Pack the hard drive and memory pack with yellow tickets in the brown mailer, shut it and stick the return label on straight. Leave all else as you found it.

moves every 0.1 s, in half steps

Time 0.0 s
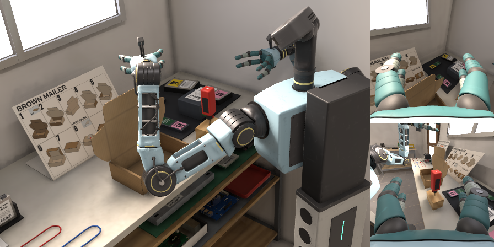C531 R547683649414513450449498586112t519434631i519566631m481566631r481434631e627735640 L453646597482519596598500519112t519566631i519434631m481434631r481566631e465706515

R504500498 L504498498
R504494498 L504494498
R502482499e500482500 L504480498e500482500
R502462499e500464500 L504462498e500464500
R502444499e498446501 L504444498e500446500
R504432498e498438505 L504432498e497434499
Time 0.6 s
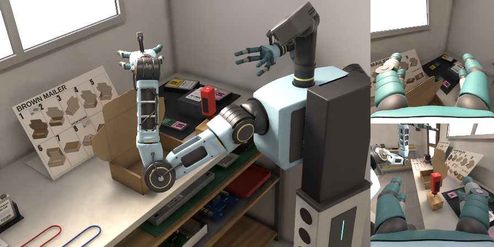C531 R547678649414513450449498586112t519434631i519566631m481566631r481434631e626730641 L453641597482519596598500519112t519566631i519434631m481434631r481566631e465701515

R504434498e498438505 L504432498e497434499
R504438500e497440503 L504436500e497436499
R503444501e500444500 L504442500e500444500
R504446500e499446498 L502444499e500446500
R504454498e502450495 L504454498e503456501
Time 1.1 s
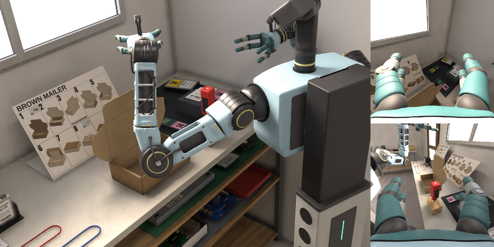C531 R547665650414513450449498586112t519434631i519566631m481566631r481434631e626717641 L453628597482519596598500519112t519566631i519434631m481434631r481566631e464687515

R504470498e503464492 L504470498e504472500
hold
hold
hold
L502496499
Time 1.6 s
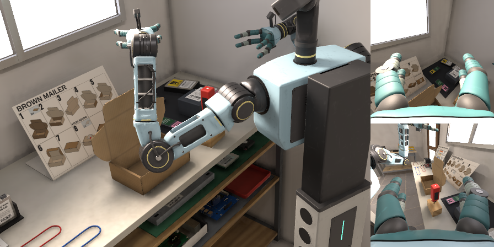C531 R547662649414513450449498586112t519434631i519566631m481566631r481434631e627713640 L453624597482519596598500519112t519566631i519434631m481434631r481566631e465684515

B500499503
B501498511
R504498498 B501497521
B502495532
B502493542
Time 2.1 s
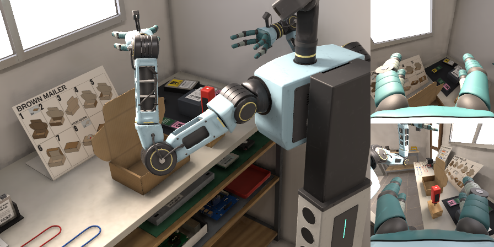C531 R542662648417513446445498583112t519434631i519566631m481566631r481434631e623713643 L451624591476519595597500524112t519566631i519434631m481434631r481566631e468684509

B503492551
B503491559
B504489566
B504488572
B504487577
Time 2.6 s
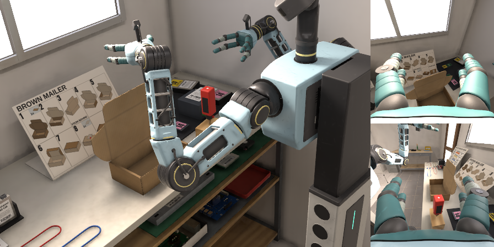C531 R526662641431513429428498569112t519434631i519566631m481566631r481434631e605713654 L450624565456519588590500545112t519566631i519434631m481434631r481566631e484684489

B505487581
B505487584
B505487584
B505486584
B505486582
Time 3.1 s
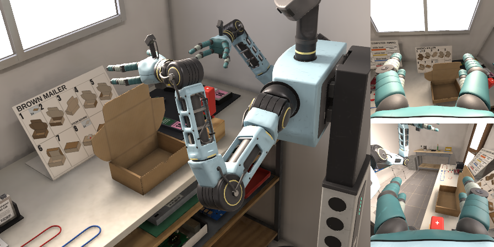C531 R507662625455513412411498545112t519434631i519566631m481566631r481434631e579713661 L456624530432519571572500569112t519566631i519434631m481434631r481566631e511684468

B505487579
B504488574
B504489568
B503490561
B503492553
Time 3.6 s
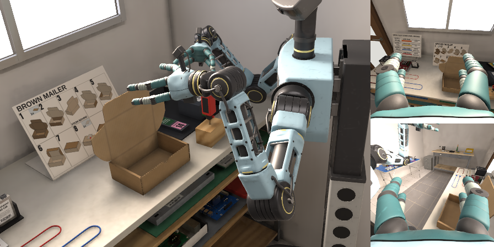C531 R495662608480513403402498520112t519434631i519566631m481566631r481434631e555713661 L470624503416519551552500585112t519566631i519434631m481434631r481566631e540684457

B502493545
B502494536
B502496525
B501498514
hold
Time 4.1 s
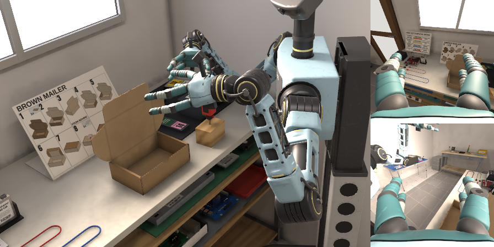C531 R491662599491513401400498509112t519434631i519566631m481566631r481434631e545713659 L479624492411519541542500591112t519566631i519434631m481434631r481566631e553684454

hold
hold
hold
hold
R501506556519512507500t500501500i500499500m500499500r500501500
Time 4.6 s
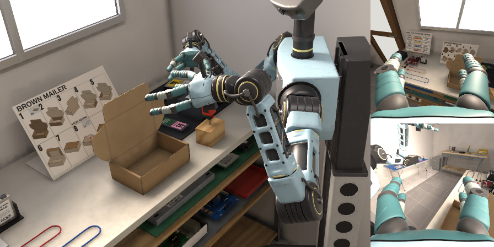C531 R491662599491513401400498509112t519434631i519566631m481566631r481434631e545713659 L479624492411519541542500591112t519566631i519434631m481434631r481566631e553684454

R499512610535526515500t500510503i500485504m500485504r500515504
R498520655548540520500t500503500i500497500m500497500r500503500
R495526665549548522500t500512503i500481504m500481504r500519504e552474586
R490536663547554521500t500497499i500504499m500504499r500496499e566488569
R483544657541560519500i500506498m500506498r500494498e575502549
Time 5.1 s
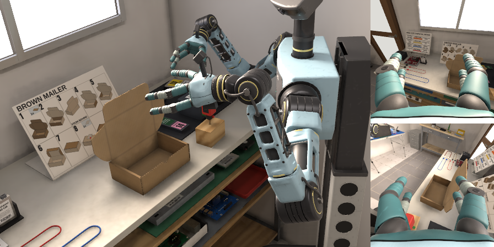C531 R488668630459539417409478535098t519441633i519555634m481555634r481445634e553709674 L479624493411519541542500591112t519566631i519434631m481434631r481566631e553684454

R476556651533566516500t500494498e586514529
R471564649527570512500e587526509
R470572647519574507500e585534490
R469578646510576502500e578538478
R472584642502580495500e566536472
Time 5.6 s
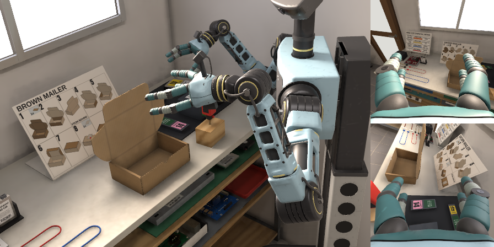C531 R481682661423545454438466571109t519437632i519563631m481563631r481437631e570714676 L479624492411519541542500591112t519566631i519434631m481434631r481566631e553684454

R473588639494580487500e551530472
R478588640488582479500e532518479
R484586643482580471500e514508492
R494582646479578463500e495494509
R501578649476576456500e478480525
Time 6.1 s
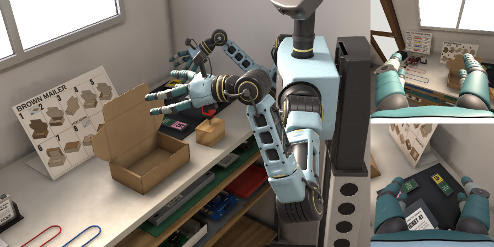C531 R477700692418558494480483597109t519437632i519563631m481563631r481437631e576717673 L479624492411519541542500591112t519566631i519434631m481434631r481566631e553684454

R509570650475572450500e464464541
R515564654475568445500e453448552
R520558656475564441500e445430562
R526552655476558438500e449406576
R532544652478552437500e451382581
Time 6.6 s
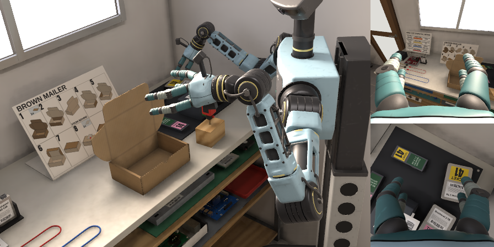C531 R479714724450586511522500598109t519437632i519563631m481563631r481437631e567706684 L479624492411519541542500591112t519566631i519434631m481434631r481566631e553684454

R537536646480546441500e445376567
R536522609487534457500
R527510565493522475500
R514502527
hold
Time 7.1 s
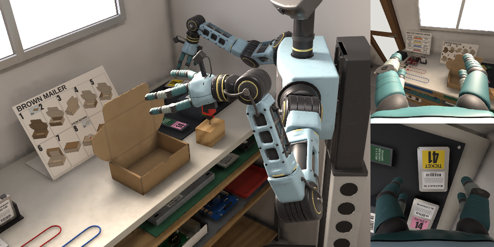C531 R485718741474596511540501592109t519437632i519563631m481563631r481437631e558688693 L479624493411519541542500591112t519566631i519434631m481434631r481566631e553684454

hold
hold
hold
R494534505
R484566509
R481592511
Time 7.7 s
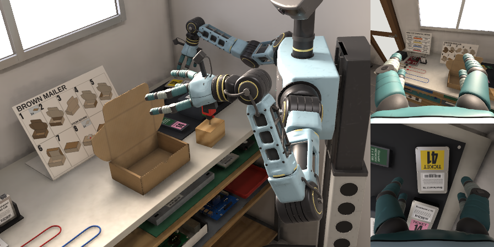C531 R484723742474596511540500591109t519437632i519563631m481563631r481437631e557689692 L479624492411519541542500591112t519566631i519434631m481434631r481566631e553684454

R481592511
R488582508
R493568503
R500556500502502499500
R502546499
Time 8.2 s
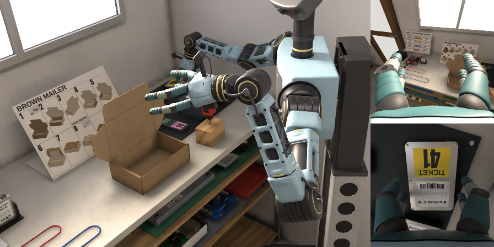C531 R481739744475596511541500591109t519437632i519563631m481563631r481437631e554691690 L479624493411519541542500591112t519566631i519434631m481434631r481566631e553684454

R502530499
R502516499
hold
hold
hold
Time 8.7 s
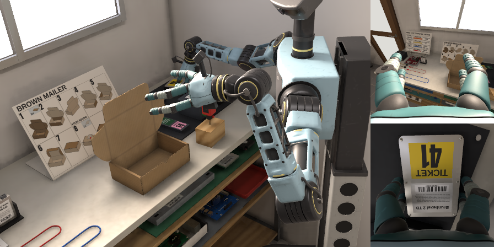C531 R481743744475596512541500591109t519437632i519563631m481563631r481437631e554692689 L479624493411519541542500591112t519566631i519434631m481434631r481566631e553684454

hold
hold
hold
R504496498r500501500
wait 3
Rt500504500i500496500m500496500r500505500
hold
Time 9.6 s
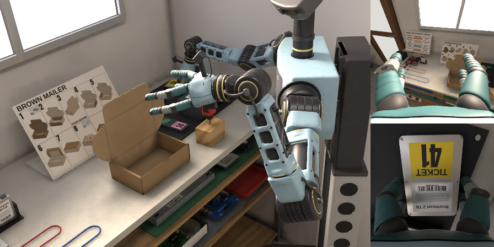C531 R481743744475596512541500591105t519440632i519561632m481561632r481439631e554692689 L479624493411519541542500591112t519566631i519434631m481434631r481566631e553684454

Ri500496500m500496500r500499500
Rt500504500i500496500m500501500r500498500
Rt500499500
Ri500496500
Rt500514502i500480503m500478503r500522504
Rt500530501i500457499m500454500r500546501
Rt500542498i500439489m500438491r500563492
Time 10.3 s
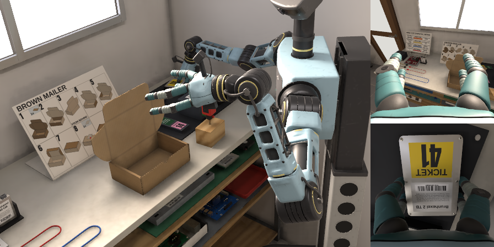C531 R481743744475596511541500591096t519443632i519555632m481557632r481442632e554692689 L479624493411519541542500591112t519566631i519434631m481434631r481566631e553684454

hold
Ri500439488r500559492
R503488501m500440490
R503470501e498498501
R503442501e500492504
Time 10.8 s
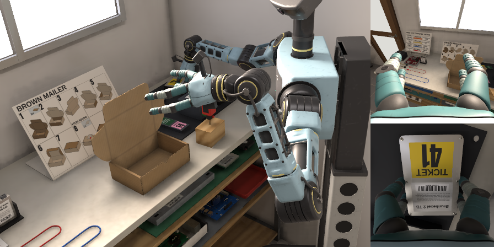C531 R481741744476596511541500591095t519444632i519555632m481556632r481444632e554692689 L479624493411519541542500591112t519566631i519434631m481434631r481566631e553684454

R502416499e499484507
R492400477495490504500
R475400439484470509500
R457404405476452515500
R450410384474440520500
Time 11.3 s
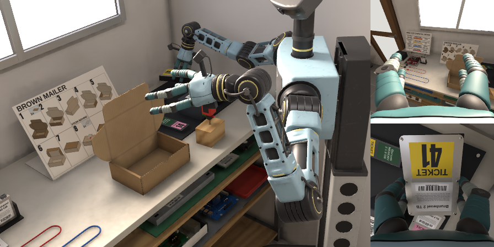C531 R477723734470595499525509596095t519444632i519555632m481556632r481444632e553688690 L479624493411519541542500591112t519566631i519434631m481434631r481566631e553684454

R446410380478436525500e474498486
R447410379483434530500
R449406378487432534500
R451406377492432536500
R455404377498430538500
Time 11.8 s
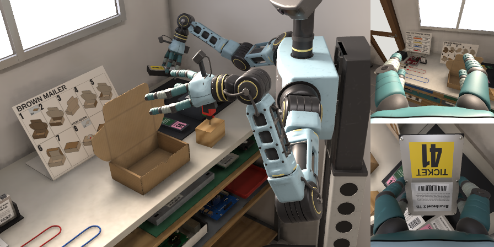C531 R465705709458586472475518595095t519444632i519555632m481556632r481444632e548688688 L479624493411519541542500591112t519566631i519434631m481434631r481566631e553684454

R459404376505432540500
R464404376512432541500
R467402374517434543500e485486496
R473402372523436542500e483482497
R479400371527438540500e478476495
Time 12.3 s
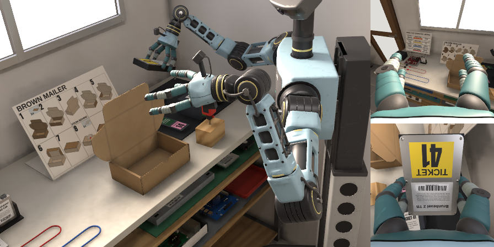C531 R457686683452578460432495573095t519444632i519555632m481556632r481444632e544687686 L479624493411519541542500591112t519566631i519434631m481434631r481566631e553684454

R484402369531442539500e475472494
R489402369534444537500e469466490
R494418391531456530500
R501446429520472520500
hold
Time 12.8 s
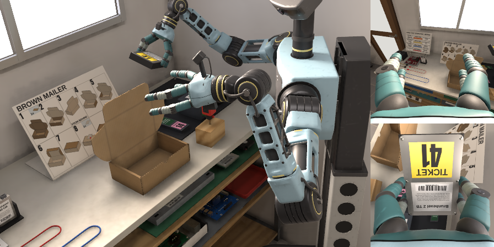C531 R455670661449576461417466544095t519444632i519555632m481556632r481444632e539681684 L479624492411519541542500591112t519566631i519434631m481434631r481566631e553684454

hold
R503494501498498501500
hold
hold
R504496498498500501500
hold
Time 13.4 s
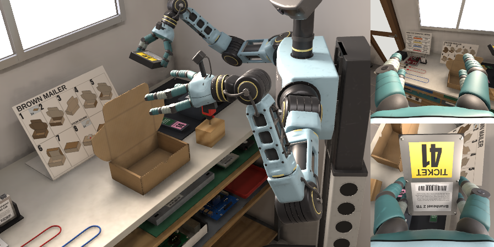C531 R454670660449576460416466543095t519444632i519555632m481556632r481444632e538681684 L479624492411519541542500591112t519566631i519434631m481434631r481566631e553684454

R504496500 B500505496
B500515488
B499526478
B499537470
B500546462
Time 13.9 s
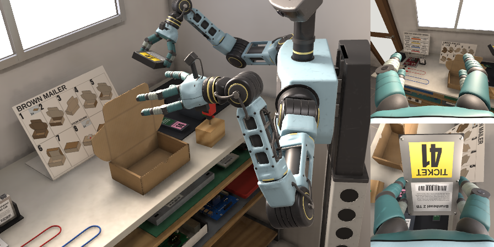C531 R459670659447576462419466548095t519444632i519555632m481556632r481444632e543681677 L473623490413519546547500588112t519566631i519434631m481434631r481566631e545684447

B501553456
B501559451
B500563448
B500564446
B501564447
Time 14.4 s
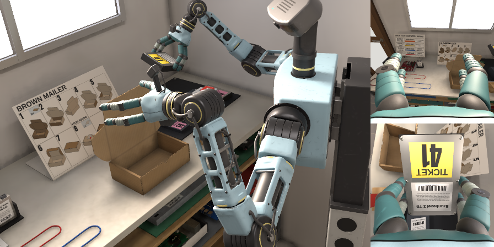C531 R470670651441576473428466561095t519444632i519555632m481556632r481444632e557681654 L455624482423519560562500579112t519566631i519434631m481434631r481566631e518684427

Rt500540498m500441491r500557493 B501563448
B501559451
B500552456
B500544463
B500535471
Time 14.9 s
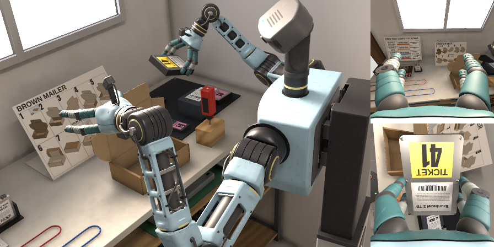C531 R479670641437576483440466572095t519444632i519555632m481556632r481444632e566681630 L436624477434519573574500567112t519566631i519434631m481434631r481566631e490684413

B500526479
B499515488
hold
hold
hold
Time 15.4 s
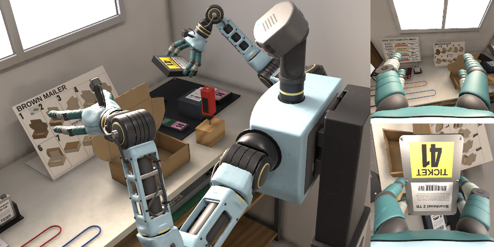C531 R482670639436576486443466575095t519444632i519555632m481556632r481444632e567681624 L432624476437519575577500564112t519566631i519434631m481434631r481566631e483684410

hold
hold
hold
hold
hold
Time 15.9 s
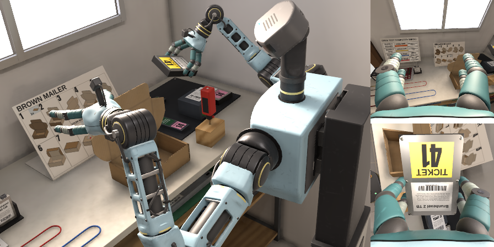C531 R481670639436576486443466575095t519444632i519555632m481556632r481444632e567681624 L432624476437519575576500564112t519566631i519434631m481434631r481566631e483684410

hold
R495514456501498502500
R488532411503496501500
R484556378503494497500
R484570373501492493500e498554477
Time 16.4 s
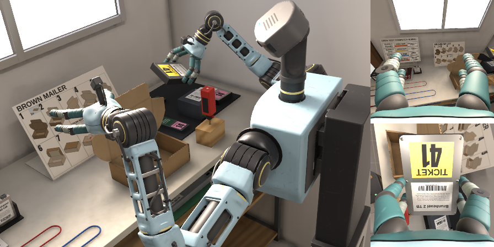C531 R480675628437576486442465573095t518444632i519555632m481556632r481444632e568685623 L432624477437519575577500564112t519566631i519434631m481434631r481566631e483684410

R485586379500492485500e488548474
R480596388499492478500e476542471
R473602398498492472500e463530471
R464604406499490468500e445520466
R450604415498490461500e425508461
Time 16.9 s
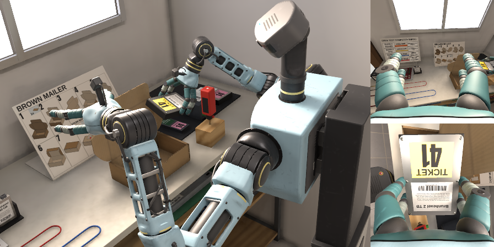C531 R475696605451585483433475570095t518444632i519555632m481556632r481444632e563694617 L432624477437519575576500564112t519566631i519434631m481434631r481566631e483684410

R437600423497490460500e406496453
R424594434496492458500
R420582444497494460500
R439556462499496470500
R466530478
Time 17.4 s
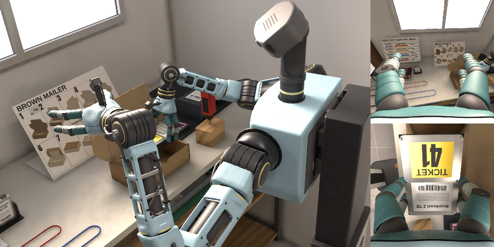C531 R460716591479596479425498566095t519444632i519555632m481556632r481444632e543690606 L431624476437519575576500565112t519566631i519434631m481434631r481566631e483684410

R490508492500498496500
hold
hold
hold
hold
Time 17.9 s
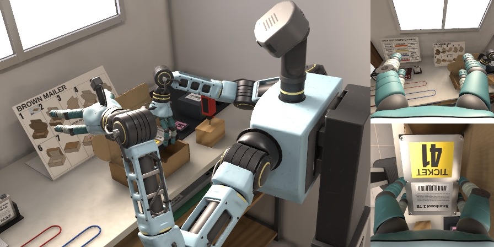C531 R458717590482596479424500565095t519444632i519555632m481556632r481444632e541689604 L432624476437519575576500564112t519566631i519434631m481434631r481566631e483684410

hold
R489526496
R478556490t500541498r500556493
R473582488500502500500
R476588491
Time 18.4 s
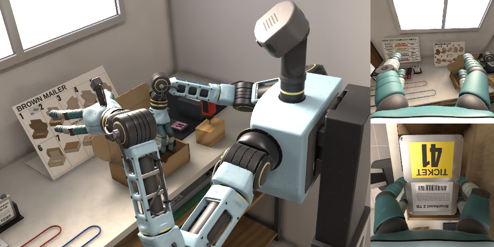C531 R455725589482596479424500565094t519444632i519555632m481556632r481444632e539690602 L432624476437519575576500564112t519566631i519434631m481434631r481566631e483684410

R486588498
R496584502e500526480
R502570504e503526481
R503556503
R503532501
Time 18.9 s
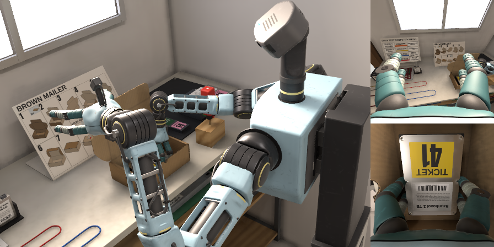C531 R453742589482596479425500566094t519444632i519555632m481556632r481444632e539695598 L432624476437519575576500564112t519566631i519434631m481434631r481566631e483684410

hold
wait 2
R503500501
hold
R503502501t500521501i500467500m500469501r500529501
Rt500501500i500501500m500501500r500501500
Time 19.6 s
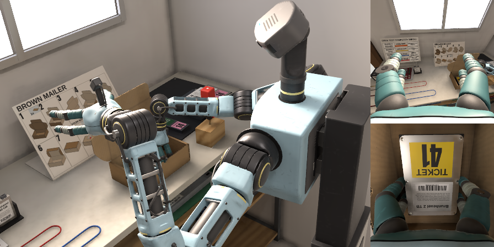C531 R453744589482596480425500566096t518444631i519555632m481556632r481443632e539695597 L432624476437519575577500564112t519566631i519434631m481434631r481566631e483684410

Rt500498500i500502500m500502500r500498500
Rt500497500i500503500m500503500r500497500
Rm500501501r500498501
hold
hold
Rr500502501
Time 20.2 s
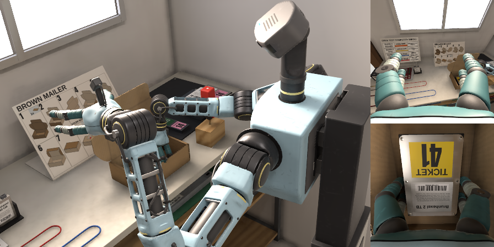C531 R453744589482596479425500566103t518440631i519559632m481561632r481438632e539696597 L432624476437519575577500564112t519566631i519434631m481434631r481566631e483684410

R504484498m500498501
R504456498
R505428498r500502501
R509412496t500499500i500501500m500499500r500502500
R515406493t500498500i500502500m500501499r500500499
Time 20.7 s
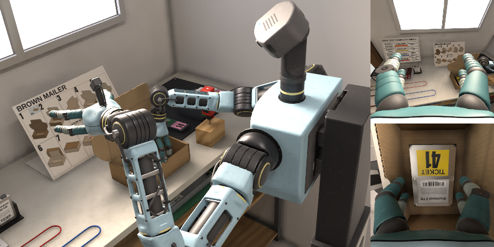C531 R453733588481596480425499566104t518440631i519560632m481559633r481441633e539693599 L432624476437519575577500564112t519566631i519434631m481434631r481566631e483684410

R518402487r500498499
R540404495502494510500i500502500m500502499e521496528
R570406514510482526500m500502499r500498499
R602410535515472544500
R620410547518468553500
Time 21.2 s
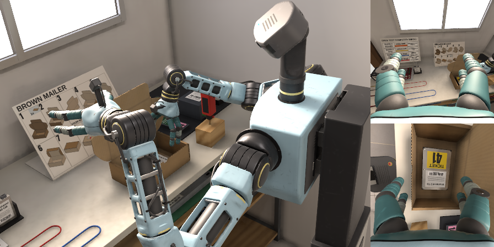C531 R464713590467593483421483558108t518438631i519562632m481562631r481438631e548694608 L432624476437519575577500564112t519566631i519434631m481434631r481566631e483684410

R622408550517470556500e651522568
R615406551515474557500e654512553
R606400555510482555500e649502538
R599396558503490551500e641494526
R590390563493504543500e621488515
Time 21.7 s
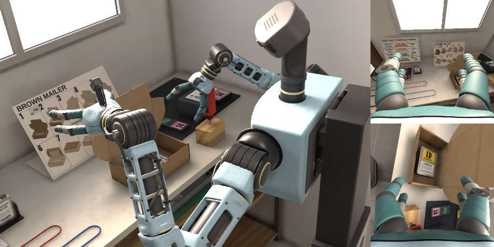C531 R486692602435574483428447545108t518438631i519562632m481562631r481438631e580697619 L432624476437519575577500564112t519566631i519434631m481434631r481566631e483684410

R583386566483516534500e594486508
R577384568471530522500e565482508
R573384570459542512500e540476510
R560404559460540505500
R537440538472526502500
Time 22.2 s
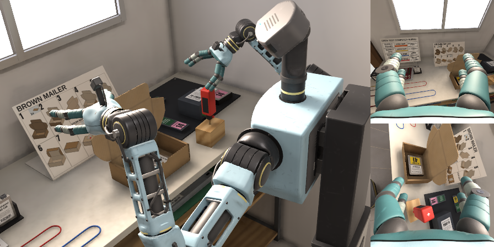C531 R501669615422561485448452571108t518438631i519562632m481562631r481438631e594693621 L432624477437519575577500564112t519566631i519434631m481434631r481566631e483684410

hold
R507492506
hold
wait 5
R503500501
hold
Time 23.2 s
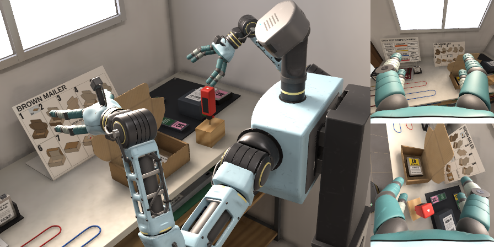C531 R502668617422561485450454574108t518438631i519562632m481562631r481438631e595691622 L432624476437519575577500564112t519566631i519434631m481434631r481566631e483684410

hold
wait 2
B499497505
B499492514
B498486525
B497481536
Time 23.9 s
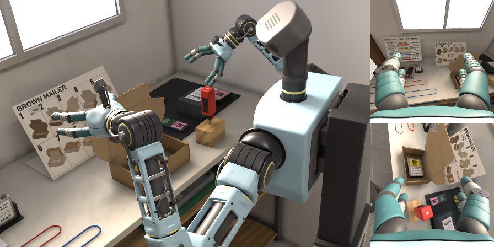C531 R499668616423561482447454572108t518438631i519562632m481562631r481438631e592692625 L434624473434519573574500567112t519566631i519434631m481434631r481566631e488684409

B496475545
B496470554
B495466562
B495462569
B495459575
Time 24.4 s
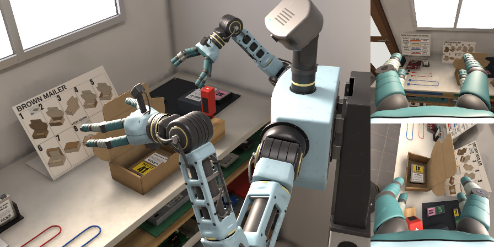C531 R488668612428561467434454560108t518438631i519562632m481562631r481438631e577692640 L453624460421519558559500581112t519566631i519434631m481434631r481566631e518684408

B495456579
B495454582
B495453584
B495454584
B495454583
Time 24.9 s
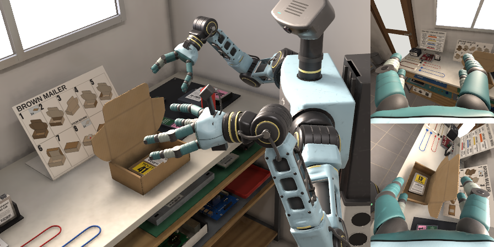C531 R472668604441561447420454538108t518438631i519562632m481562631r481438631e550691655 L484624447407519532533500594112t519566631i519434631m481434631r481566631e561684416

B495455581
B495458577
R503500501 B495461571
B495464565
B496468558
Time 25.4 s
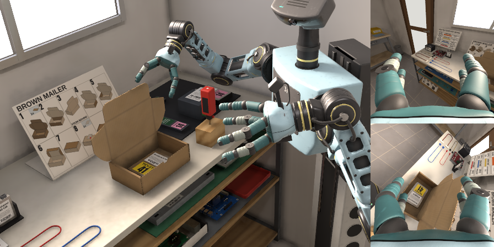C531 R461668592457561433412454515108t518438631i519562632m481562631r481438631e522692662 L514624444402519506506500600112t519566631i519434631m481434631r481566631e597684435

B496473549
B497478539
B497484530
B498490519
B499495509
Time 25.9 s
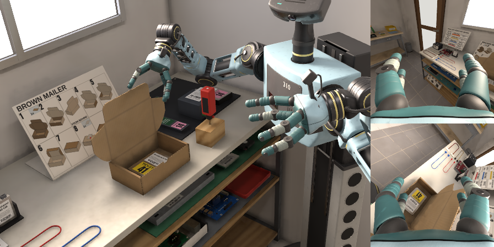C531 R457668585466561428411454503108t518438631i519562632m481562631r481438631e508692663 L529624446402519493493500600112t519566631i519434631m481434631r481566631e612684447

hold
hold
hold
hold
hold
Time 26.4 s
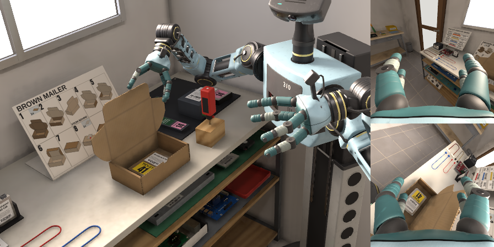C531 R457668584466561428411454503108t518438631i519562632m481562631r481438631e507692663 L529624445402519493493500600112t519566631i519434631m481434631r481566631e613684448

R496486554487516486500t500510500i500491500m500490500r500511500
R489476606477532473500t500512500i500489500m500488500r500512500e534520517
R484474648467546460500t500511500i500490500m500489500r500512500e545532517
R483482661462552456500t500509499i500491499m500490499r500510499e542534510
R481498662463556453500t500504500i500492499m500496500r500505500e540534506
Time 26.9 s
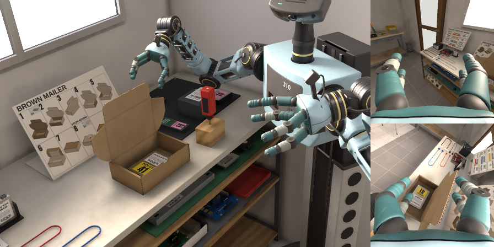C531 R454664604462555426408474528082t518452631i519550632m481549631r481452631e514696665 L529624446402519493493500600112t519566631i519434631m481434631r481566631e613684448

R480510660462560451500t500503500i500497499m500496500r500504500e547522516
R480524659463564447500e550514523
R480534659464568444500t500507500i500493500m500491500r500510500
R478542659463572442500t500501500i500498500m500499500r500501500e549500531
R476548656463576438500e544492530
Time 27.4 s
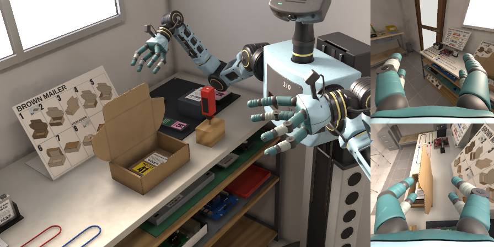C531 R449669637449552432429519568069t518458631i519543631m481542631r481459631e523700669 L529624446402519493493500600112t519566631i519434631m481434631r481566631e613684448

R474554650464580435500m500502500
R475560643465584432500
R475562630466586434500
R476562621468586433500
R476564607470586434500
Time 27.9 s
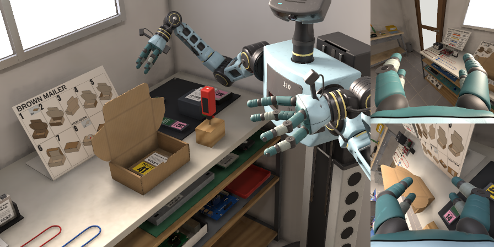C531 R443681666441563449494560580073t518456631i519544631m481544631r481456631e529697673 L529624446402519493493500600112t519566631i519434631m481434631r481566631e613684448

R478566596472586434500
R481568583476588436500
R483570574477588436500
R486574566478590437500
R489576558479590439500
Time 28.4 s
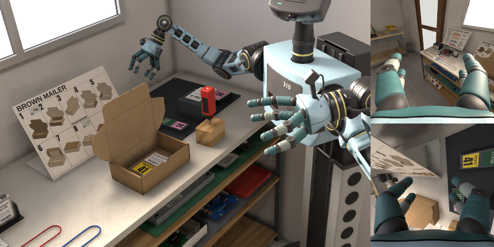C531 R439696684450581469565559549073t518456631i519544631m481544631r481456631e527690677 L529624446402519493493500600112t519566631i519434631m481434631r481566631e613684448

R493578552483592442500e477472504
R496576546483594444500
R505574544482598447500
R513570543481600449500
R527560549480604456500
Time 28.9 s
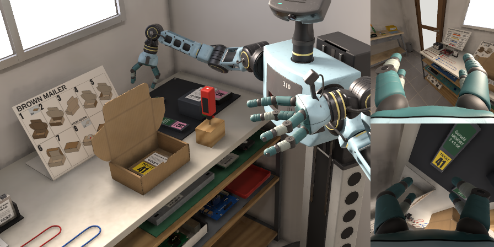C531 R438713694471594483595527485073t518456631i519544631m481544631r481456631e523685678 L529624446402519493493500600112t519566631i519434631m481434631r481566631e613684448

R539544557479608463500
R556522571477606473500
R566504578475598483500
R556494565480572489500
R536494541489544494500
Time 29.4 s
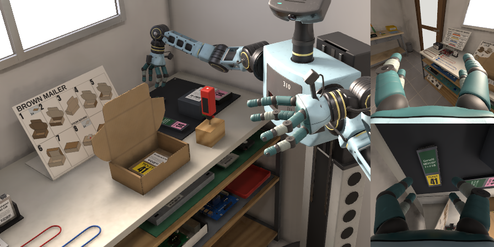C531 R449718708477596484563502422073t518456631i519544631m481544631r481456631e524684678 L529624446402519493493500600112t519566631i519434631m481434631r481566631e613684448

hold
hold
hold
hold
hold
hold
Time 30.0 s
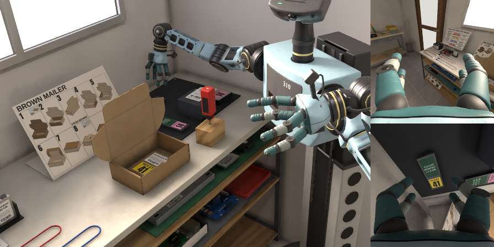C531 R450718710478596484556500417073t518456631i519544631m481544631r481456631e525684679 L529624446402519493493500600112t519566631i519434631m481434631r481566631e613684448

hold
R504496498
hold
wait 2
R479528483493498510500e492522488
R459558468487496519500
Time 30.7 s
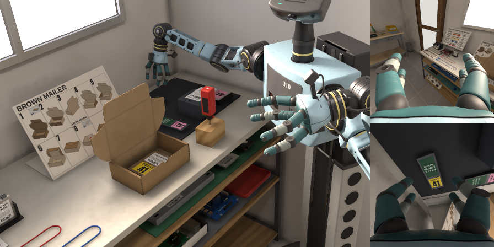C531 R450718710477596484557500418073t518456631i519544631m481544631r481456631e525685678 L529624446402519493493500600112t519566631i519434631m481434631r481566631e613684448

R443584458483494525500
R443588458483494525500
R456582465488496521500
R472574477491498515500
R486562489
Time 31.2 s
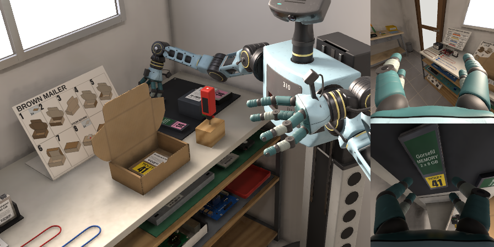C531 R439735702464589473560500420073t518456631i519544631m481544631r481456631e522693673 L529624446402519493493500600112t519566631i519434631m481434631r481566631e613684448

R496552495
R499536498
hold
hold
hold
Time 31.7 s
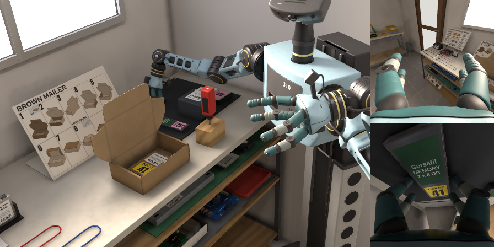C531 R438742701462588472560500420073t518456631i519544631m481544631r481456631e521694672 L529624446402519493493500600112t519566631i519434631m481434631r481566631e613684448

hold
hold
Rt500512500i500488500m500489500r500512500
hold
Rt500512500i500488500m500489500r500511500
Rt500512498i500480497m500481497r500519497
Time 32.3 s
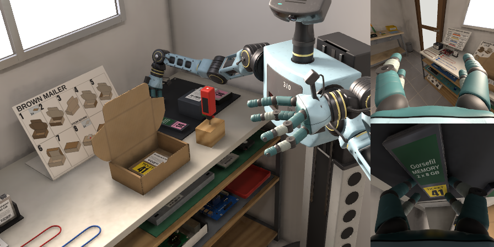C531 R438742701462588472560500420056t518465631i519537631m481533631r481468631e521694672 L529624446402519493493500600112t519566631i519434631m481434631r481566631e613684448

Rt500524494i500462488m500465488r500535488
Rt500533488i500450477m500456478r500544478
Rt500526492i500456483m500475488r500525488
Rt500526493i500458485m500492497r500508497
R503496501t500519496i500467491m500501502r500499502
R503480501t500512499i500477496m500509505r500491505
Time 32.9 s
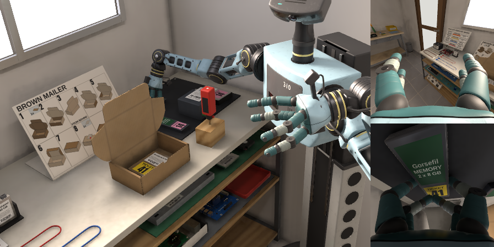C531 R439742701463589472560500420051t518468630i519536631m481507624r481494624e521694672 L529624446402519493493500600112t519566631i519434631m481434631r481566631e613684448

R503458501t500509500i500482498m500513505r500487505
R503428501t500508499i500485498m500513504r500487504e501488506
R502408495t500507500i500487499m500511503r500489503
R499392470498494505500i500489499m500508502r500492502
R499384439495490509500t500506499i500490499m500506501r500494501
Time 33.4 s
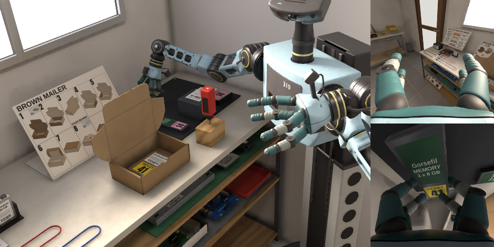C531 R438728701462588472560501420053t518466632i519536632m481522630r481479630e522692673 L529624446402519493493500600112t519566631i519434631m481434631r481566631e613684448

R496382414495486513500m500504501r500496501
R495386401493484514500t500505499i500491499m500503500r500497500
R491392392493482514500
R487396389493482514500t500506500i500489499m500499500r500501500e493496499
R484402382493482514500t500509499i500485498m500495499r500505499e489490500
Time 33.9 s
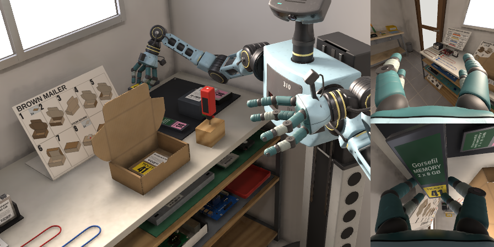C531 R436705681457584466568505426054t518466631i519536632m481526631r481475630e523694673 L529624446402519493493500600112t519566631i519434631m481434631r481566631e613684448

R484408378493482514500t500512498i500481497m500492498r500508498
R483412376495482513500t500511498i500483497m500494499r500506499
R482414374495484513500t500508499i500486498m500499500r500501500
R483416371495484513500t500507499i500488498m500504501r500496501
R485416371494484511500t500506499i500489498m500505501r500495501
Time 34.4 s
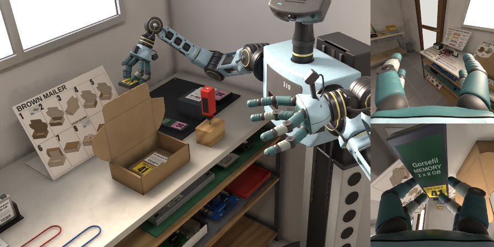C531 R432687655454579459575510434053t518467631i519536632m481521630r481480629e518690673 L529624446402519493493500600112t519566631i519434631m481434631r481566631e613684448

R491414373494484511500t500505500i500490499m500505501r500495501
R494410375496484511500m500504501r500496501e456454491
R499404377496486511500i500491499e454452486
R504400382495486509500e449448479
R512398391495488509500i500490499e445450470
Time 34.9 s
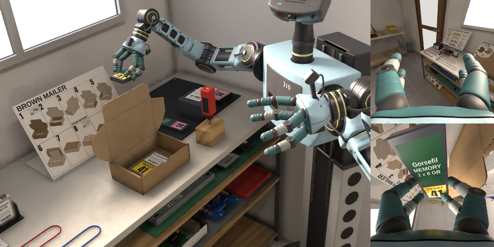C531 R430669628453575453580514442053t518466632i519536631m481526631r481475631e509680671 L529624446402519493493500600112t519566631i519434631m481434631r481566631e613684448

R516402405496488506500t500506499r500501500
R515424432498492505500m500499500
R510452460
R506478484
Rm500501500r500499500
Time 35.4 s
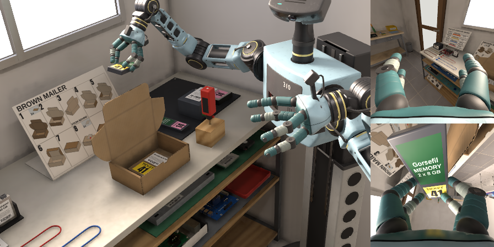C531 R432655615454573450583516446053t518466632i519536631m481526631r481475631e501673665 L529624445402519493493500600112t519566631i519434631m481434631r481566631e613684448

Rt500505499i500491499
R503498501498498501500m500502500r500498500
Rm500501500r500499500
Rt500507499i500488498m500498499r500502499
Rt500509499i500484498m500494499r500506499
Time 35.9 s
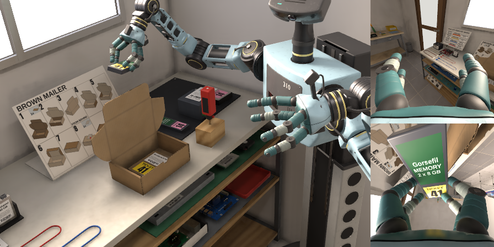C531 R432655615454573449583515447053t518466631i519536631m481527631r481474631e501673665 L529624446402519493493500600112t519566631i519434631m481434631r481566631e613684448

Rt500510498i500483497m500493498r500507498 B500501498
Rt500510499m500495499r500505499 B501505492
Rt500508499i500486498m500499500r500501500 B502511482
Rt500507500i500488499m500503501r500497501 B503518472
Rt500506500i500490499m500505501r500495501 B505524463
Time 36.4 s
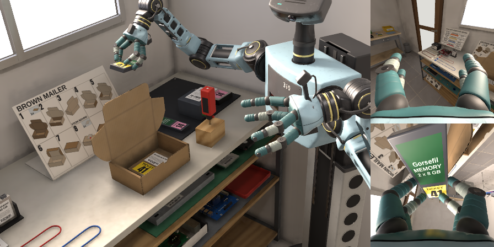C531 R435655619452573451581515443053t518466631i519535631m481522630r481479630e506673665 L524623445402519497497500600112t519566631i519434631m481434631r481566631e608684443

Rr500495501 B506529455
R503498497t500505499i500491499m500504500r500496501 B507534447
B508538439
Ri500492499r500498500 B510542432
Rt500507499i500488498m500498500r500502499 B511546427
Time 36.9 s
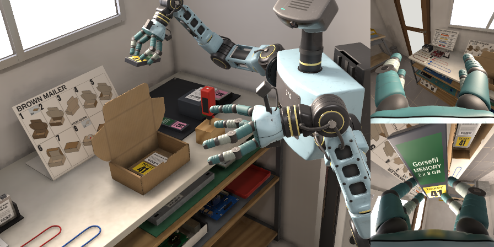C531 R450655630443573462568515428053t518466631i519536632m481527630r481474631e529673661 L503624442403519517517500598112t519566631i519434631m481434631r481566631e584684423

Rt500510498i500484497m500494499r500506498 B512549422
Rt500511498i500482497m500492498r500508498 B512551418
Ri500483497m500494499r500506499 B512552416
Rt500508499i500486498m500499500r500500501 B513553415
Rt500507499i500488498m500503501r500497501 B513553415
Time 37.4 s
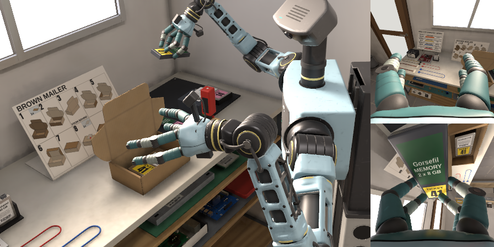C531 R475655640434573480544515411052t518467631i519535631m481520629r481481629e559673648 L470624445412519544545500589112t519566631i519434631m481434631r481566631e543684404

Rt500506499i500489498m500505501r500495501 B513552416
Rt500505500i500490499m500505501r500495501 B512551418
Ri500491499m500504501r500496501 B512549421
Rm500504501r500497501 B511547426
Rm500502500 B510543431
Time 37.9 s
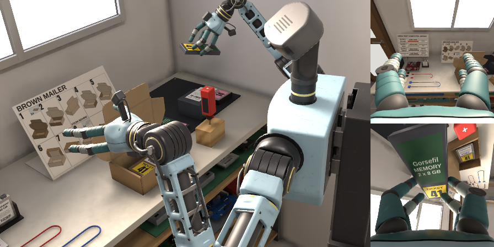C531 R501655643431573500516515403053t518466632i519536631m481526631r481475631e585673627 L441624458429519568569500572112t519566631i519434631m481434631r481566631e499684398

Ri500490499m500501500r500500499 B509539437
Rt500507499i500489499m500498500r500502500 B508534444
Rt500508499i500487498m500497499r500503499 B506530453
Ri500486498m500496499r500504499 B505525461
Ri500487499m500498500r500502500 B503519470
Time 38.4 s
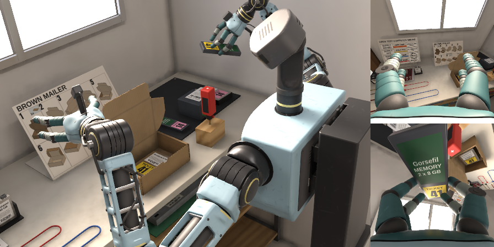C531 R518655642433573513497515401053t518467631i519535631m481524630r481477630e597673609 L424624471443519580582500558112t519566631i519434631m481434631r481566631e469684401

Rt500507499i500489499m500501500r500499500 B502513480
Rt500506499i500490499r500497501 B501506490
Ri500491499m500503501
Rt500505500r500497501
Ri500492499m500502500
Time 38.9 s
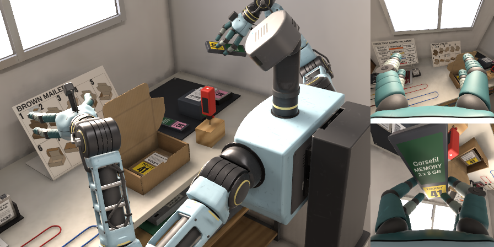C531 R522655641433573516493515401053t518467631i519536632m481526631r481475631e600673605 L421624474446519582584500555112t519566631i519434631m481434631r481566631e463684402

Rr500498500
Ri500491499r500499500
Rt500506499i500490499m500499500r500501500
Rt500507499i500488499m500497500r500503499
Rt500508499i500487498m500496500r500504499
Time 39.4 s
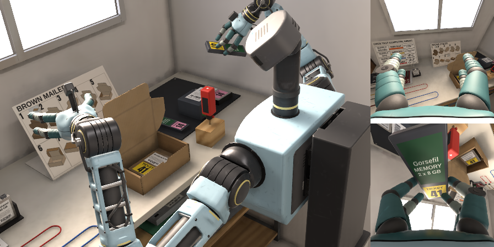C531 R522655641433573516494515401053t518467632i519536632m481526630r481475631e600673605 L421624474446519582584500555112t519566631i519434631m481434631r481566631e463684403

hold
Rt500506499i500489499m500501500r500501500
Ri500490499r500498500
Rt500505499i500491499m500503500
R494502492m500503500r500497500
R463514466500496496500i500492499
R430530437501492493500t500506499i500490499m500499500r500500501
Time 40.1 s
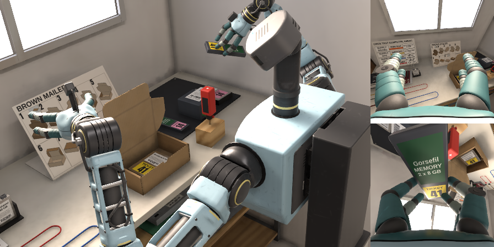C531 R520656640434573515494515401053t518466631i519536632m481527630r481474630e599674605 L421624474446519582584500555112t519566631i519434631m481434631r481566631e463684403

R405540416502486490500t500509499i500485498m500494499r500505499
R395546409503484488500t500511498i499482497m500492498r500508498
R396550407502484486500t500510498i499484497m500494499r500506498
R399554408501482487500t500508499i499486498m500499500r500501500
R401558409499480487500t500506499i499488498m500503501r500497501
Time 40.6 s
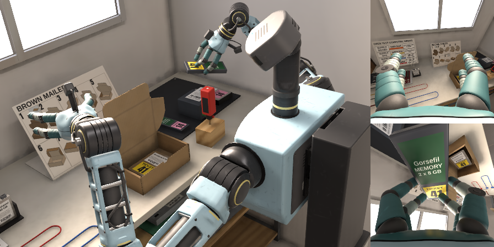C531 R500666622439579510505517402052t518467631i519536632m481520629r481480629e585677606 L421624474446519582584500555112t519566631i519434631m481434631r481566631e463684402

R404564409499478487500i499489498m500505501r500495501e414524489
R406570413498476486500t500505500i499490499m500505501r500495501
R407578417496474486500i500491499m500504501r500496501
R412586421493472485500t500505500m500503501r500497501
R414594427494472487500
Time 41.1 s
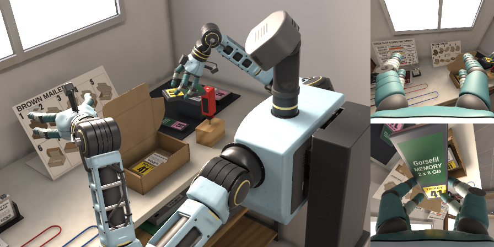C531 R479681604447585498524513404053t518466632i519536631m481526631r481475631e569682603 L421624474446519582584500555112t519566631i519434631m481434631r481566631e463684402

R418600436492472488500r500500499
R419606442491470491500t500506499i500490499m500499500r500501500
R420610449490470492500i500489499
R420612455490472493500t500507499i500488498m500497499r500502500
R420608459491476495500m500498499
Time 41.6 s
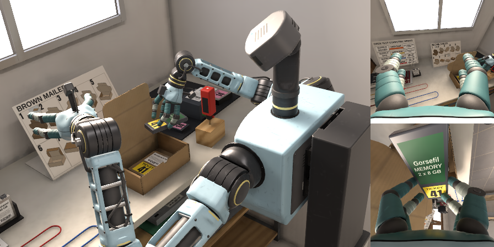C531 R462703591457588482545504411053t518467632i519535631m481526631r481475631e555687596 L421624474446519582584500555112t519566631i519434631m481434631r481566631e463684402

R427598465492480497500t500506499i499490499m500500499r500501500
R449570475495486498500m500502500r500499500
R473540488t500505499i499491499r500498500
R492516497i500492499
Rt500506499i499490499
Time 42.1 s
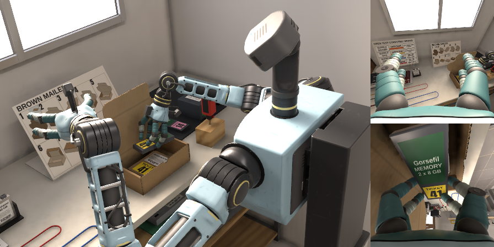C531 R451717586461588475554500416053t518466631i519536631m481526630r481474630e546688590 L421624474446519582584500555112t519566631i519434631m481434631r481566631e463684402

Rt500508499i499487498m500497499r500504499
Rt500510499i499484498m500494499r500507499
Ri499483497m500494499
Rt500509499i499485498m500497500r500503500
Rt500507499i499487498m500501500r500498500
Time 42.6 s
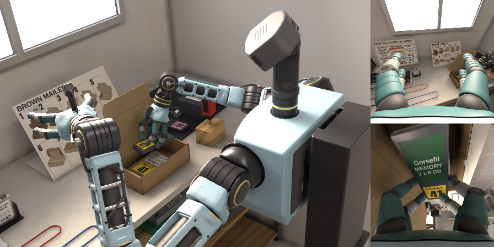C531 R451718586460588475553500415052t518467631i519535631m481521629r481480630e546688590 L421624474446519582584500555112t519566631i519434631m481434631r481566631e463684402

Ri499489499m500504501r500496501
R505498502t500505500i499490499r500495501
Ri499491499m500504501
R505498502m500503501r500497501
Rt500505499i500492499m500503500r500497500
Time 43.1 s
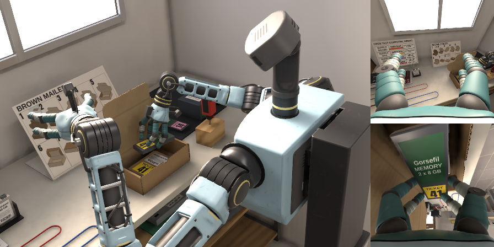C531 R451717586460588475553500415053t518467632i519536632m481526631r481475631e547688590 L421624474446519582584500555112t519566631i519434631m481434631r481566631e463684402

hold
Rm500502500
Rt500506499i500489499m500498500r500502500
R496518495500496500500t500510499i500484498m500493499r500507499
R483548488500488500500t500511498i500482497m500491498r500509498
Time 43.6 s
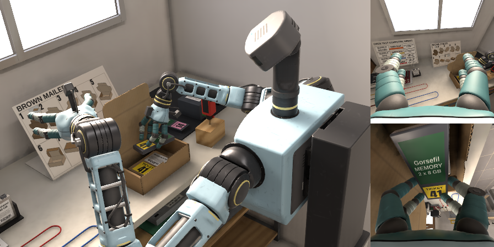C531 R451719586461588474554500416052t518467631i519535632m481524630r481477630e547688590 L421624474446519582584500555112t519566631i519434631m481434631r481566631e463684402

R475574483500484500500t500510498i500484497m500494498r500506498
R475586487500486500500t500508499i500486498m500499500r500501500
R481580493501492502500t500506499i500488498m500504501r500496501
R493566499i500489498m500505501r500495501
R500544500t500505500i500490499m500505501r500495501
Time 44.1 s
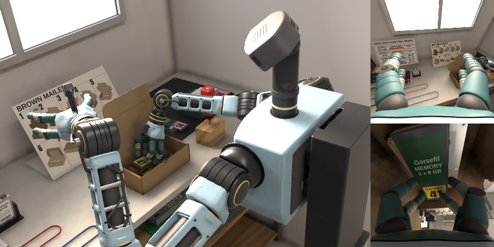C531 R446735584463588471561500421052t518467631i519535631m481524630r481477630e542691585 L421624474446519582584500555112t519566631i519434631m481434631r481566631e463684402

R503524501i500491499m500504501r500496501
Ri500492499m500503501
hold
Ri500491499
hold
Rt500504500i500493500 Lt500493500i500507500m500507500r500493500
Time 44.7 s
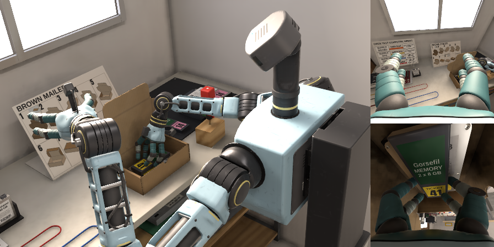C531 R446737584462588472560500420053t518466632i519535631m481527631r481474631e542692584 L421624474446519582584500555112t519566631i519434631m481434631r481566631e463684402

Rt500501500i500498500 Lt500488500i500512500m500512500r500488500
Rt500499500i500501500m500501500r500499500 Lt500488500i500512500m500512500r500488500
R504500498t500496500i500503500m500504500r500496500 Lt500489500i500511500m500511500r500489500
Rt500494500i500505500m500507500r500493500 Lt500489500i500511500m500511500r500489500
Rt500481499i500519499m500521500r500478500 Lt500489500i500511500m500511500r500489500
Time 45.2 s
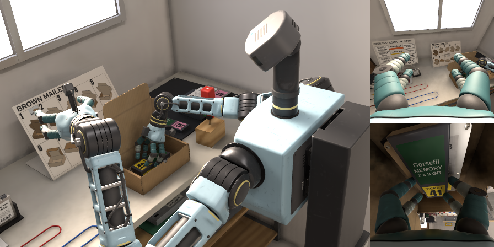C531 R446737584463588472560500420061t518461632i519539631m481532631r481469631e542692584 L421624474446519582584500555079t519547631i519452631m481452631r481548631e463684402

Rt500476498i500526498m500523500r500476500 Lt500489500i500511500m500511500r500489500
Rt500485499i500525497 Lt500489500i500511500m500511500r500489500
Rt500498500i500512499 Lt500496500i500511500m500511500r500489500
R503498501i500496501 Lt500495500i500504500m500504500r500496500
Rt500504500i500491501 Li500504500m500504500r500496500
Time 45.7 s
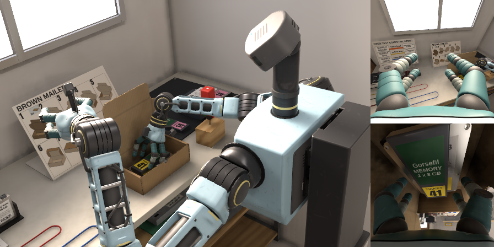C531 R446737584462588472560500420098t518445631i519560631m481552631r481448631e542692584 L421624474446519582584500555054t519535631i519465631m481465631r481535631e463684402

Ri500491501 Lt500490499i500513498m500513498r500487498
Lt500498499i500503499m500503499r500497499
Lt500501500i500499500m500499500r500501500
hold
hold
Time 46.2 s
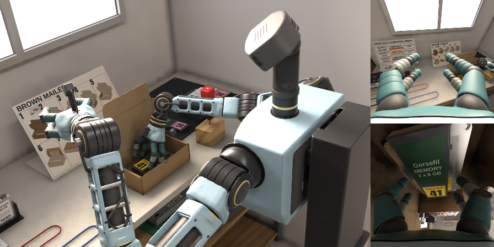C531 R446737584462588472560500420090t518447631i519553631m481552631r481448631e542692584 L421624474446519582584500555049t519532631i519468631m481468631r481532631e463684402

R504492498 L501508508500504500500
R507466497 L490540542497514503500
R510438493 L476578577494528507500
R517414488e507486515 L466602605492536510500
R526406488503492503500e508486518 L464612615490540511500
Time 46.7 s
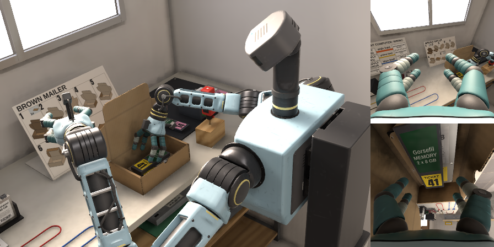C531 R448727583462588472560501420090t518447631i519553631m481553631r481448631e543690586 L417636487459520589591505541049t519533631i519467631m481467631r481533631e464688404

R542408501520460511500 L466614619488540512500
R559414519538426520500 L469614620486540513500
R568420533552402527500 L469612621484540514500
R568424544557394529500 L470612623482540513500e450468540
R560426550559390528500 L467610620478538514500e441486573
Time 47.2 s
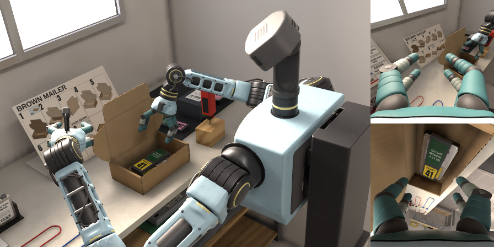C531 R459710588462590478590531468090t518447631i519553631m481553631r481447631e551686594 L410660513484528595598516512049t519533631i519467631m481467631r481533631e460686408

R553426555560390526500 L465610621475538513500e438512609
R546428558562390525500 L466608623472540515500
R541430562562390525500 L468608629469540514500
R535436568561392523500 L471606630465542514500
R530442572561394523500 L471604630463540515500
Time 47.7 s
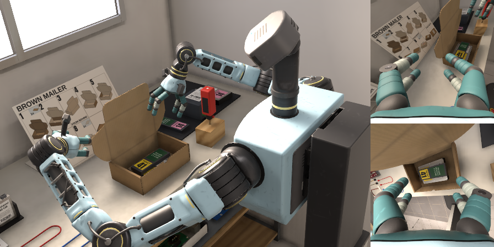C531 R467695601459590487573541555090t518447631i519553631m481553631r481447631e559678601 L402684538508547588595523479049t519533631i519467631m481467631r481533631e448688435

R524452573560398521500 L473596620462538513500
R520460572557400520500 L473588609461536511500
R515470577558400517500 L483564578469526510500
R509478584558396517500 L492538545479516507500
R506490592560392517500 L499516518
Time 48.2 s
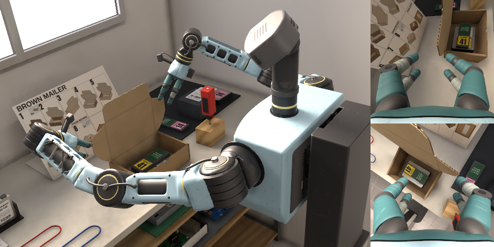C531 R470689618454588492508513599090t518447631i519553631m481553631r481447631e564671604 L397699556522565573586521454049t519533631i519467631m481467631r481533631e445676468

R503502593560388517500
R497520596558390517500
R493534595555396515500
R495536577543420511500
R497524547527450507500
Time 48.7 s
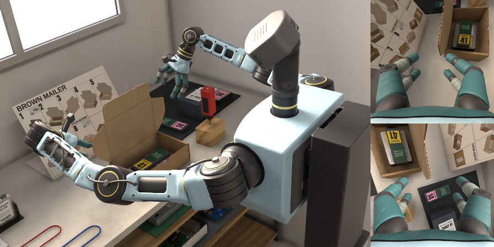C531 R469693637451586490441476577090t518447631i519553631m481553631r481447631e559667603 L397700557522566572586522454049t519533631i519467631m481467631r481533631e445675470

hold
R502502504
hold
hold
hold
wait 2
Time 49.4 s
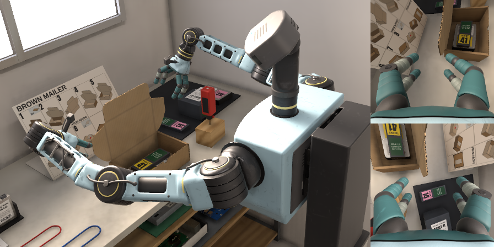C531 R469694638451586490437472573090t518447631i519553631m481553631r481447631e558667603 L397700557522566572586522454049t519533631i519467631m481467631r481533631e445675470

hold
R502498495 L506496495
hold
hold
L505498496
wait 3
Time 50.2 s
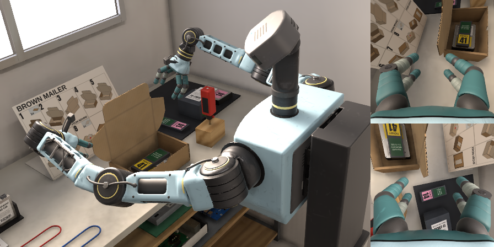C531 R469694638451586490437472573090t518447631i519553631m481553631r481447631e558667603 L398699556522566572586522454049t519533631i519467631m481467631r481533631e445675469

R493520484t500513500i500488500m500488500r500512500 L517514514t500495500i500505500m500505500r500495500
R482540471 L533528529
R474558461t500512500i500489500m500488500r500512500 L545542541t500495500i500505500m500505500r500495500
R471562460t500512500i500489500m500488500r500512500 L547544545t500495500i500505500m500505500r500495500
R472562458t500512500i500488500m500488500r500512500 L547544545t500495500i500505500m500505500r500495500
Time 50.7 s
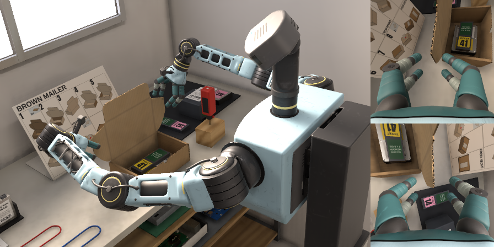C531 R464704632451586490437473573057t518465631i519538631m481537631r481463631e558671602 L404706563522566572586522454037t519526631i519473631m481473631r481527631e447680470

R473558460t500512500i500488500m500488500r500512500 L546542543500502500500t500496499i500506499m500506499r500494499
R482540471t500507500i500488500m500488500r500512500 L533530529t500487495i500521493m500521493r500479493
Rt500505500i500495500m500495500r500505500 Lt500494499i500508498m500508498r500492498
Rt500504500i500494500m500495500r500505500 Lt500503501i500497501m500497501r500503501
Rt500504500i500494499m500494499r500506499
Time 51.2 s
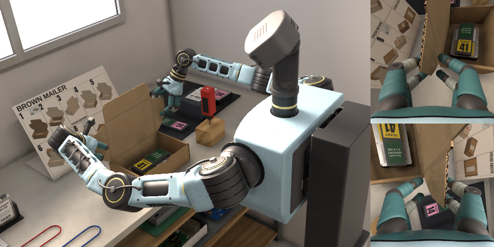C531 R461710628451586490437472573034t518476631i519526631m481525631r481475631e557675601 L409711568522566572586522454022t519520630i519482630m481482630r481518630e449683473

Rt500512496i500480494m500481494r500519494
Rt500505499i500492498m500492498r500508498 L503500497
Rt500503501i500497501m500498501r500502501 Lt500496500i500504500m500504500r500496500
Rt500500502i500501503m500501503r500499503 Li500504500m500504500r500496500
Rt500502501i500499502 Lt500496500i500504500m500504500r500496500
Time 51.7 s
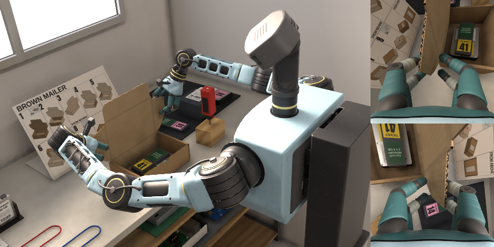C531 R461710628450586490437472573017t518483631i519516631m481516631r481484631e557675601 L409711568522566572586522454022t519519631i519481631m481481631r481519631e449683473

Rt500504501i500497501m500497501r500503501 Lt500496500i500504500m500504500r500496500
Rt500504500i500495500m500496500r500504500 Lt500496500i500504500m500504500r500496500
Rt500505500i500495500m500495500r500505500 Lt500496500i500504500m500504500r500496500
Rt500506500i500494500m500495500r500505500 Lt500496500i500504500m500504500r500496500
Ri500495500m500495500r500505500 Lt500496500i500504500m500504500r500496500
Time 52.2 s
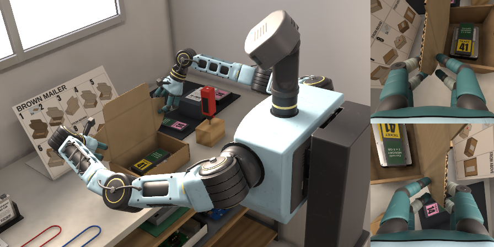C531 R461710628450586490437472573003t518490631i519510631m481510631r481490631e557675601 L409711568522566572586522454011t519514631i519486631m481486631r481514631e449683473

Rt500505500i500494500m500495500r500505500 Lt500496500i500504500m500504500r500496500
Rt500501500i500499500m500495500r500505500 Lt500496500i500504500m500504500r500496500
Rt500504498i500494497m500495498r500505498 Lt500496500i500504500m500504500r500496500
Rt500510495i500484492m500485493r500514493 Lt500496500i500504500m500504500r500496500
Rt500516492i500476486m500477486r500522487 Lt500496500i500504500m500504500r500496500
Rt500516491i500474485m500475485r500524485 Lt500498499i500503499m500503499r500497499
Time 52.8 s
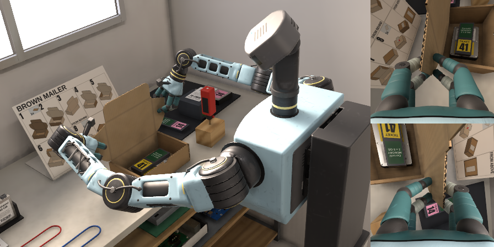C531 R461710628451586490437473573000t518494631i519507631m481507631r481493631e557675601 L409711568522566572586522454001t519508631i519491631m481491631r481508631e449683472

Ri500475485m500476485r500523486 Lt500492496i500513494m500513494r500488494
Lt500486493i500522488m500522488r500479488
Lt500485492i500524486m500524486r500477486
R503498497
R506498493497512497500 L510496493498488495500
R511498486489534490500 L520496486491468484500
R514496478479554483500e498506496 L531496482486450473500
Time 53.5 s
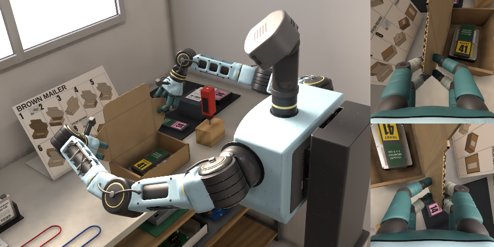C531 R462710627453588492444477580000t518494630i519507631m481507631r481494630e558675601 L410711567518567572591516462000t519506630i519493630m481493631r481506630e449685470

R516496473474566481500 L540496482485440467500e496528443
R515496469469568485500 L546498486490438463500
R512498468468570488500 L551498492498436461500
R511498466466570493500 L554502498507436462500
R508500464467570500500 L555504501517436466500
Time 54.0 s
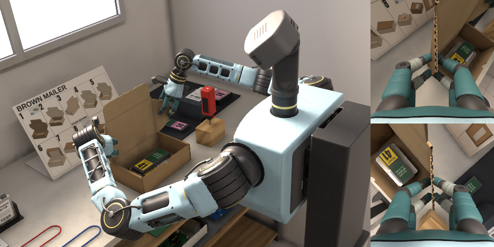C531 R464710621458591494489501599000t518493630i519506630m481507630r481494630e559677601 L419711565502567574599490506000t518507630i519494630m481494630r481507630e449692458

R507502462467570509500 L555508506526438471500
R504504461468570517500i500478487 L555512510534440474500
R502506460471570524500 L551514510540450482500t500485492i500521488m500521488
R500506461474568529500 L545518506541462494500
R499508463478560534500 L537524499541478508500i500519488m500519489
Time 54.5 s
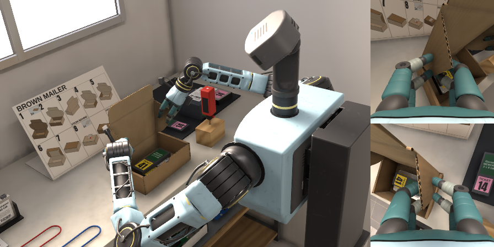C531 R465712614444583501536523590000t518492631i519505630m481506630r481493631e568684602 L427713567479549585588472538000t519509631i519495629m481495629r481508631e456704448

R502510466486548537500 L531528490538490520500
R507514468498532540500 L527532486535498528500
R514520474513518538500t501517492i500480489m500478487r500524485 L525536487533500533500i500519490m500518491r500476486
R520526476522506538500e570542484 L523540487533502533500
R521530479527500536500 L519542489534502535500
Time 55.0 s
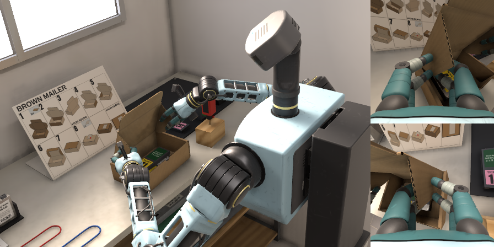C531 R466715609425564517545530584000t518491631i519505629m481506630r481493631e582692601 L432718564469522592592482535000t519509631i519494629m481494628r481508631e468715440

R521532479530498537500 L516538491528502529500
R518534481531498534500i500481490 L511528495
R514530483524498529500
R509520487515498518500
L500506500503502501500t500482490i500517491
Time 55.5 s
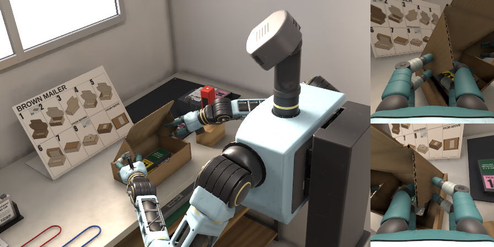C531 R470720606414543526539524589000t519493631i519506630m481505629r481492631e593700595 L433722563467510594594489534000t518509631i519495629m481493629r481507631e475720439

Rt500517491i500479488m500480489r500525484
hold
R498502496502498499500
Rt500513494i500483492m500485493r500520489
Rt500504498i500494498m500495498r500507497
Rt500499500i500501500m500501500r500499500
Rt500497500i500503500m500503500r500497500
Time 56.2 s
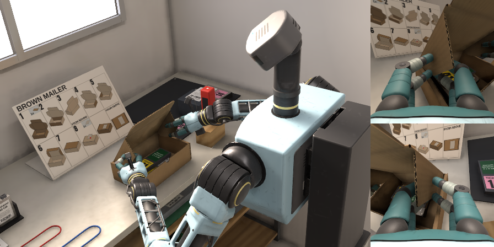C531 R470720606413543526539524589000t519492631i519508631m481506630r481490632e594700595 L433722563467510594594490534000t518509631i519495629m481494629r481507631e475720439

Rt500495500i500504500m500505500r500496500
Rt500482499i500517500m500519501r500484499
Rt500473500i500532499m500535500r500474499
Rt500472500i500537498m500544497r500472499 Li500516492m500518492r500476485
Ri500522500
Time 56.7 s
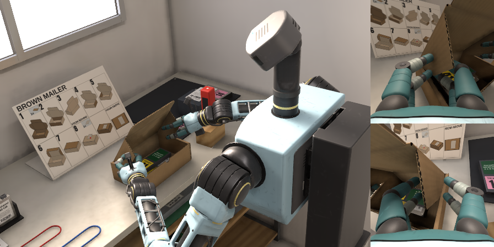C531 R469721605413543526538524589055t519465632i519536631m481538631r481468631e593701595 L433722563467510594594490533000t518509631i519495629m481494629r481507631e475720439

Ri500508501m500509500
Ri500500501m500495502
Ri500498500m500491502r500498500
R506498495m500494501
R529488476i500499500
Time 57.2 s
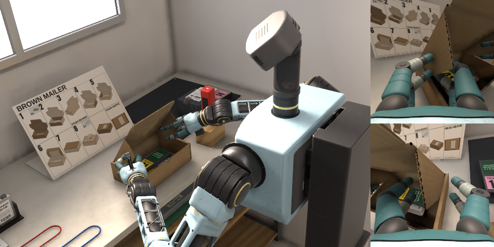C531 R470721605413543526538523589070t519457631i519543631m481544631r481457631e593700595 L433722563468510594594490533000t518509631i519495629m481493629r481507631e475720439

R556476455503496501500
R575460448513492499500 Lt500481489
R582448452527484497500
R577434472547476492500
R569424488564470491500
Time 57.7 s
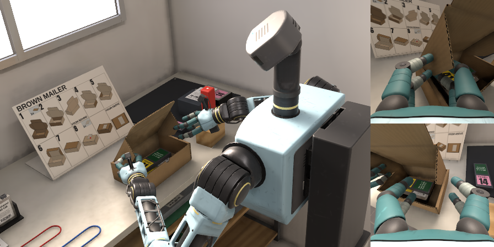C531 R483713597412541525532511594070t519457631i519543631m481543631r481457631e607692596 L433722563468510594594490533000t518509631i519495629m481493629r481507630e475720439

R557416505574466489500 Li500515493m500517492r500476484
R543414513580464488500
R521410523582462487500
R502408530582462487500
R487406534580462488500
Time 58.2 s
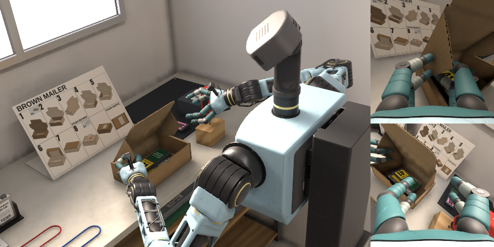C531 R491695600409535523506456590070t519457631i519543631m481543631r481457631e616672599 L433722563468510594594490533000t518509631i519495629m481493629r481507630e475720439

R479406536581464490500
R474406536581464490500
R473404537581464490500
R468408530578464489500
R462414517575466490500
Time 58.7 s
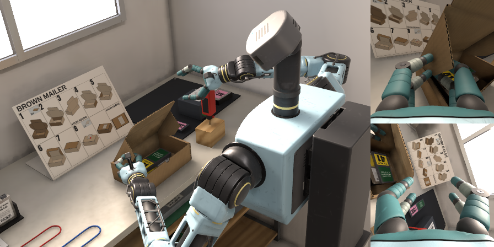C531 R486675608407531518482415549070t519457631i519543631m481543631r481457631e613669602 L433722563468510594594490533000t518509631i519495629m481493629r481507630e475720439

R444436479556474492500
R426460439537484494500
R413482410519492498500 Lt501480488i500515493m500517493r500475484
R409496396
R414508396
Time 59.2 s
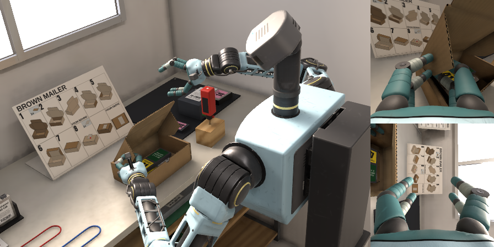C531 R470667597406530514473406522070t519457631i519543631m481543631r481457631e592676606 L433722563468510594594490533000t519509631i519495629m481493629r481507630e475720439

R423516403
R445528422
R466538441497500499500
R492544462496500495500
R506544475491500491500 Lt500480488i500514494m500517493
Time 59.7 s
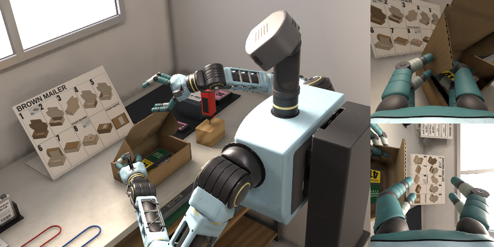C531 R459673582406531514473406523070t519457631i519543631m481543631r481458631e576683604 L433722563468510594594490533000t519509631i519495629m481493629r481507630e475720439

R510548484485500482500
R507554492477500473500
R498558501467500462500r500493500
R490558507460500455500r500490501
R483552512456500452500r500489501
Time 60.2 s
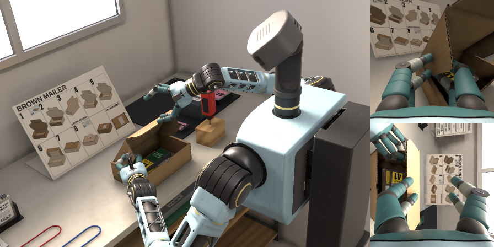C531 R461683580415551508455419538070t519457631i519543631m481543631r481461631e573682604 L433722563467510594594490533000t519509631i519495629m481492630r481507630e475720439

R484546514455500448500
R488540512454498446500r500489500
R488540512454498446500r500488500
R486544513454500446500r500486499
R484548514454500446500r500484499
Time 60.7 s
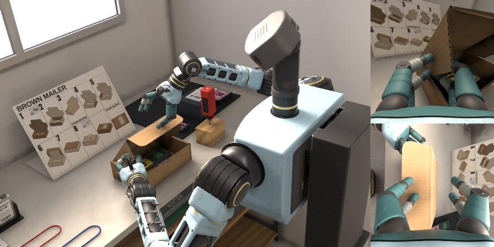C531 R457693583440579486430458558070t519457631i519543631m481543631r481462631e560678602 L433723563468510594594490533000t518509631i519495629m481492630r481506630e476720439

R484550514454500446500r500484499
R484550514455500450500
R484548514459500453500
R485546511463500457500r500500501
R492534506473502470500r500503501
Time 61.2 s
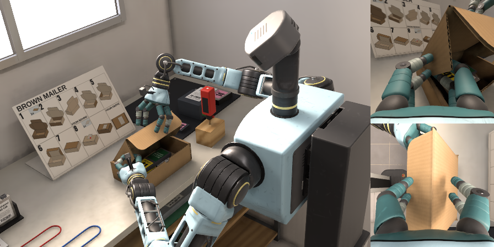C531 R454703585472587458423506564070t519457631i519543631m481543631r481446630e543673593 L433722563468510594594490533000t518509631i519495629m481492630r481506630e475720439

Rr500506501
Rr500508501 Li500513495m500519492
Rr500510501
Rr500511501
Rr500512501
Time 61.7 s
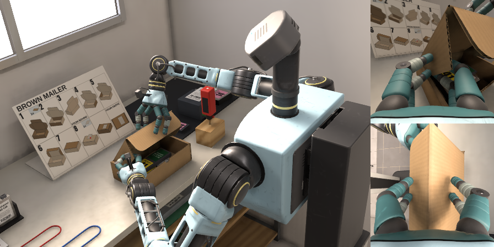C531 R454705585478586453425516564070t519457631i519543631m481543631r481450630e539671590 L433722563468510594594490533000t518509631i519495630m481492630r481506630e475720439

R503500501501500502500r500512501
Rr500512501
Rr500512501
R500500500r500512500
Rr500512500
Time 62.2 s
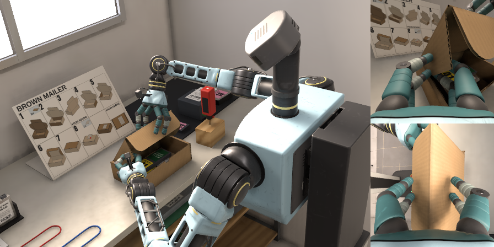C531 R454705585478586453424516563070t519457631i519543631m481544631r481454631e539671590 L433722563468510594594490533000t519509631i519495630m481492630r481506630e475720439

hold
Rm500499501r500512500
R501502502506500508500t500504500i500495500r500504500 Lt500486493i500509496m500513495r500484490
R501508502522502525500m500499500r500501500 Lt500497498i500502499m500503499r500496498
R501514502533502540500t500504500i500495500m500500499r500501500 L514500492t500502500i500498500m500498500r500502500
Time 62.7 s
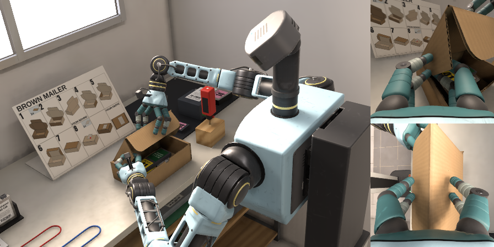C531 R454706585475587457424510564065t519459631i519540631m481543631r481454631e541673591 L433722563468510594594490533000t518510631i519494630m481492630r481507630e475720439

R504510500527500536500t500505500i500495500m500501500r500501500 L541502475502500499500t500503500i500496500m500496500r500503500
Rt500501500i500498500m500498500r500503501 L564498453499500498500t500506499i500491500m500493500r500507499
Rt500505499i500492499m500490500r500512500 L567494435488502499500t500510500i500486500m500489500r500513500e534500434
R504506498502500505500r500512501 L548488426477506497500t500508500i500486500m500490500r500511500e489470422
R510516493509500511500t500505499i500492499m500491499r500513500 L514480424461512496500i500492501m500495501r500507501e422424419
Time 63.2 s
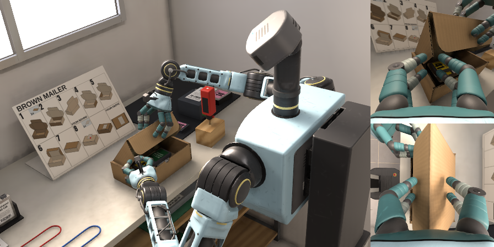C531 R454707585462586467424491564051t519465631i519532631m481537631r481457631e549678596 L443721554469515594594490533023t518520631i519480631m481480631r481518631e481720429

R517528488517500519500t500500501i500503500m500499500r500506500 L485476423447516495500i500498500m500499500e378380426
R523536483522500525500t500498501i500505501r500507500e563544518 L465472422438520495500i500501500e366352438
R527540481521500528500r500507501 L458472418434520495500e385346453
R527544481522500529500 L456470417434520495500i500501500
R525546482522500529500r500507500 L462470425440520494500
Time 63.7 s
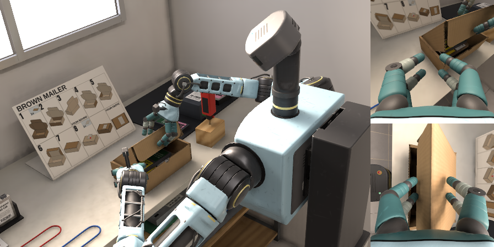C531 R458714582449583479427470562054t519465631i519535631m481537631r481463631e560685599 L437717538481552583597499523027t518521631i519478631m481479631r481521631e458694416

R522548486521500528500m500498501 L475478450458514495500
R518544487520500524500 L488488474
R514532492512500517500r500506500
R507518497506500508500m500495500
Rm500494500
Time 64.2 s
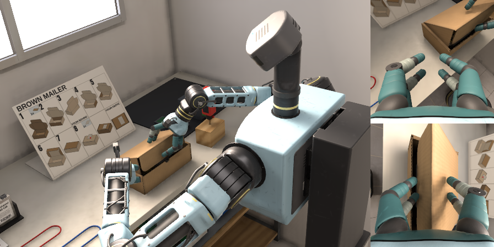C531 R461721579436576489433452557054t519465631i519535631m481539632r481464632e570690600 L434714531487567573598500518026t518521631i519479631m481479631r481521631e454686416

Rm500493500r500507499
Rm500492500
hold
Rm500491499
Rm500490499r500508499 L500500500
Rm500490499 L499500503
Rm500489499
hold
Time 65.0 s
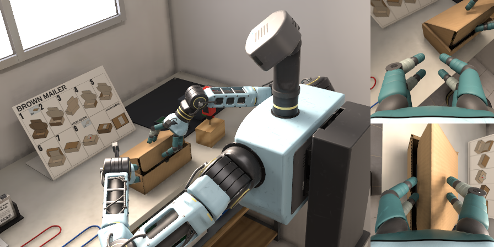C531 R461721579436576489433452557054t519465631i519535631m481538631r481464631e570690600 L434715532487567573598500518026t518521631i519479631m481479631r481521631e454687416

Rm500489499
Rm500488499r500509499
hold
Rt500497500i500503500m500490500r500506499
R507506497491502489500t500493500i500507500m500495500r500501499
R513510490478504475500m500496500r500500499
R514518487470504468500m500497500r500500499
R515526489470502468500r500501500
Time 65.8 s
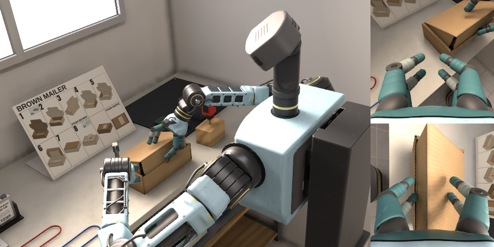C531 R462722578444581483430464561067t519458631i519541631m481540631r481462630e567690600 L434715531487567573598500518026t518521631i519479631m481479631r481521631e454687416

R512532492479500477500m500495500r500497501
R510538493m500495500r500496501
R507532497r500496501
R505520498m500496500
Rr500499500
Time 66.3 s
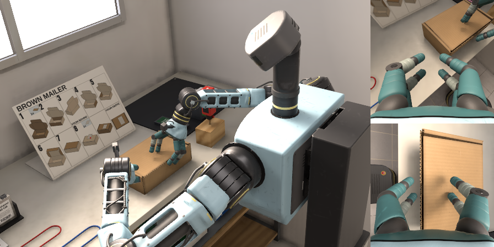C531 R463728577452584476427477564068t519458631i519542631m481541631r481459632e565691598 L434715531487567573598500518026t518521631i519479631m481479631r481521631e454686416

hold
hold
R503510501t500508500i500492500m500489500r500507500
R503516501t500511500i500488500m500487500r500511500
R503518501t500507500i500493500m500492501r500507500
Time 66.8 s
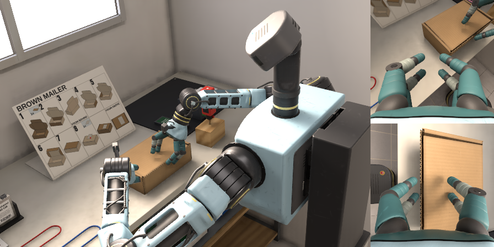C531 R463729577451584476427475564052t519466631i519534631m481541631r481465632e566691598 L434715531487567573598500518026t518521631i519479631m481479631r481521631e454686416

Rt500508499i500486498m500481499r500514498
R503518501t500520494i500469490m500460490r500532490
R501520502t500531488i500455478m500444477r500546478
Ri500465481
Rt500484505i500523507m500491501r500497501
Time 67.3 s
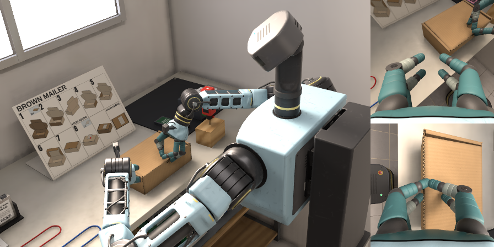C531 R464728576450584478427474563000t519490624i519500620m481521626r481476630e566691598 L434714531487566574598500518026t518521631i519479631m481479631r481521631e454687416

R498526505t500480507r500494501
R498522505m500509506r500492501
R504502500m500511507
R511476495i500505501m500512507r500499500
R513452490m500511506r500501500
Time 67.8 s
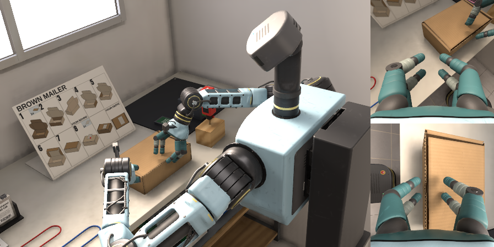C531 R465727576452585477427476564042t519470631i519529631m481529632r481469631e566691599 L434715532487567573598500518026t518521631i519479631m481479631r481521631e454687416

R516428493492506497500m500508503
R525416513478532495500m500500499
R532416542460564490500m500496498
R533418564444588488500m500496498
R530418572437596487500
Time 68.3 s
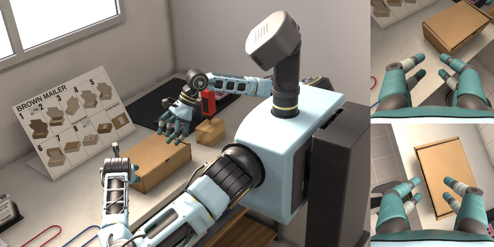C531 R470710582448582475454498589043t519470631i519529631m481530632r481470631e571686602 L434715531487567573598500518026t518521631i519479631m481479631r481521631e454686416

R530416572434598486500
R530414570432596487500
R531412569431596487500
R535414572431596489500
R537416578429594488500
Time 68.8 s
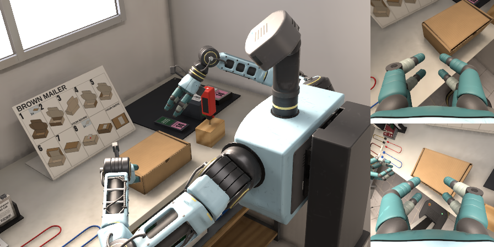C531 R475692598438575477522545586043t519470631i519529631m481529632r481470631e579682605 L434715532487567573598500517026t518521631i519479631m481479631r481521631e454686416

R541418580428592491500
R546420587424590493500
R551422593424590493500
R557426602422588493500
R560434603426582496500
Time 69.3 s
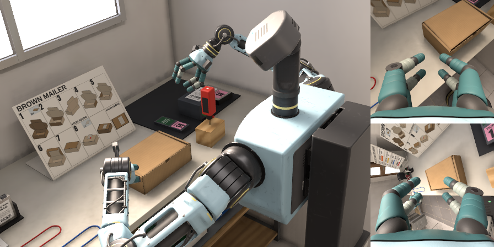C531 R485676617428567481564574521043t519470631i519529631m481529632r481470631e587676606 L434715532487567573598500517026t518521631i519479631m481479631r481521631e454686416

R545454574446558498500
R525476541471532500500
hold
hold
hold
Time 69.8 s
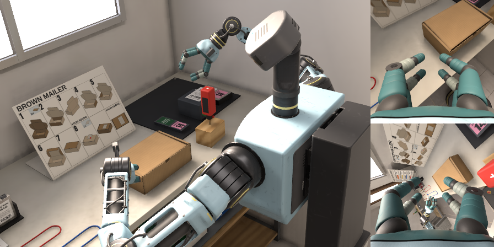C531 R489672625425564484566575495043t519470631i519529631m481529632r481470631e591674607 L434715532487567573598500518026t518521631i519479631m481479631r481521631e454687416

hold
B500496501
B501484505
B502469509
B503457513
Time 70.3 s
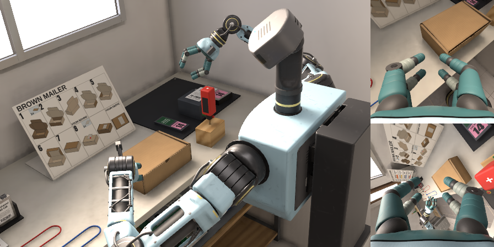C531 R491671629425565483566575497043t519470631i519529631m481529632r481470631e593674612 L437715535486566573598499519026t518521631i519479631m481479631r481521631e459687420

B503452514
B503454514
B503464511
B502480506
hold
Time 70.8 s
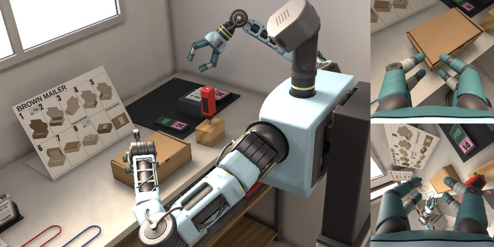C531 R497672644426564480565576498043t519470631i519529631m481529632r481470631e599674630 L447715547483567572597500523026t518521631i519479631m481479631r481521631e473686432

hold
hold
hold
hold
hold
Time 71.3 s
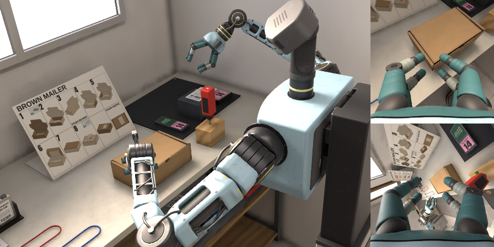C531 R496672643426564480566575499043t519470631i519529631m481529632r481470631e599674629 L446715546483567572597500523026t518521631i519479631m481479631r481521631e473687432

hold
hold
R502510514472530497500t500505500i500495500m500494499r500505500
R505522535445560494500
R511534554422584493500t500505500i500495500r500505500
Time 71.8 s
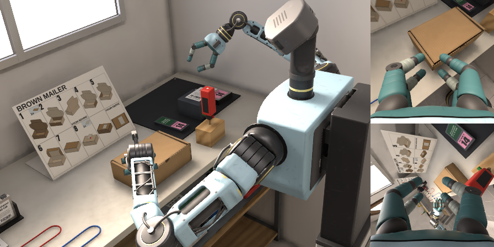C531 R496674646424562484564571472035t519474631i519526631m481525631r481474631e601675629 L446715546483567573597500523026t518521631i519479631m481479631r481521631e473686432

R518540560414590495500i500496499m500495499r500505499
R524544564412590496500t500512496i500481494m500481494r500519494
R530548566409590497500t500504499i500493499m500494499r500507499
R535550568408588500500t500498501i500503501m500504501r500497501
R539554572407588503500i500509503
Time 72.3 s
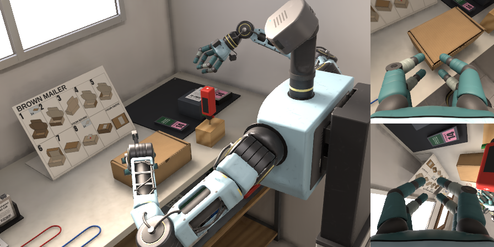C531 R501684660418558496524527407023t519479630i519518630m481518630r481481630e610676628 L446715546483567572597500523026t518521631i519479631m481479631r481521631e473686432

R545556574408586505500m500507502
R549558574407586507500
R553560573406586510500
R555562574406586512500
R559562572405584514500
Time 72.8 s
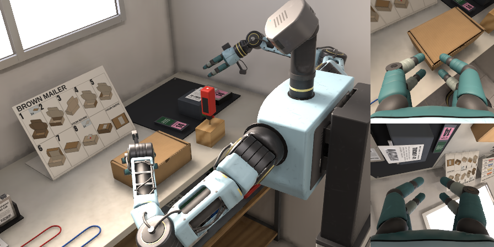C531 R512696676417555510464461415030t519477631i519523631m481523631r481477631e618675626 L446715546483567572597500523026t518521631i519479631m481479631r481521631e473686432

R561564571406584516500
R562564569405584519500
R562564564406584521500
R561564558411582523500
R558560551418576522500
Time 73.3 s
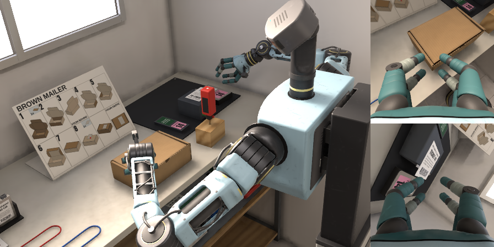C531 R524710691419554523443419489030t519477631i519523631m481523631r481477631e622674624 L446715546483567572597500523026t518521631i519479631m481479631r481521631e473687432

R542542536441556516500
R524522520465534509500
R511508506
R504502500
hold
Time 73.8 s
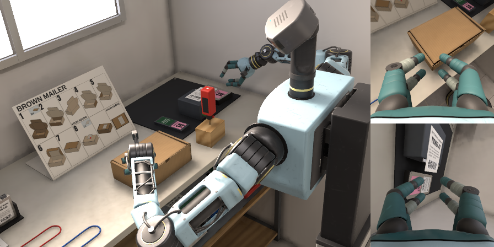C531 R528715695421555528448416518030t519477631i519523631m481523631r481477631e623674624 L446715546483567572597500523026t518521631i519479631m481479631r481521631e473687432

hold
hold
R489526496504498514500
R481554497509498525500
R471572500510498531500
R468570506511500528500
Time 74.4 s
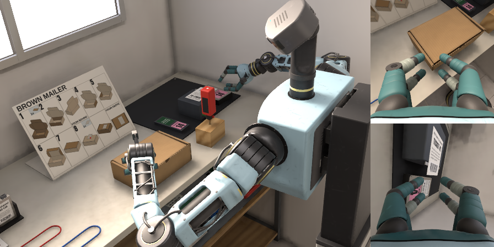C531 R525721695415546528457411515030t519477631i519523631m481523631r481477631e621681623 L446715546483567572597500523026t518521631i519479631m481479631r481521631e473687432

R462552508507500521500
R456534509506500513500
R452514511
R454506510
R468500508
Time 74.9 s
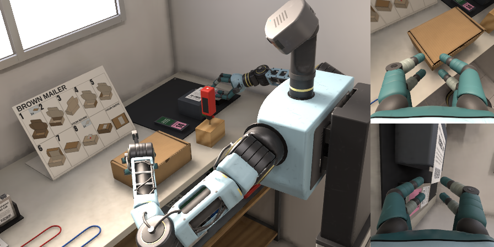C531 R516729697411536529466407511030t519477631i519523631m481523631r481477631e610692621 L446715546483567572597500523026t518521631i519479631m481479631r481521631e473687432

R484498503
hold
hold
hold
hold
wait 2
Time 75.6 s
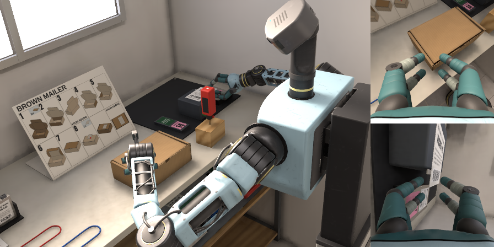C531 R514729698411536529466407511030t519477631i519523631m481523631r481477631e608693622 L446715546483567572597500523026t518521631i519479631m481479631r481521631e473687432

R502498499
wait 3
R498500501
R495502502500502500500
hold
hold
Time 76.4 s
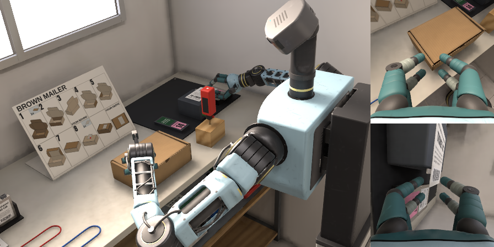C531 R513729699412536530466407512030t519477631i519523631m481523631r481477631e607693622 L446715546483567572597500523026t518521631i519479631m481479631r481521631e473687432

hold
hold
Rt500505500i500495500m500495500r500504500
hold
Rt500505500i500495500m500495500r500504500
Rt500505500i500495500m500495500r500504500
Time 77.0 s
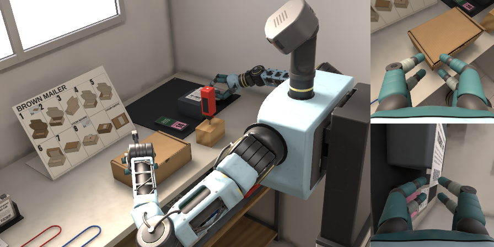C531 R513729699412536530466407512020t519482631i519518631m481518631r481481631e607693622 L446715546483567572597500523026t518521631i519479631m481479631r481521631e473687432

Rt500505500i500495500m500495500r500504500
Rt500505500i500495500m500495500r500504500
Rt500505500i500495500m500495500r500504500
Rt500505500i500495500m500495500r500504500
Rt500505500i500495500m500495500r500504500
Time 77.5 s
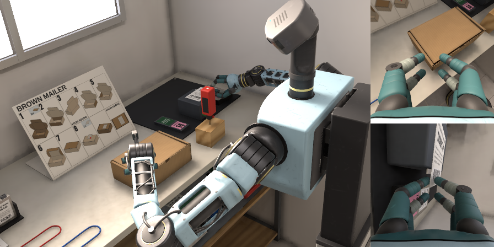C531 R513729699412536530466407512005t519490631i519511631m481511631r481486631e607693622 L446715546483567572597500523026t518521631i519479631m481479631r481521631e473687432

Rt500505500i500495500m500495500r500504500
Rt500505500i500495500m500495500r500504500
Ri500495500m500495500r500504500
R501496497t500500499i500500499r500504500
Rt500500499i500500499r500504500
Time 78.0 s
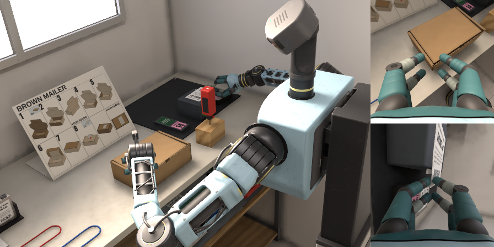C531 R513729699412536530466407512000t519493631i519509632m481505631r481491631e607693622 L446715546483567572597500523026t518521631i519479631m481479631r481521631e473687432

Rr500505500
Rt500503499i500494498m500496498r500503498
R504492500t500507497i500489495m500490495r500508495
R506486504t500510496i500484493m500485492r500513493
R510474507m500485492
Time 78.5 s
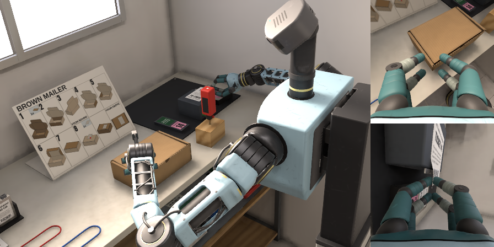C531 R513728699412536530466407512000t519495631i519507631m481504631r481493630e607692622 L446715546483567572597500523026t518521631i519479631m481479631r481521631e473687432

R514462511t500509496i500484493
R517448514
R515438513
R515430513
R512426512
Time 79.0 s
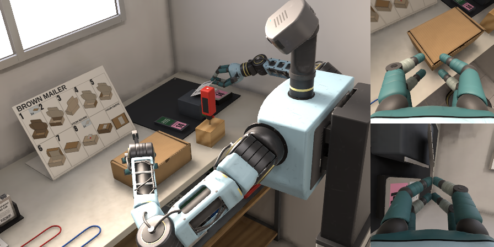C531 R516717702412536530466407512000t519495631i519506631m481504631r481493630e610687624 L446715546483567572597500523026t518521631i519479631m481479631r481521631e473687432

R503430497498496501500
R482440464493488499500
R461452432489482496500
R448460414487480495500
R443468407487478495500
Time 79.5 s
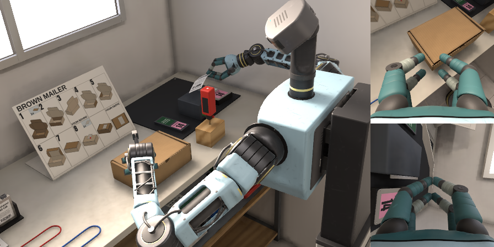C531 R510706693410540520463408514000t519495631i519506631m481504631r481493630e612681626 L446715546483567572597500523026t518521631i519479631m481479631r481521631e473687432

R442472406488478497500
R441472408488476497500
R441472408490476498500
R451474426493480499500
R469484450
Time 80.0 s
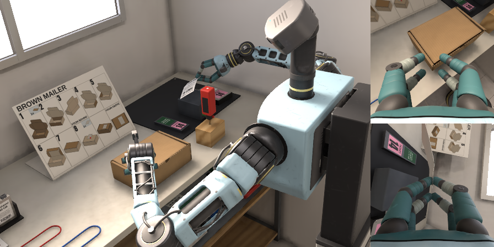C531 R498701674409542503459410515000t519495631i519506631m481504631r481493630e610679627 L446715546483567572597500523026t518521631i519479631m481479631r481521631e473687432

hold
hold
hold
hold
hold
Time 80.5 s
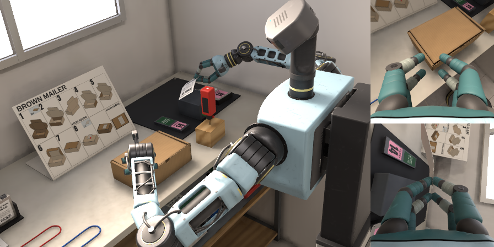C531 R498700673409542502458410515000t519495631i519506631m481504631r481493630e609679627 L446715546483567572597500523026t518521631i519479631m481479631r481521631e473686432

B501494507
B502485519
B503473534
B504463547
B506454559
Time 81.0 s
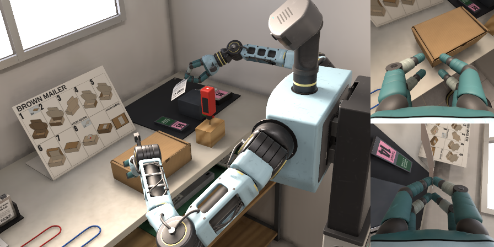C531 R485700674410542492457410510000t519495631i519506631m481504631r481493630e603679638 L448715542475567570594500533026t518521631i519479631m481479631r481521631e484687432

B508447567
B509442574
B510439577
B510439578
B510441576
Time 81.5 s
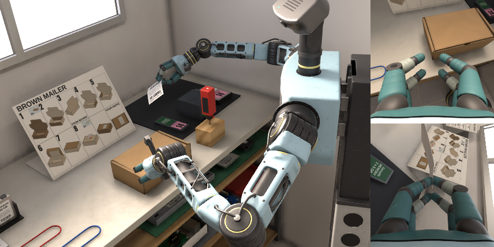C531 R456700673415542468456410498000t519495631i519506631m481504631r481493630e579679668 L455715536457567561582500557026t518521631i519479631m481479631r481521631e518687438

B509445571
B507451562
B505459552
B504469540
B503479527
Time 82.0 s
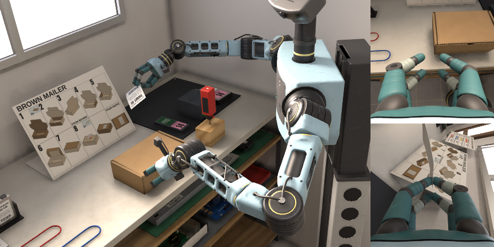C531 R435701667423542452457410490000t519495631i519506631m481504631r481493630e555679687 L460715532446567552569500572026t518521631i519479631m481479631r481521631e544686449

B501491512
hold
hold
hold
hold
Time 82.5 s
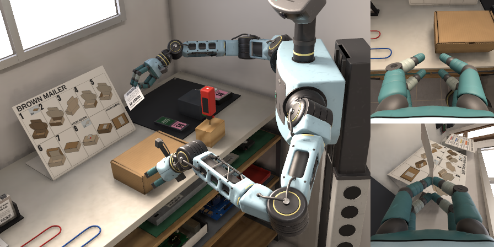C531 R434700665423542452457410489000t519495631i519506631m481504631r481493630e552679689 L461715531446567551569500573026t518521631i519479631m481479631r481521631e546686451

hold
hold
hold
hold
R509502461498484501500 L505484546497512497500t500504500i500496500m500496500r500505500
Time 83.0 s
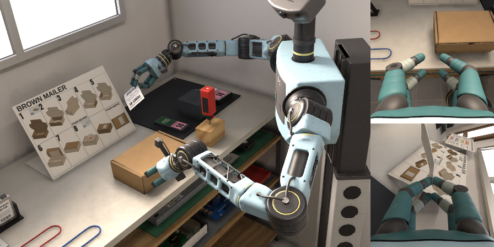C531 R434700665424542451457410489000t519495631i519506631m481504631r481493630e552679689 L461715532446567551569500573026t518521631i519479631m481479631r481521631e546687451

R512508424497466499500 L508468595493522494500
R516514394495454498500 L509456636488532492500m500496500
R517514387494450501500 L510452647488534492500
R522514383492450501500 L513450650488536492500
R525514381493452503500 L516448647488534492500
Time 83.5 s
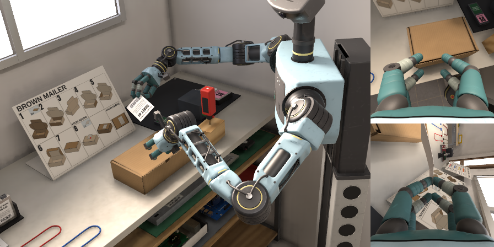C531 R437703644443540428462410480000t519495631i519506631m481504631r481493630e546684684 L462706559462574556583501556034t518525631i519475631m481474631r481526631e527693467

R528514382494456505500 L516448642488534492500
R530514381494460505500 L514454632488532492500e417466617
R530514383494466507500 L511466596493524494500
R530514383494470507500 L508480556
R531514385495476509500 L505490520
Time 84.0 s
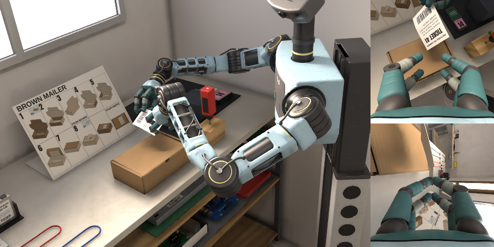C531 R443707619462534414472407475000t519495631i519506631m481504631r481493630e541689678 L465699581476579556592500540034t518525631i519475631m481474631r481526631e511688489

R532512391497482508500
R524510421499488507500
R514506454 L502498499500500500500
hold
hold
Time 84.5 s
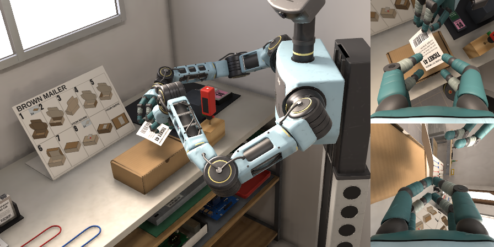C531 R447708606467532411477406474000t519495631i519506631m481504631r481493630e539693675 L465699582476579556592500540034t518525631i519475631m481474631r481526631e511688489

hold
hold
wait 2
L503500497
L502500495
hold
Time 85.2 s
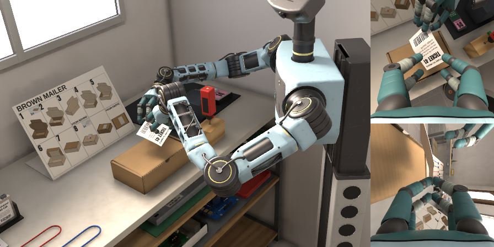C531 R447708606467532411477406474000t519495631i519506631m481504631r481493630e539693675 L465699581476579556592500540034t518525631i519475631m481474631r481526631e511688489

hold
hold
R499522492509500491500
R493544485520500482500
R489558481528500474500
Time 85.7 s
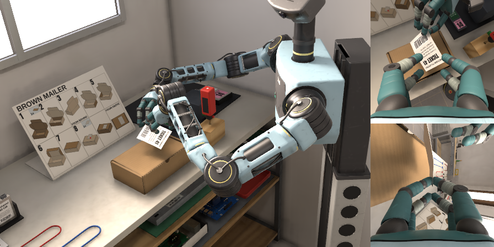C531 R446713605469539414472409469000t519495631i519506631m481504631r481493630e538692674 L465699581476579556592500540034t518525631i519475631m481474631r481526631e511688489

R490558483531500473500
R493548485533500472500
R496536491531500473500
R498520496524500480500
R501510497517500488500
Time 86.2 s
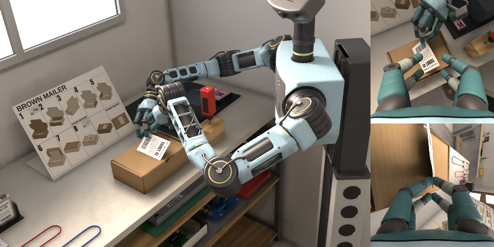C531 R444722603478561424457424452000t519495631i519506631m481504631r481493630e530688670 L465699581476579556592500540034t518525631i519475631m481474631r481526631e511688489

hold
hold
hold
hold
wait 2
R501498497
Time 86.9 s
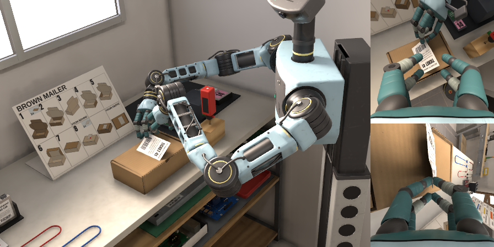C531 R444723603479563425456426450000t519495631i519506631m481504631r481493630e529687669 L465699581476579556592500540034t518525631i519475631m481474631r481526631e511688489

hold
hold
hold
R506498499500502500500
R509498500500504500500
R510498502500506500500i501485492
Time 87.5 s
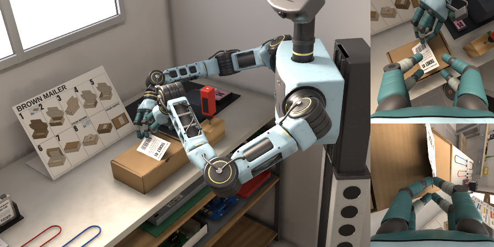C531 R445722603478563425455426450000t519495631i519506631m481504631r481493630e529687670 L465699581476579557592500540034t518525631i519475631m481474631r481526631e511688489

R510500502500506500500
hold
hold
hold
R502498499
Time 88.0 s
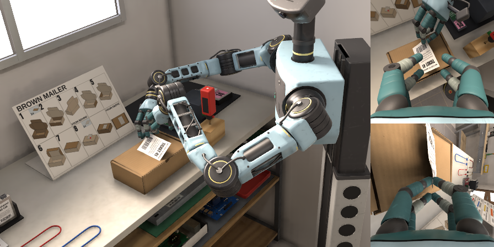C531 R446723604477563426454426451000t519495631i519506631m481504631r481493630e530687671 L465699581476579556592500540034t518525631i519475631m481474631r481526631e511688489

Ri501485493
Ri501485493
Rt500504498i501492497m500493497r500507497 L499514503t500496500i500505500m500505500r500495500
Rt500499500i500500499m500499500r500499500 L491544509
Rt500498500i500502500m500502500r500498500 L482572515t500496500r500495500
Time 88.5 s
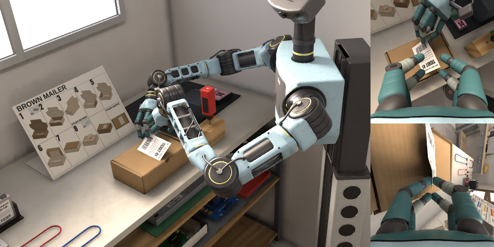C531 R446723604477563426454426451000t519494631i519507631m481505631r481491631e530687671 L464703582476579557592500540027t518522631i519478631m481478631r481522631e511689489

Rt500496500i500504500m500504500r500496500 L480588518t500496500i500504500m500504500r500495500
Rt500489500i500511500m500511500r500491500 L480590518t500496500i500504500m500504500r500495500
Rt500486500i500511500m500512500 L483584516t500496500i500504500m500504500r500495500
Rt500487500m500510500 L488572512t500496500i500504500m500504500r500495500
Rt500491500r500497500 L494558505t500496500i500504500m500504500r500495500
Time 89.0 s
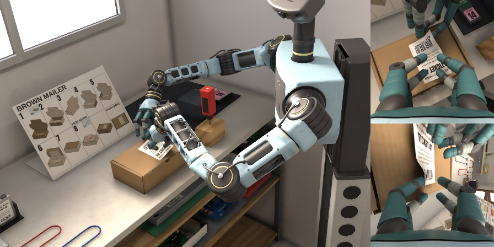C531 R445723604477563426454426451024t519478631i519518631m481517631r481483631e530687671 L459720586476579556592499540016t518516631i519484631m481483631r481515631e514695493

Rr500498500 L499546503t500496500i500504500m500504500r500495500
L502540499t500496500i500504500m500504500r500495500
Rt500501500m500501500 L504532498t500496500i500504500m500504500r500497500
Rt500502500 Lt500498500i500504499m500504499r500495499
Rt500503500 Lt500489495i500518492m500519492r500481491
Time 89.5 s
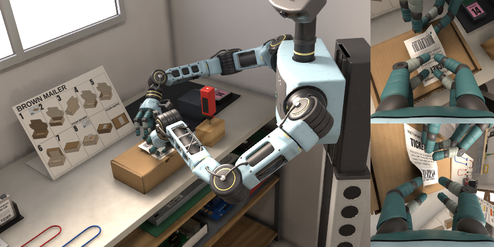C531 R446722604477563426454426451026t519477631i519519631m481519631r481481631e530687671 L459725586475578557592501540004t518510631i519490630m481486631r481510631e515698493

Rt500503500 Lt500481489i500529482m500532482r500469481
Rt500503500 Lt500481489i500528481m500534480r500470480
Rt499503500 Lt500485492i500523485m500527485r500477485
Li500522486m500525485r500478485
R499498503 Lt500487493i500521487m500524487r500480487
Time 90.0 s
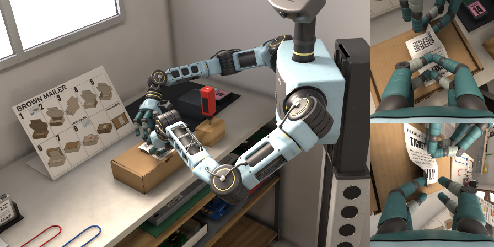C531 R446723604477563426454426451023t518480631i519519631m481519631r481481631e530687671 L459725586475578557592501540000t518506628i519496628m481492628r481502628e515698493

R495498509t500502500 Li500520488
R490498516
R487496519 Lm500523488r500481488
R483494525 Lt500487494i500519488
R480494533 Lt500488494
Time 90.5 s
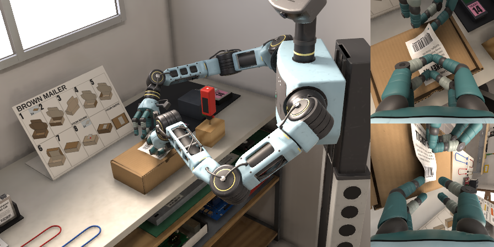C531 R444723606477563426454426451024t519479632i519519631m481519631r481481631e530687670 L459725586475578557592501540000t518506628i519496628m481492628r481502627e515698493

R476492539t499504498 Li500519489m500523488r500482489
R474492545 Li500518489m500522489r500482489
R475492542t499504498 Lt500490495i500516491m500519491r500483490
Lm500518491r500484490
Rt499504498 Lm500519491r500483490
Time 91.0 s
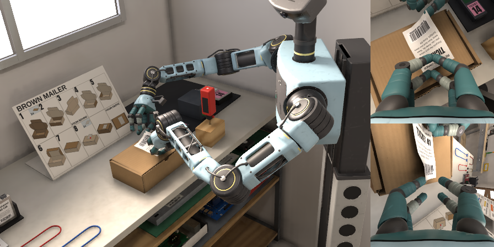C531 R440722613476563426454426452021t518482630i519519631m481519631r481481631e527685668 L459726586475579557592501540000t518506629i519496628m481493628r481503628e515698493

R497498508500500500500 Lm500518491r500483490
hold
Lt500504503i500495503m500496503r500507503
Rt500499500 Lt500501501i500501500m500501500r500499500
Rt500499501 Lt500494497i500510495m500510496r500491495
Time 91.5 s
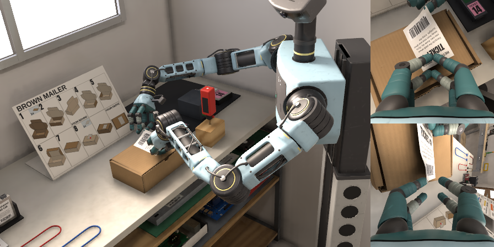C531 R439722613476563426454426452020t518483630i519519631m481519631r481481631e527685668 L459726586475579557592500540000t518508630i519494629m481493628r481504628e515698493

Rt500498501 Lt500501501i500497502m500497503r500506503
R497500499 Lm500496504r500507504
Rt500498501
Lt500501500m500494504r500507503
Lm500494504r500507503
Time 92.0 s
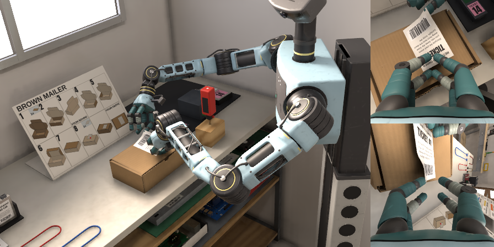C531 R439722613476563426454426452022t518481631i519519631m481519631r481481631e527685668 L459725586475579557592500540002t518509631i519491631m481494629r481506629e515698493

Li500499500m500493505r500508504
Lm500492505
Lm500491505r500508504
Rt501500500 L500504500m500490504r500508503
L501488502m500489504
L499476512m500488504r500509503
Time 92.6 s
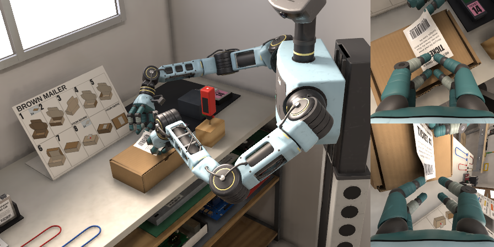C531 R439722613476563426454426452023t519481631i519519631m481519631r481481631e527685668 L459725586476579556592500540003t518510631i519490631m481490632r481512632e515698493

L495466524m500489503
L497466537501498502500m500500499r500498499e481480531
R505498498 L496474544501496502500m500505497r500495498
L497484537m500506497
Rt499500499 L495492524r500497499
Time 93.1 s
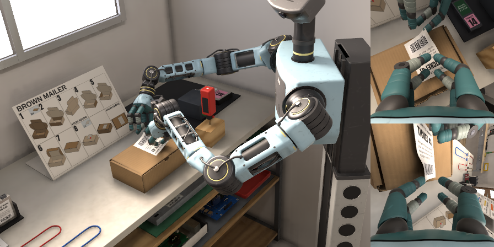C531 R439722613476563426454426452023t519481631i519519631m481519631r481481631e527685668 L458719593475579556591500541003t518510631i519490631m481488631r481511632e512694499

hold
L501498502
Lm500501500
Lr500499500
Rt500500501
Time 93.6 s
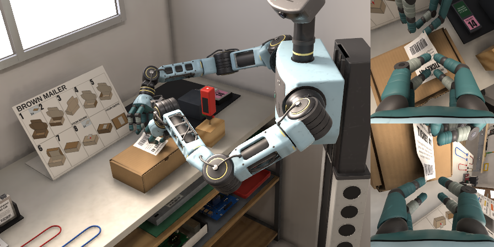C531 R439722613476563426454426452023t518481630i519519631m481519631r481481631e527685668 L457719594474579556591500541003t518510631i519490631m481490631r481510631e511694500

hold
R504500498 L491500500
R504504500t501501500 L466502507
R507508501 L444506512
R505510502 L435516516
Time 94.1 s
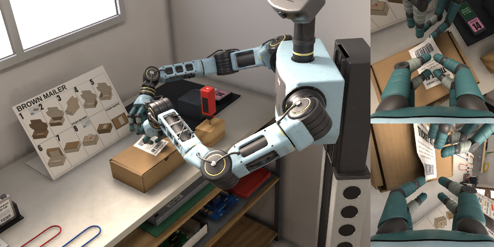C531 R439723613476563426454426452022t519481631i519519631m481519631r481481631e528685668 L451720596475579556591500541003t518510631i519490631m481490631r481510631e510693503

R505510502 L445524514
L467532509
L488532499
L509524487
Rt499500500 L521514479
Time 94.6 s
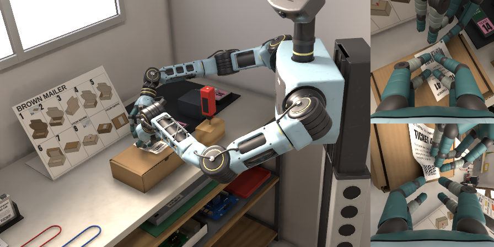C531 R440724614476563426454425452022t519481631i519519631m481519631r481481631e528686669 L446724597474578556591500541003t518510631i519490631m481490631r481508631e510692509

L528514474
R501500497 L530512473r500502501
L530512473r500503501
L531512473m500499501r500504501
L531512473r500504501
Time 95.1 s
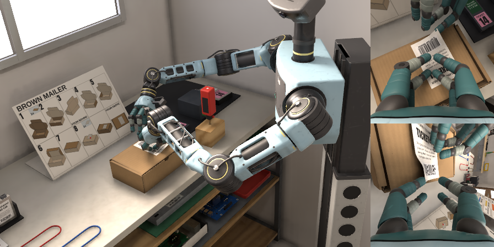C531 R440724614476563426454426452022t518481631i519519631m481519631r481481631e528686669 L452725592473578556591501541003t518510631i519490631m481491630r481508630e512695502

Rt500499499 L528512474
L520512482r500504501
Lr500504501
hold
Rt501500500 Lm500498502r500504502
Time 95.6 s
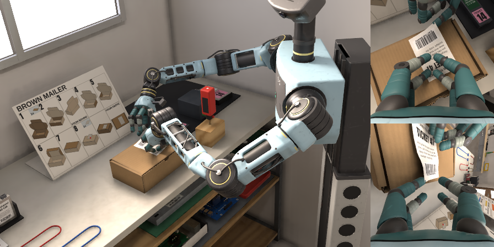C531 R440724614476563426454426452023t518480630i519519631m481519631r481481631e528686669 L454725590473578556591501541003t518510631i519490631m481491630r481509630e513697498

Rt501501501
hold
Lr500505502
R501498497
R503498497
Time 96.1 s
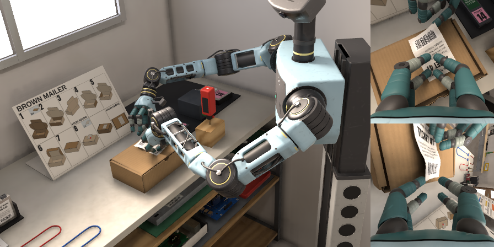C531 R440724614476563426454426452022t519481631i519519631m481519631r481481631e528686669 L454725590474578556591501541003t518510631i519490631m481491631r481509631e513697498

hold
Rt499500500
R502498499 Lm500497502
Lr500505502
hold
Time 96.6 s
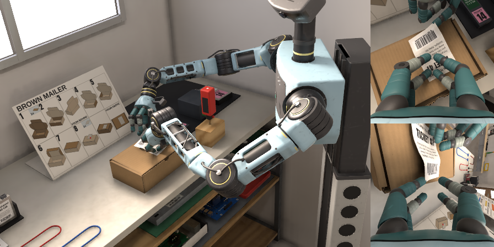C531 R440724614476563426454426452022t518481631i519519631m481519631r481481631e528686669 L454725590474578556591501541003t518510631i519490631m481491631r481509631e513697498

Lm500496501
Lr500505502
hold
Lm500496502r500506502
hold
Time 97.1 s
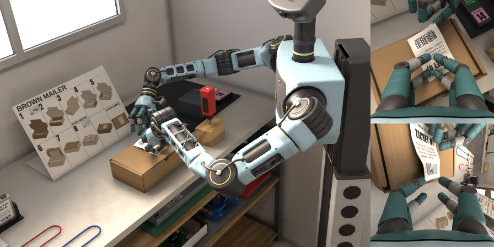C531 R440724614476563426454426452022t518481631i519519631m481519631r481481631e528686669 L455725590474578556591501541003t518510631i519490631m481491631r481509631e513697498

Rt500499499 Lm500496502
L501496502e495492502
L500476509e488482508
Rt501500500 L493466527r500507502
L484468551m500499500r500501500
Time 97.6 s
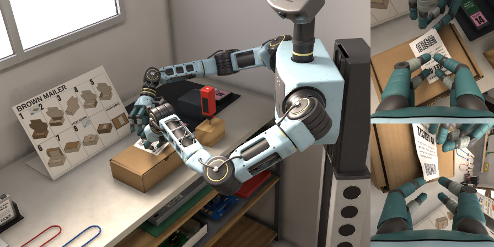C531 R440724614477563426454426452023t519480631i519519631m481519631r481481631e528686669 L453721592474579556591500541003t518510631i519490631m481487632r481514633e512694499

L483490554m500502499r500497499
L487514539r500496499
Rt500501500 L493530519m500502499r500496499
L500538504
L502530499
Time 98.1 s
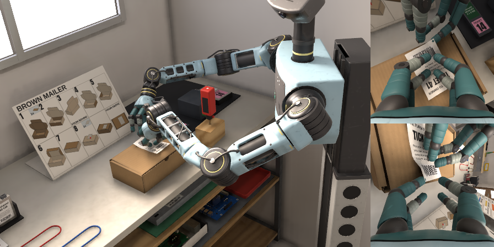C531 R440724614476563426454426452022t519481631i519519631m481519631r481481631e528686669 L451724599474578556591500541003t518510631i519490631m481490631r481510631e510693507

Rt499501501 L503520497
hold
Lm500501500
hold
Lm500502500
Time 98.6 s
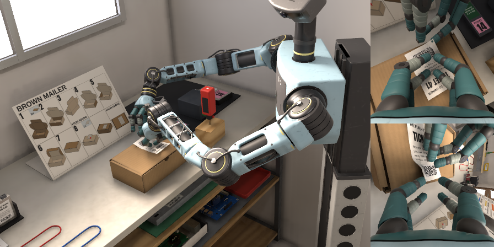C531 R440724614476563426454425452022t518481632i519519631m481519631r481481631e528686669 L451724599474578556591501541003t518510631i519490631m481489631r481510631e511694507

R501500497501498502500t500500499 Lm500502501
R500498496503490512500
R502496495507482521500
R502494495509476529500
R503494497510474533500
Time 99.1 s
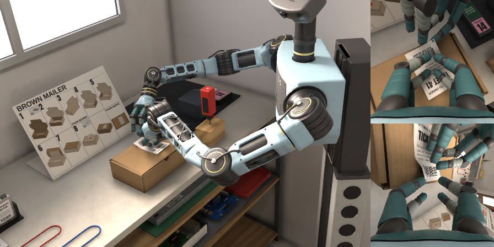C531 R440723613476563426468423445022t518481631i519519631m481519631r481481631e528686669 L451724599474578556591501541003t518510631i519490631m481490631r481510631e511694507

R503494497510472533500
R503494497510472533500
R503494497511474530500 Lm500502500
R503494497511474530500
R503494497510474531500
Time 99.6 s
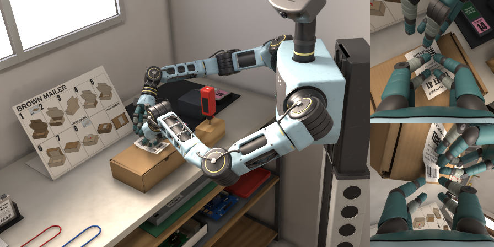C531 R441722612476563426498424436022t518481631i519519631m481519631r481481631e529686669 L451724599474578556591501541003t518510631i519490631m481490631r481510631e511694507

R502494499510474531500t501500500
R501496502509476529500
R498496505509478525500 Lr500499500
R496498511508482523500
R495498513506484519500t499500500
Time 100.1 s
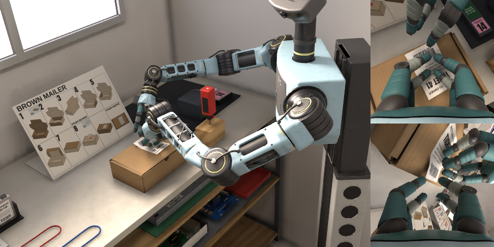C531 R441722613476563426523430433022t519481631i519519631m481519631r481481631e529687669 L451724599474578556591501541003t518510631i519490631m481490631r481510631e511694507

R497500508
Lr500498500
hold
hold
hold
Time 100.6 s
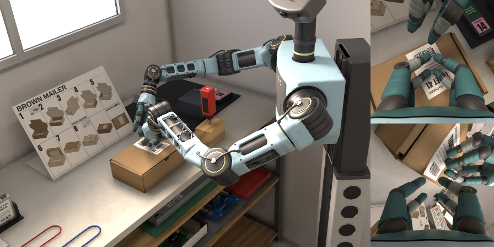C531 R441722614476563426528431433022t519481631i519519631m481519631r481481631e529687669 L451724599474578556591501541003t518510631i519490631m481490631r481510631e511694507

hold
R499500498
hold
R499502498
hold
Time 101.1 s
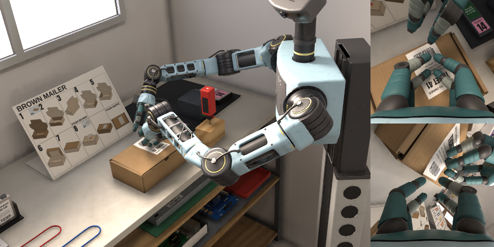C531 R440722614476563426528431433022t519481631i519519631m481519631r481481631e528687669 L451724599474578556591501541003t518510631i519490631m481490631r481510631e511694507

hold
R499500498
Lr500498500
L503518497
L504514494
L505512491499502498500
L505510487
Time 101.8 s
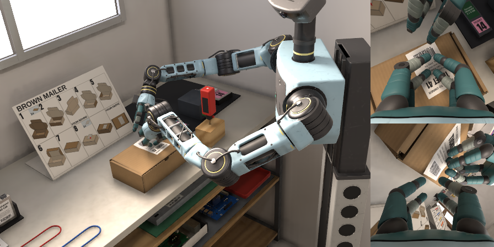C531 R440722614476563426528431433022t519481631i519519631m481519631r481481631e528687669 L451724599474578556591501541003t518510631i519490631m481490631r481509631e511694507

L508510483499504498500
L509510481499506498500
L508510479499506498500
L508510479499506498500r500501500
L508510479499506498500m500498501
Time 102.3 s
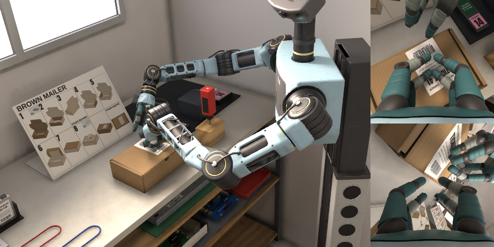C531 R440722615476563426528431433022t519481631i519519631m481519631r481481631e529687669 L452724596477578558593500537003t518510631i519490631m481494630r481508631e511694505

Lr500502500
Lm500496502r500502501
hold
Lm500495502r500502501
Lm500494502
R501498497 Lm500493502
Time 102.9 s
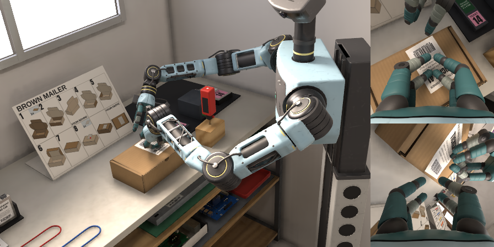C531 R440722614476563426528431433022t519481631i519519631m481519631r481481631e528687669 L453724595478579558593500536003t518510631i519490631m481494630r481509630e511695503

R506480508 L498496496500496500500m500492502r500503501
R511454524 L495478498500488500500m500492503
R516430539 L473472512500488500500m500492503r500503502
R521416546 L447472533m500497501r500500501
R529416550 L432488544500496500500m500502499r500499500
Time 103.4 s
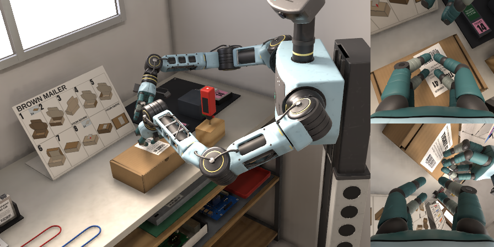C531 R442711621476563426528431433023t519481631i519519631m481519631r481481631e531683673 L447721598475579556591500541003t518510631i519490631m481487632r481511632e510692507

R535418552 L428500546m500503499
R542422554 L449514532m500503499r500499499
R551424554 L473526514
R557426553 L502526495
R560426554 L522516481
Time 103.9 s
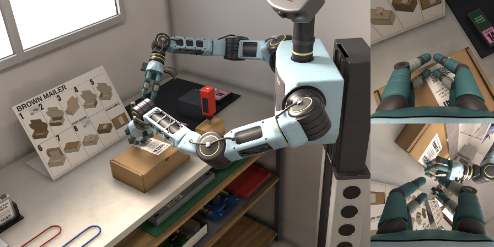C531 R451695632476563426528431433023t519481631i519519631m481519631r481481631e538677682 L439724603475579556591500541003t518510631i519490631m481490631r481510631e508687519

R548444542 L533512472
L537512470e505522454
R510488508 L537512470
L537512470
R501498497 L539512469
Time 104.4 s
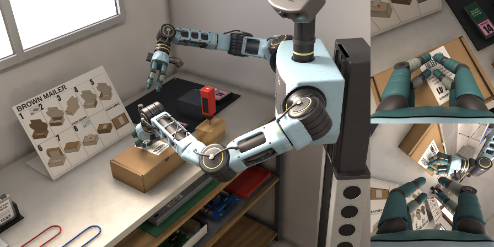C531 R456689637476563426528431433023t519481631i519519631m481519631r481481631e543674686 L446724598473578556591501542003t518510631i519490631m481490631r481508630e509692509

L541512468
L541512468r500502501
L541512468
L541512468r500502501
L539512469
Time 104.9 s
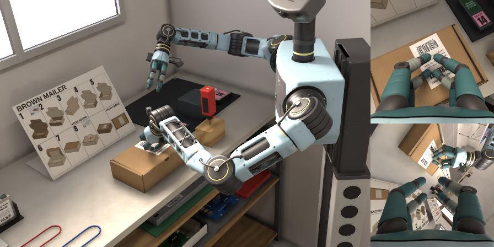C531 R456689637476563426528431433023t519481631i519519631m481519631r481481631e543674685 L454724592473578556591501542003t518510631i519490631m481490631r481508630e512695500

L529498482
L516480502r500503502
L489472538r500503501
L462472572r500501500
L444484595r500499499
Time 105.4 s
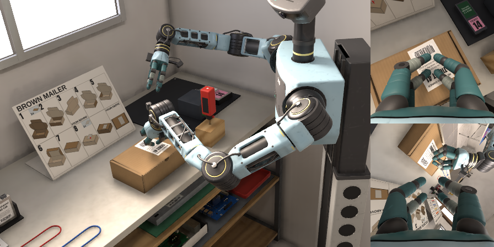C531 R456689637476563426528431433023t519481631i519519631m481519631r481481631e543674686 L452721598475579556591499541003t518510631i519490631m481490631r481511632e511694504

L439494602
L454510578
L476526544
L503530507
L522520486
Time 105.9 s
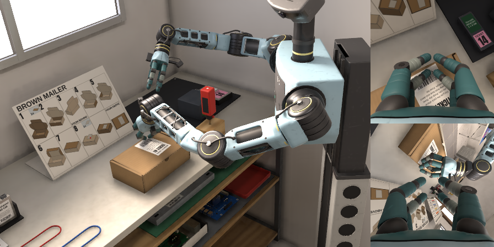C531 R456689637476563426528431433023t519481631i519519631m481519631r481481631e543674686 L445724610475579556591500541003t518510631i519490631m481490631r481510631e509688521

L533512472e503520459
L537512470
L537512470
L539512469
L539512469
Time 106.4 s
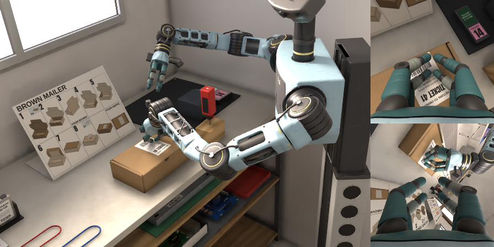C531 R456689637476563426528431433023t519481631i519519631m481519631r481481631e543674686 L452724605473578556591501542003t518510631i519490631m481491631r481509631e510692512

L541512468r500501501
L541512468
L541512468
L539512469
L539512469r500502501
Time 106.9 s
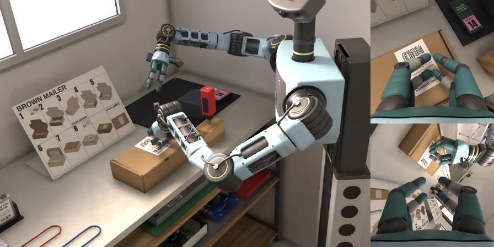C531 R456689637476563426528431433023t519481631i519519631m481519631r481481631e543674686 L460725599473578556591501542003t518510631i519490631m481490631r481509631e512696504

L530502475
L521486484m500499501
L509472491r500503501
L503458497r500501500
L504464498m500501500
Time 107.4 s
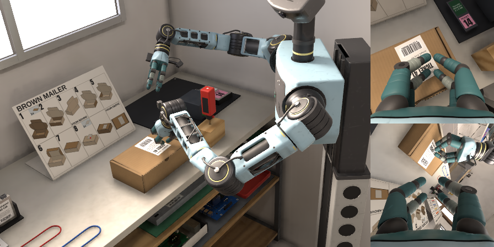C531 R456689637477563426528431433023t519481631i519519631m481519631r481481631e543674686 L463720597474579556591500542003t518510631i519490631m481489632r481511631e513696501

Lr500499500
hold
hold
L501498497
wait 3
R504498498
hold
hold
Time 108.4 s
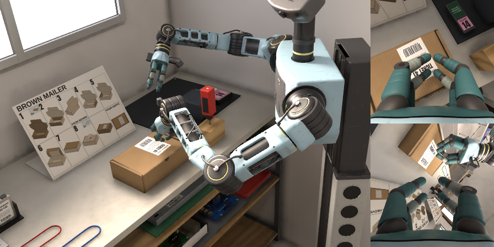C531 R456689637476563426528431433023t519481631i519519631m481519631r481481631e543674686 L463719597475579556591500542003t518510631i519490631m481490631r481510631e512695501

R511488500t500498500i500502500m500502500r500498500 L502470484t500502500i500498500m500498500r500502500
R517478503t500486500i500514500m500514500r500486500 L499442468t500514500i500486500m500486500r500514500
R522470505t500474500i500526500m500526500r500474500 L495424450t500526500i500474500m500474500r500526500e487468466
R525468506t500475500i500525500m500526500r500474500 L493424437t500534500i500465500m500465500r500535500
R524468505 L491432427m500473499r500527499
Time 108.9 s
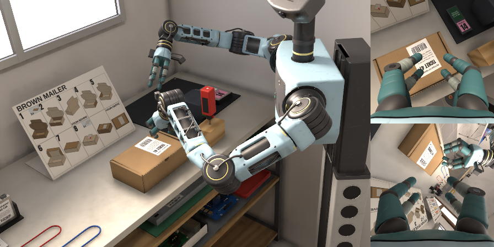C531 R459685638476563426528431433066t519458632i519540632m481540632r481460632e545673687 L462709590474579556591500542050t518534632i519468632m481468632r481532632e511692496

R522470505 L491436421
L489442417
R510488502r500499500 L490446419
L493462442
L497478469
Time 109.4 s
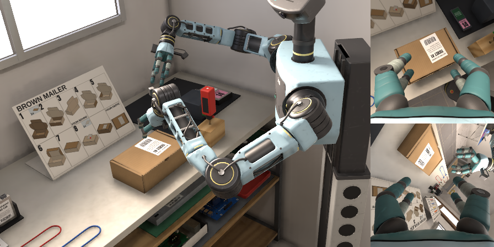C531 R461682639476563426528431433079t519452631i519547631m481548631r481452631e547671688 L460697575474578556591500542079t518548631i519452631m481452631r481548631e512687486

hold
hold
hold
hold
hold
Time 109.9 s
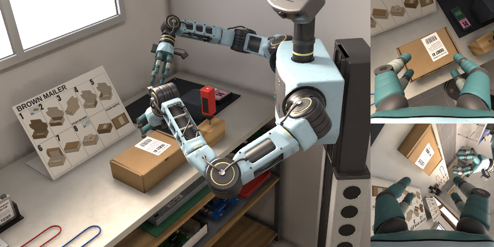C531 R461682639476563426528431433079t519452631i519547631m481548631r481452631e547671688 L459696574475579556591500542079t518548631i519452631m481452631r481548631e512687486

hold
hold
hold
hold
hold
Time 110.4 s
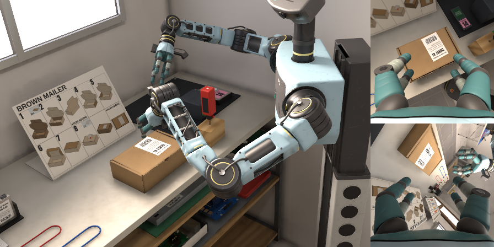C531 R461682639476563426528431433079t519452631i519547631m481548631r481452631e547671688 L459696574475579556591500542079t518548631i519452631m481452631r481548631e512687486

done
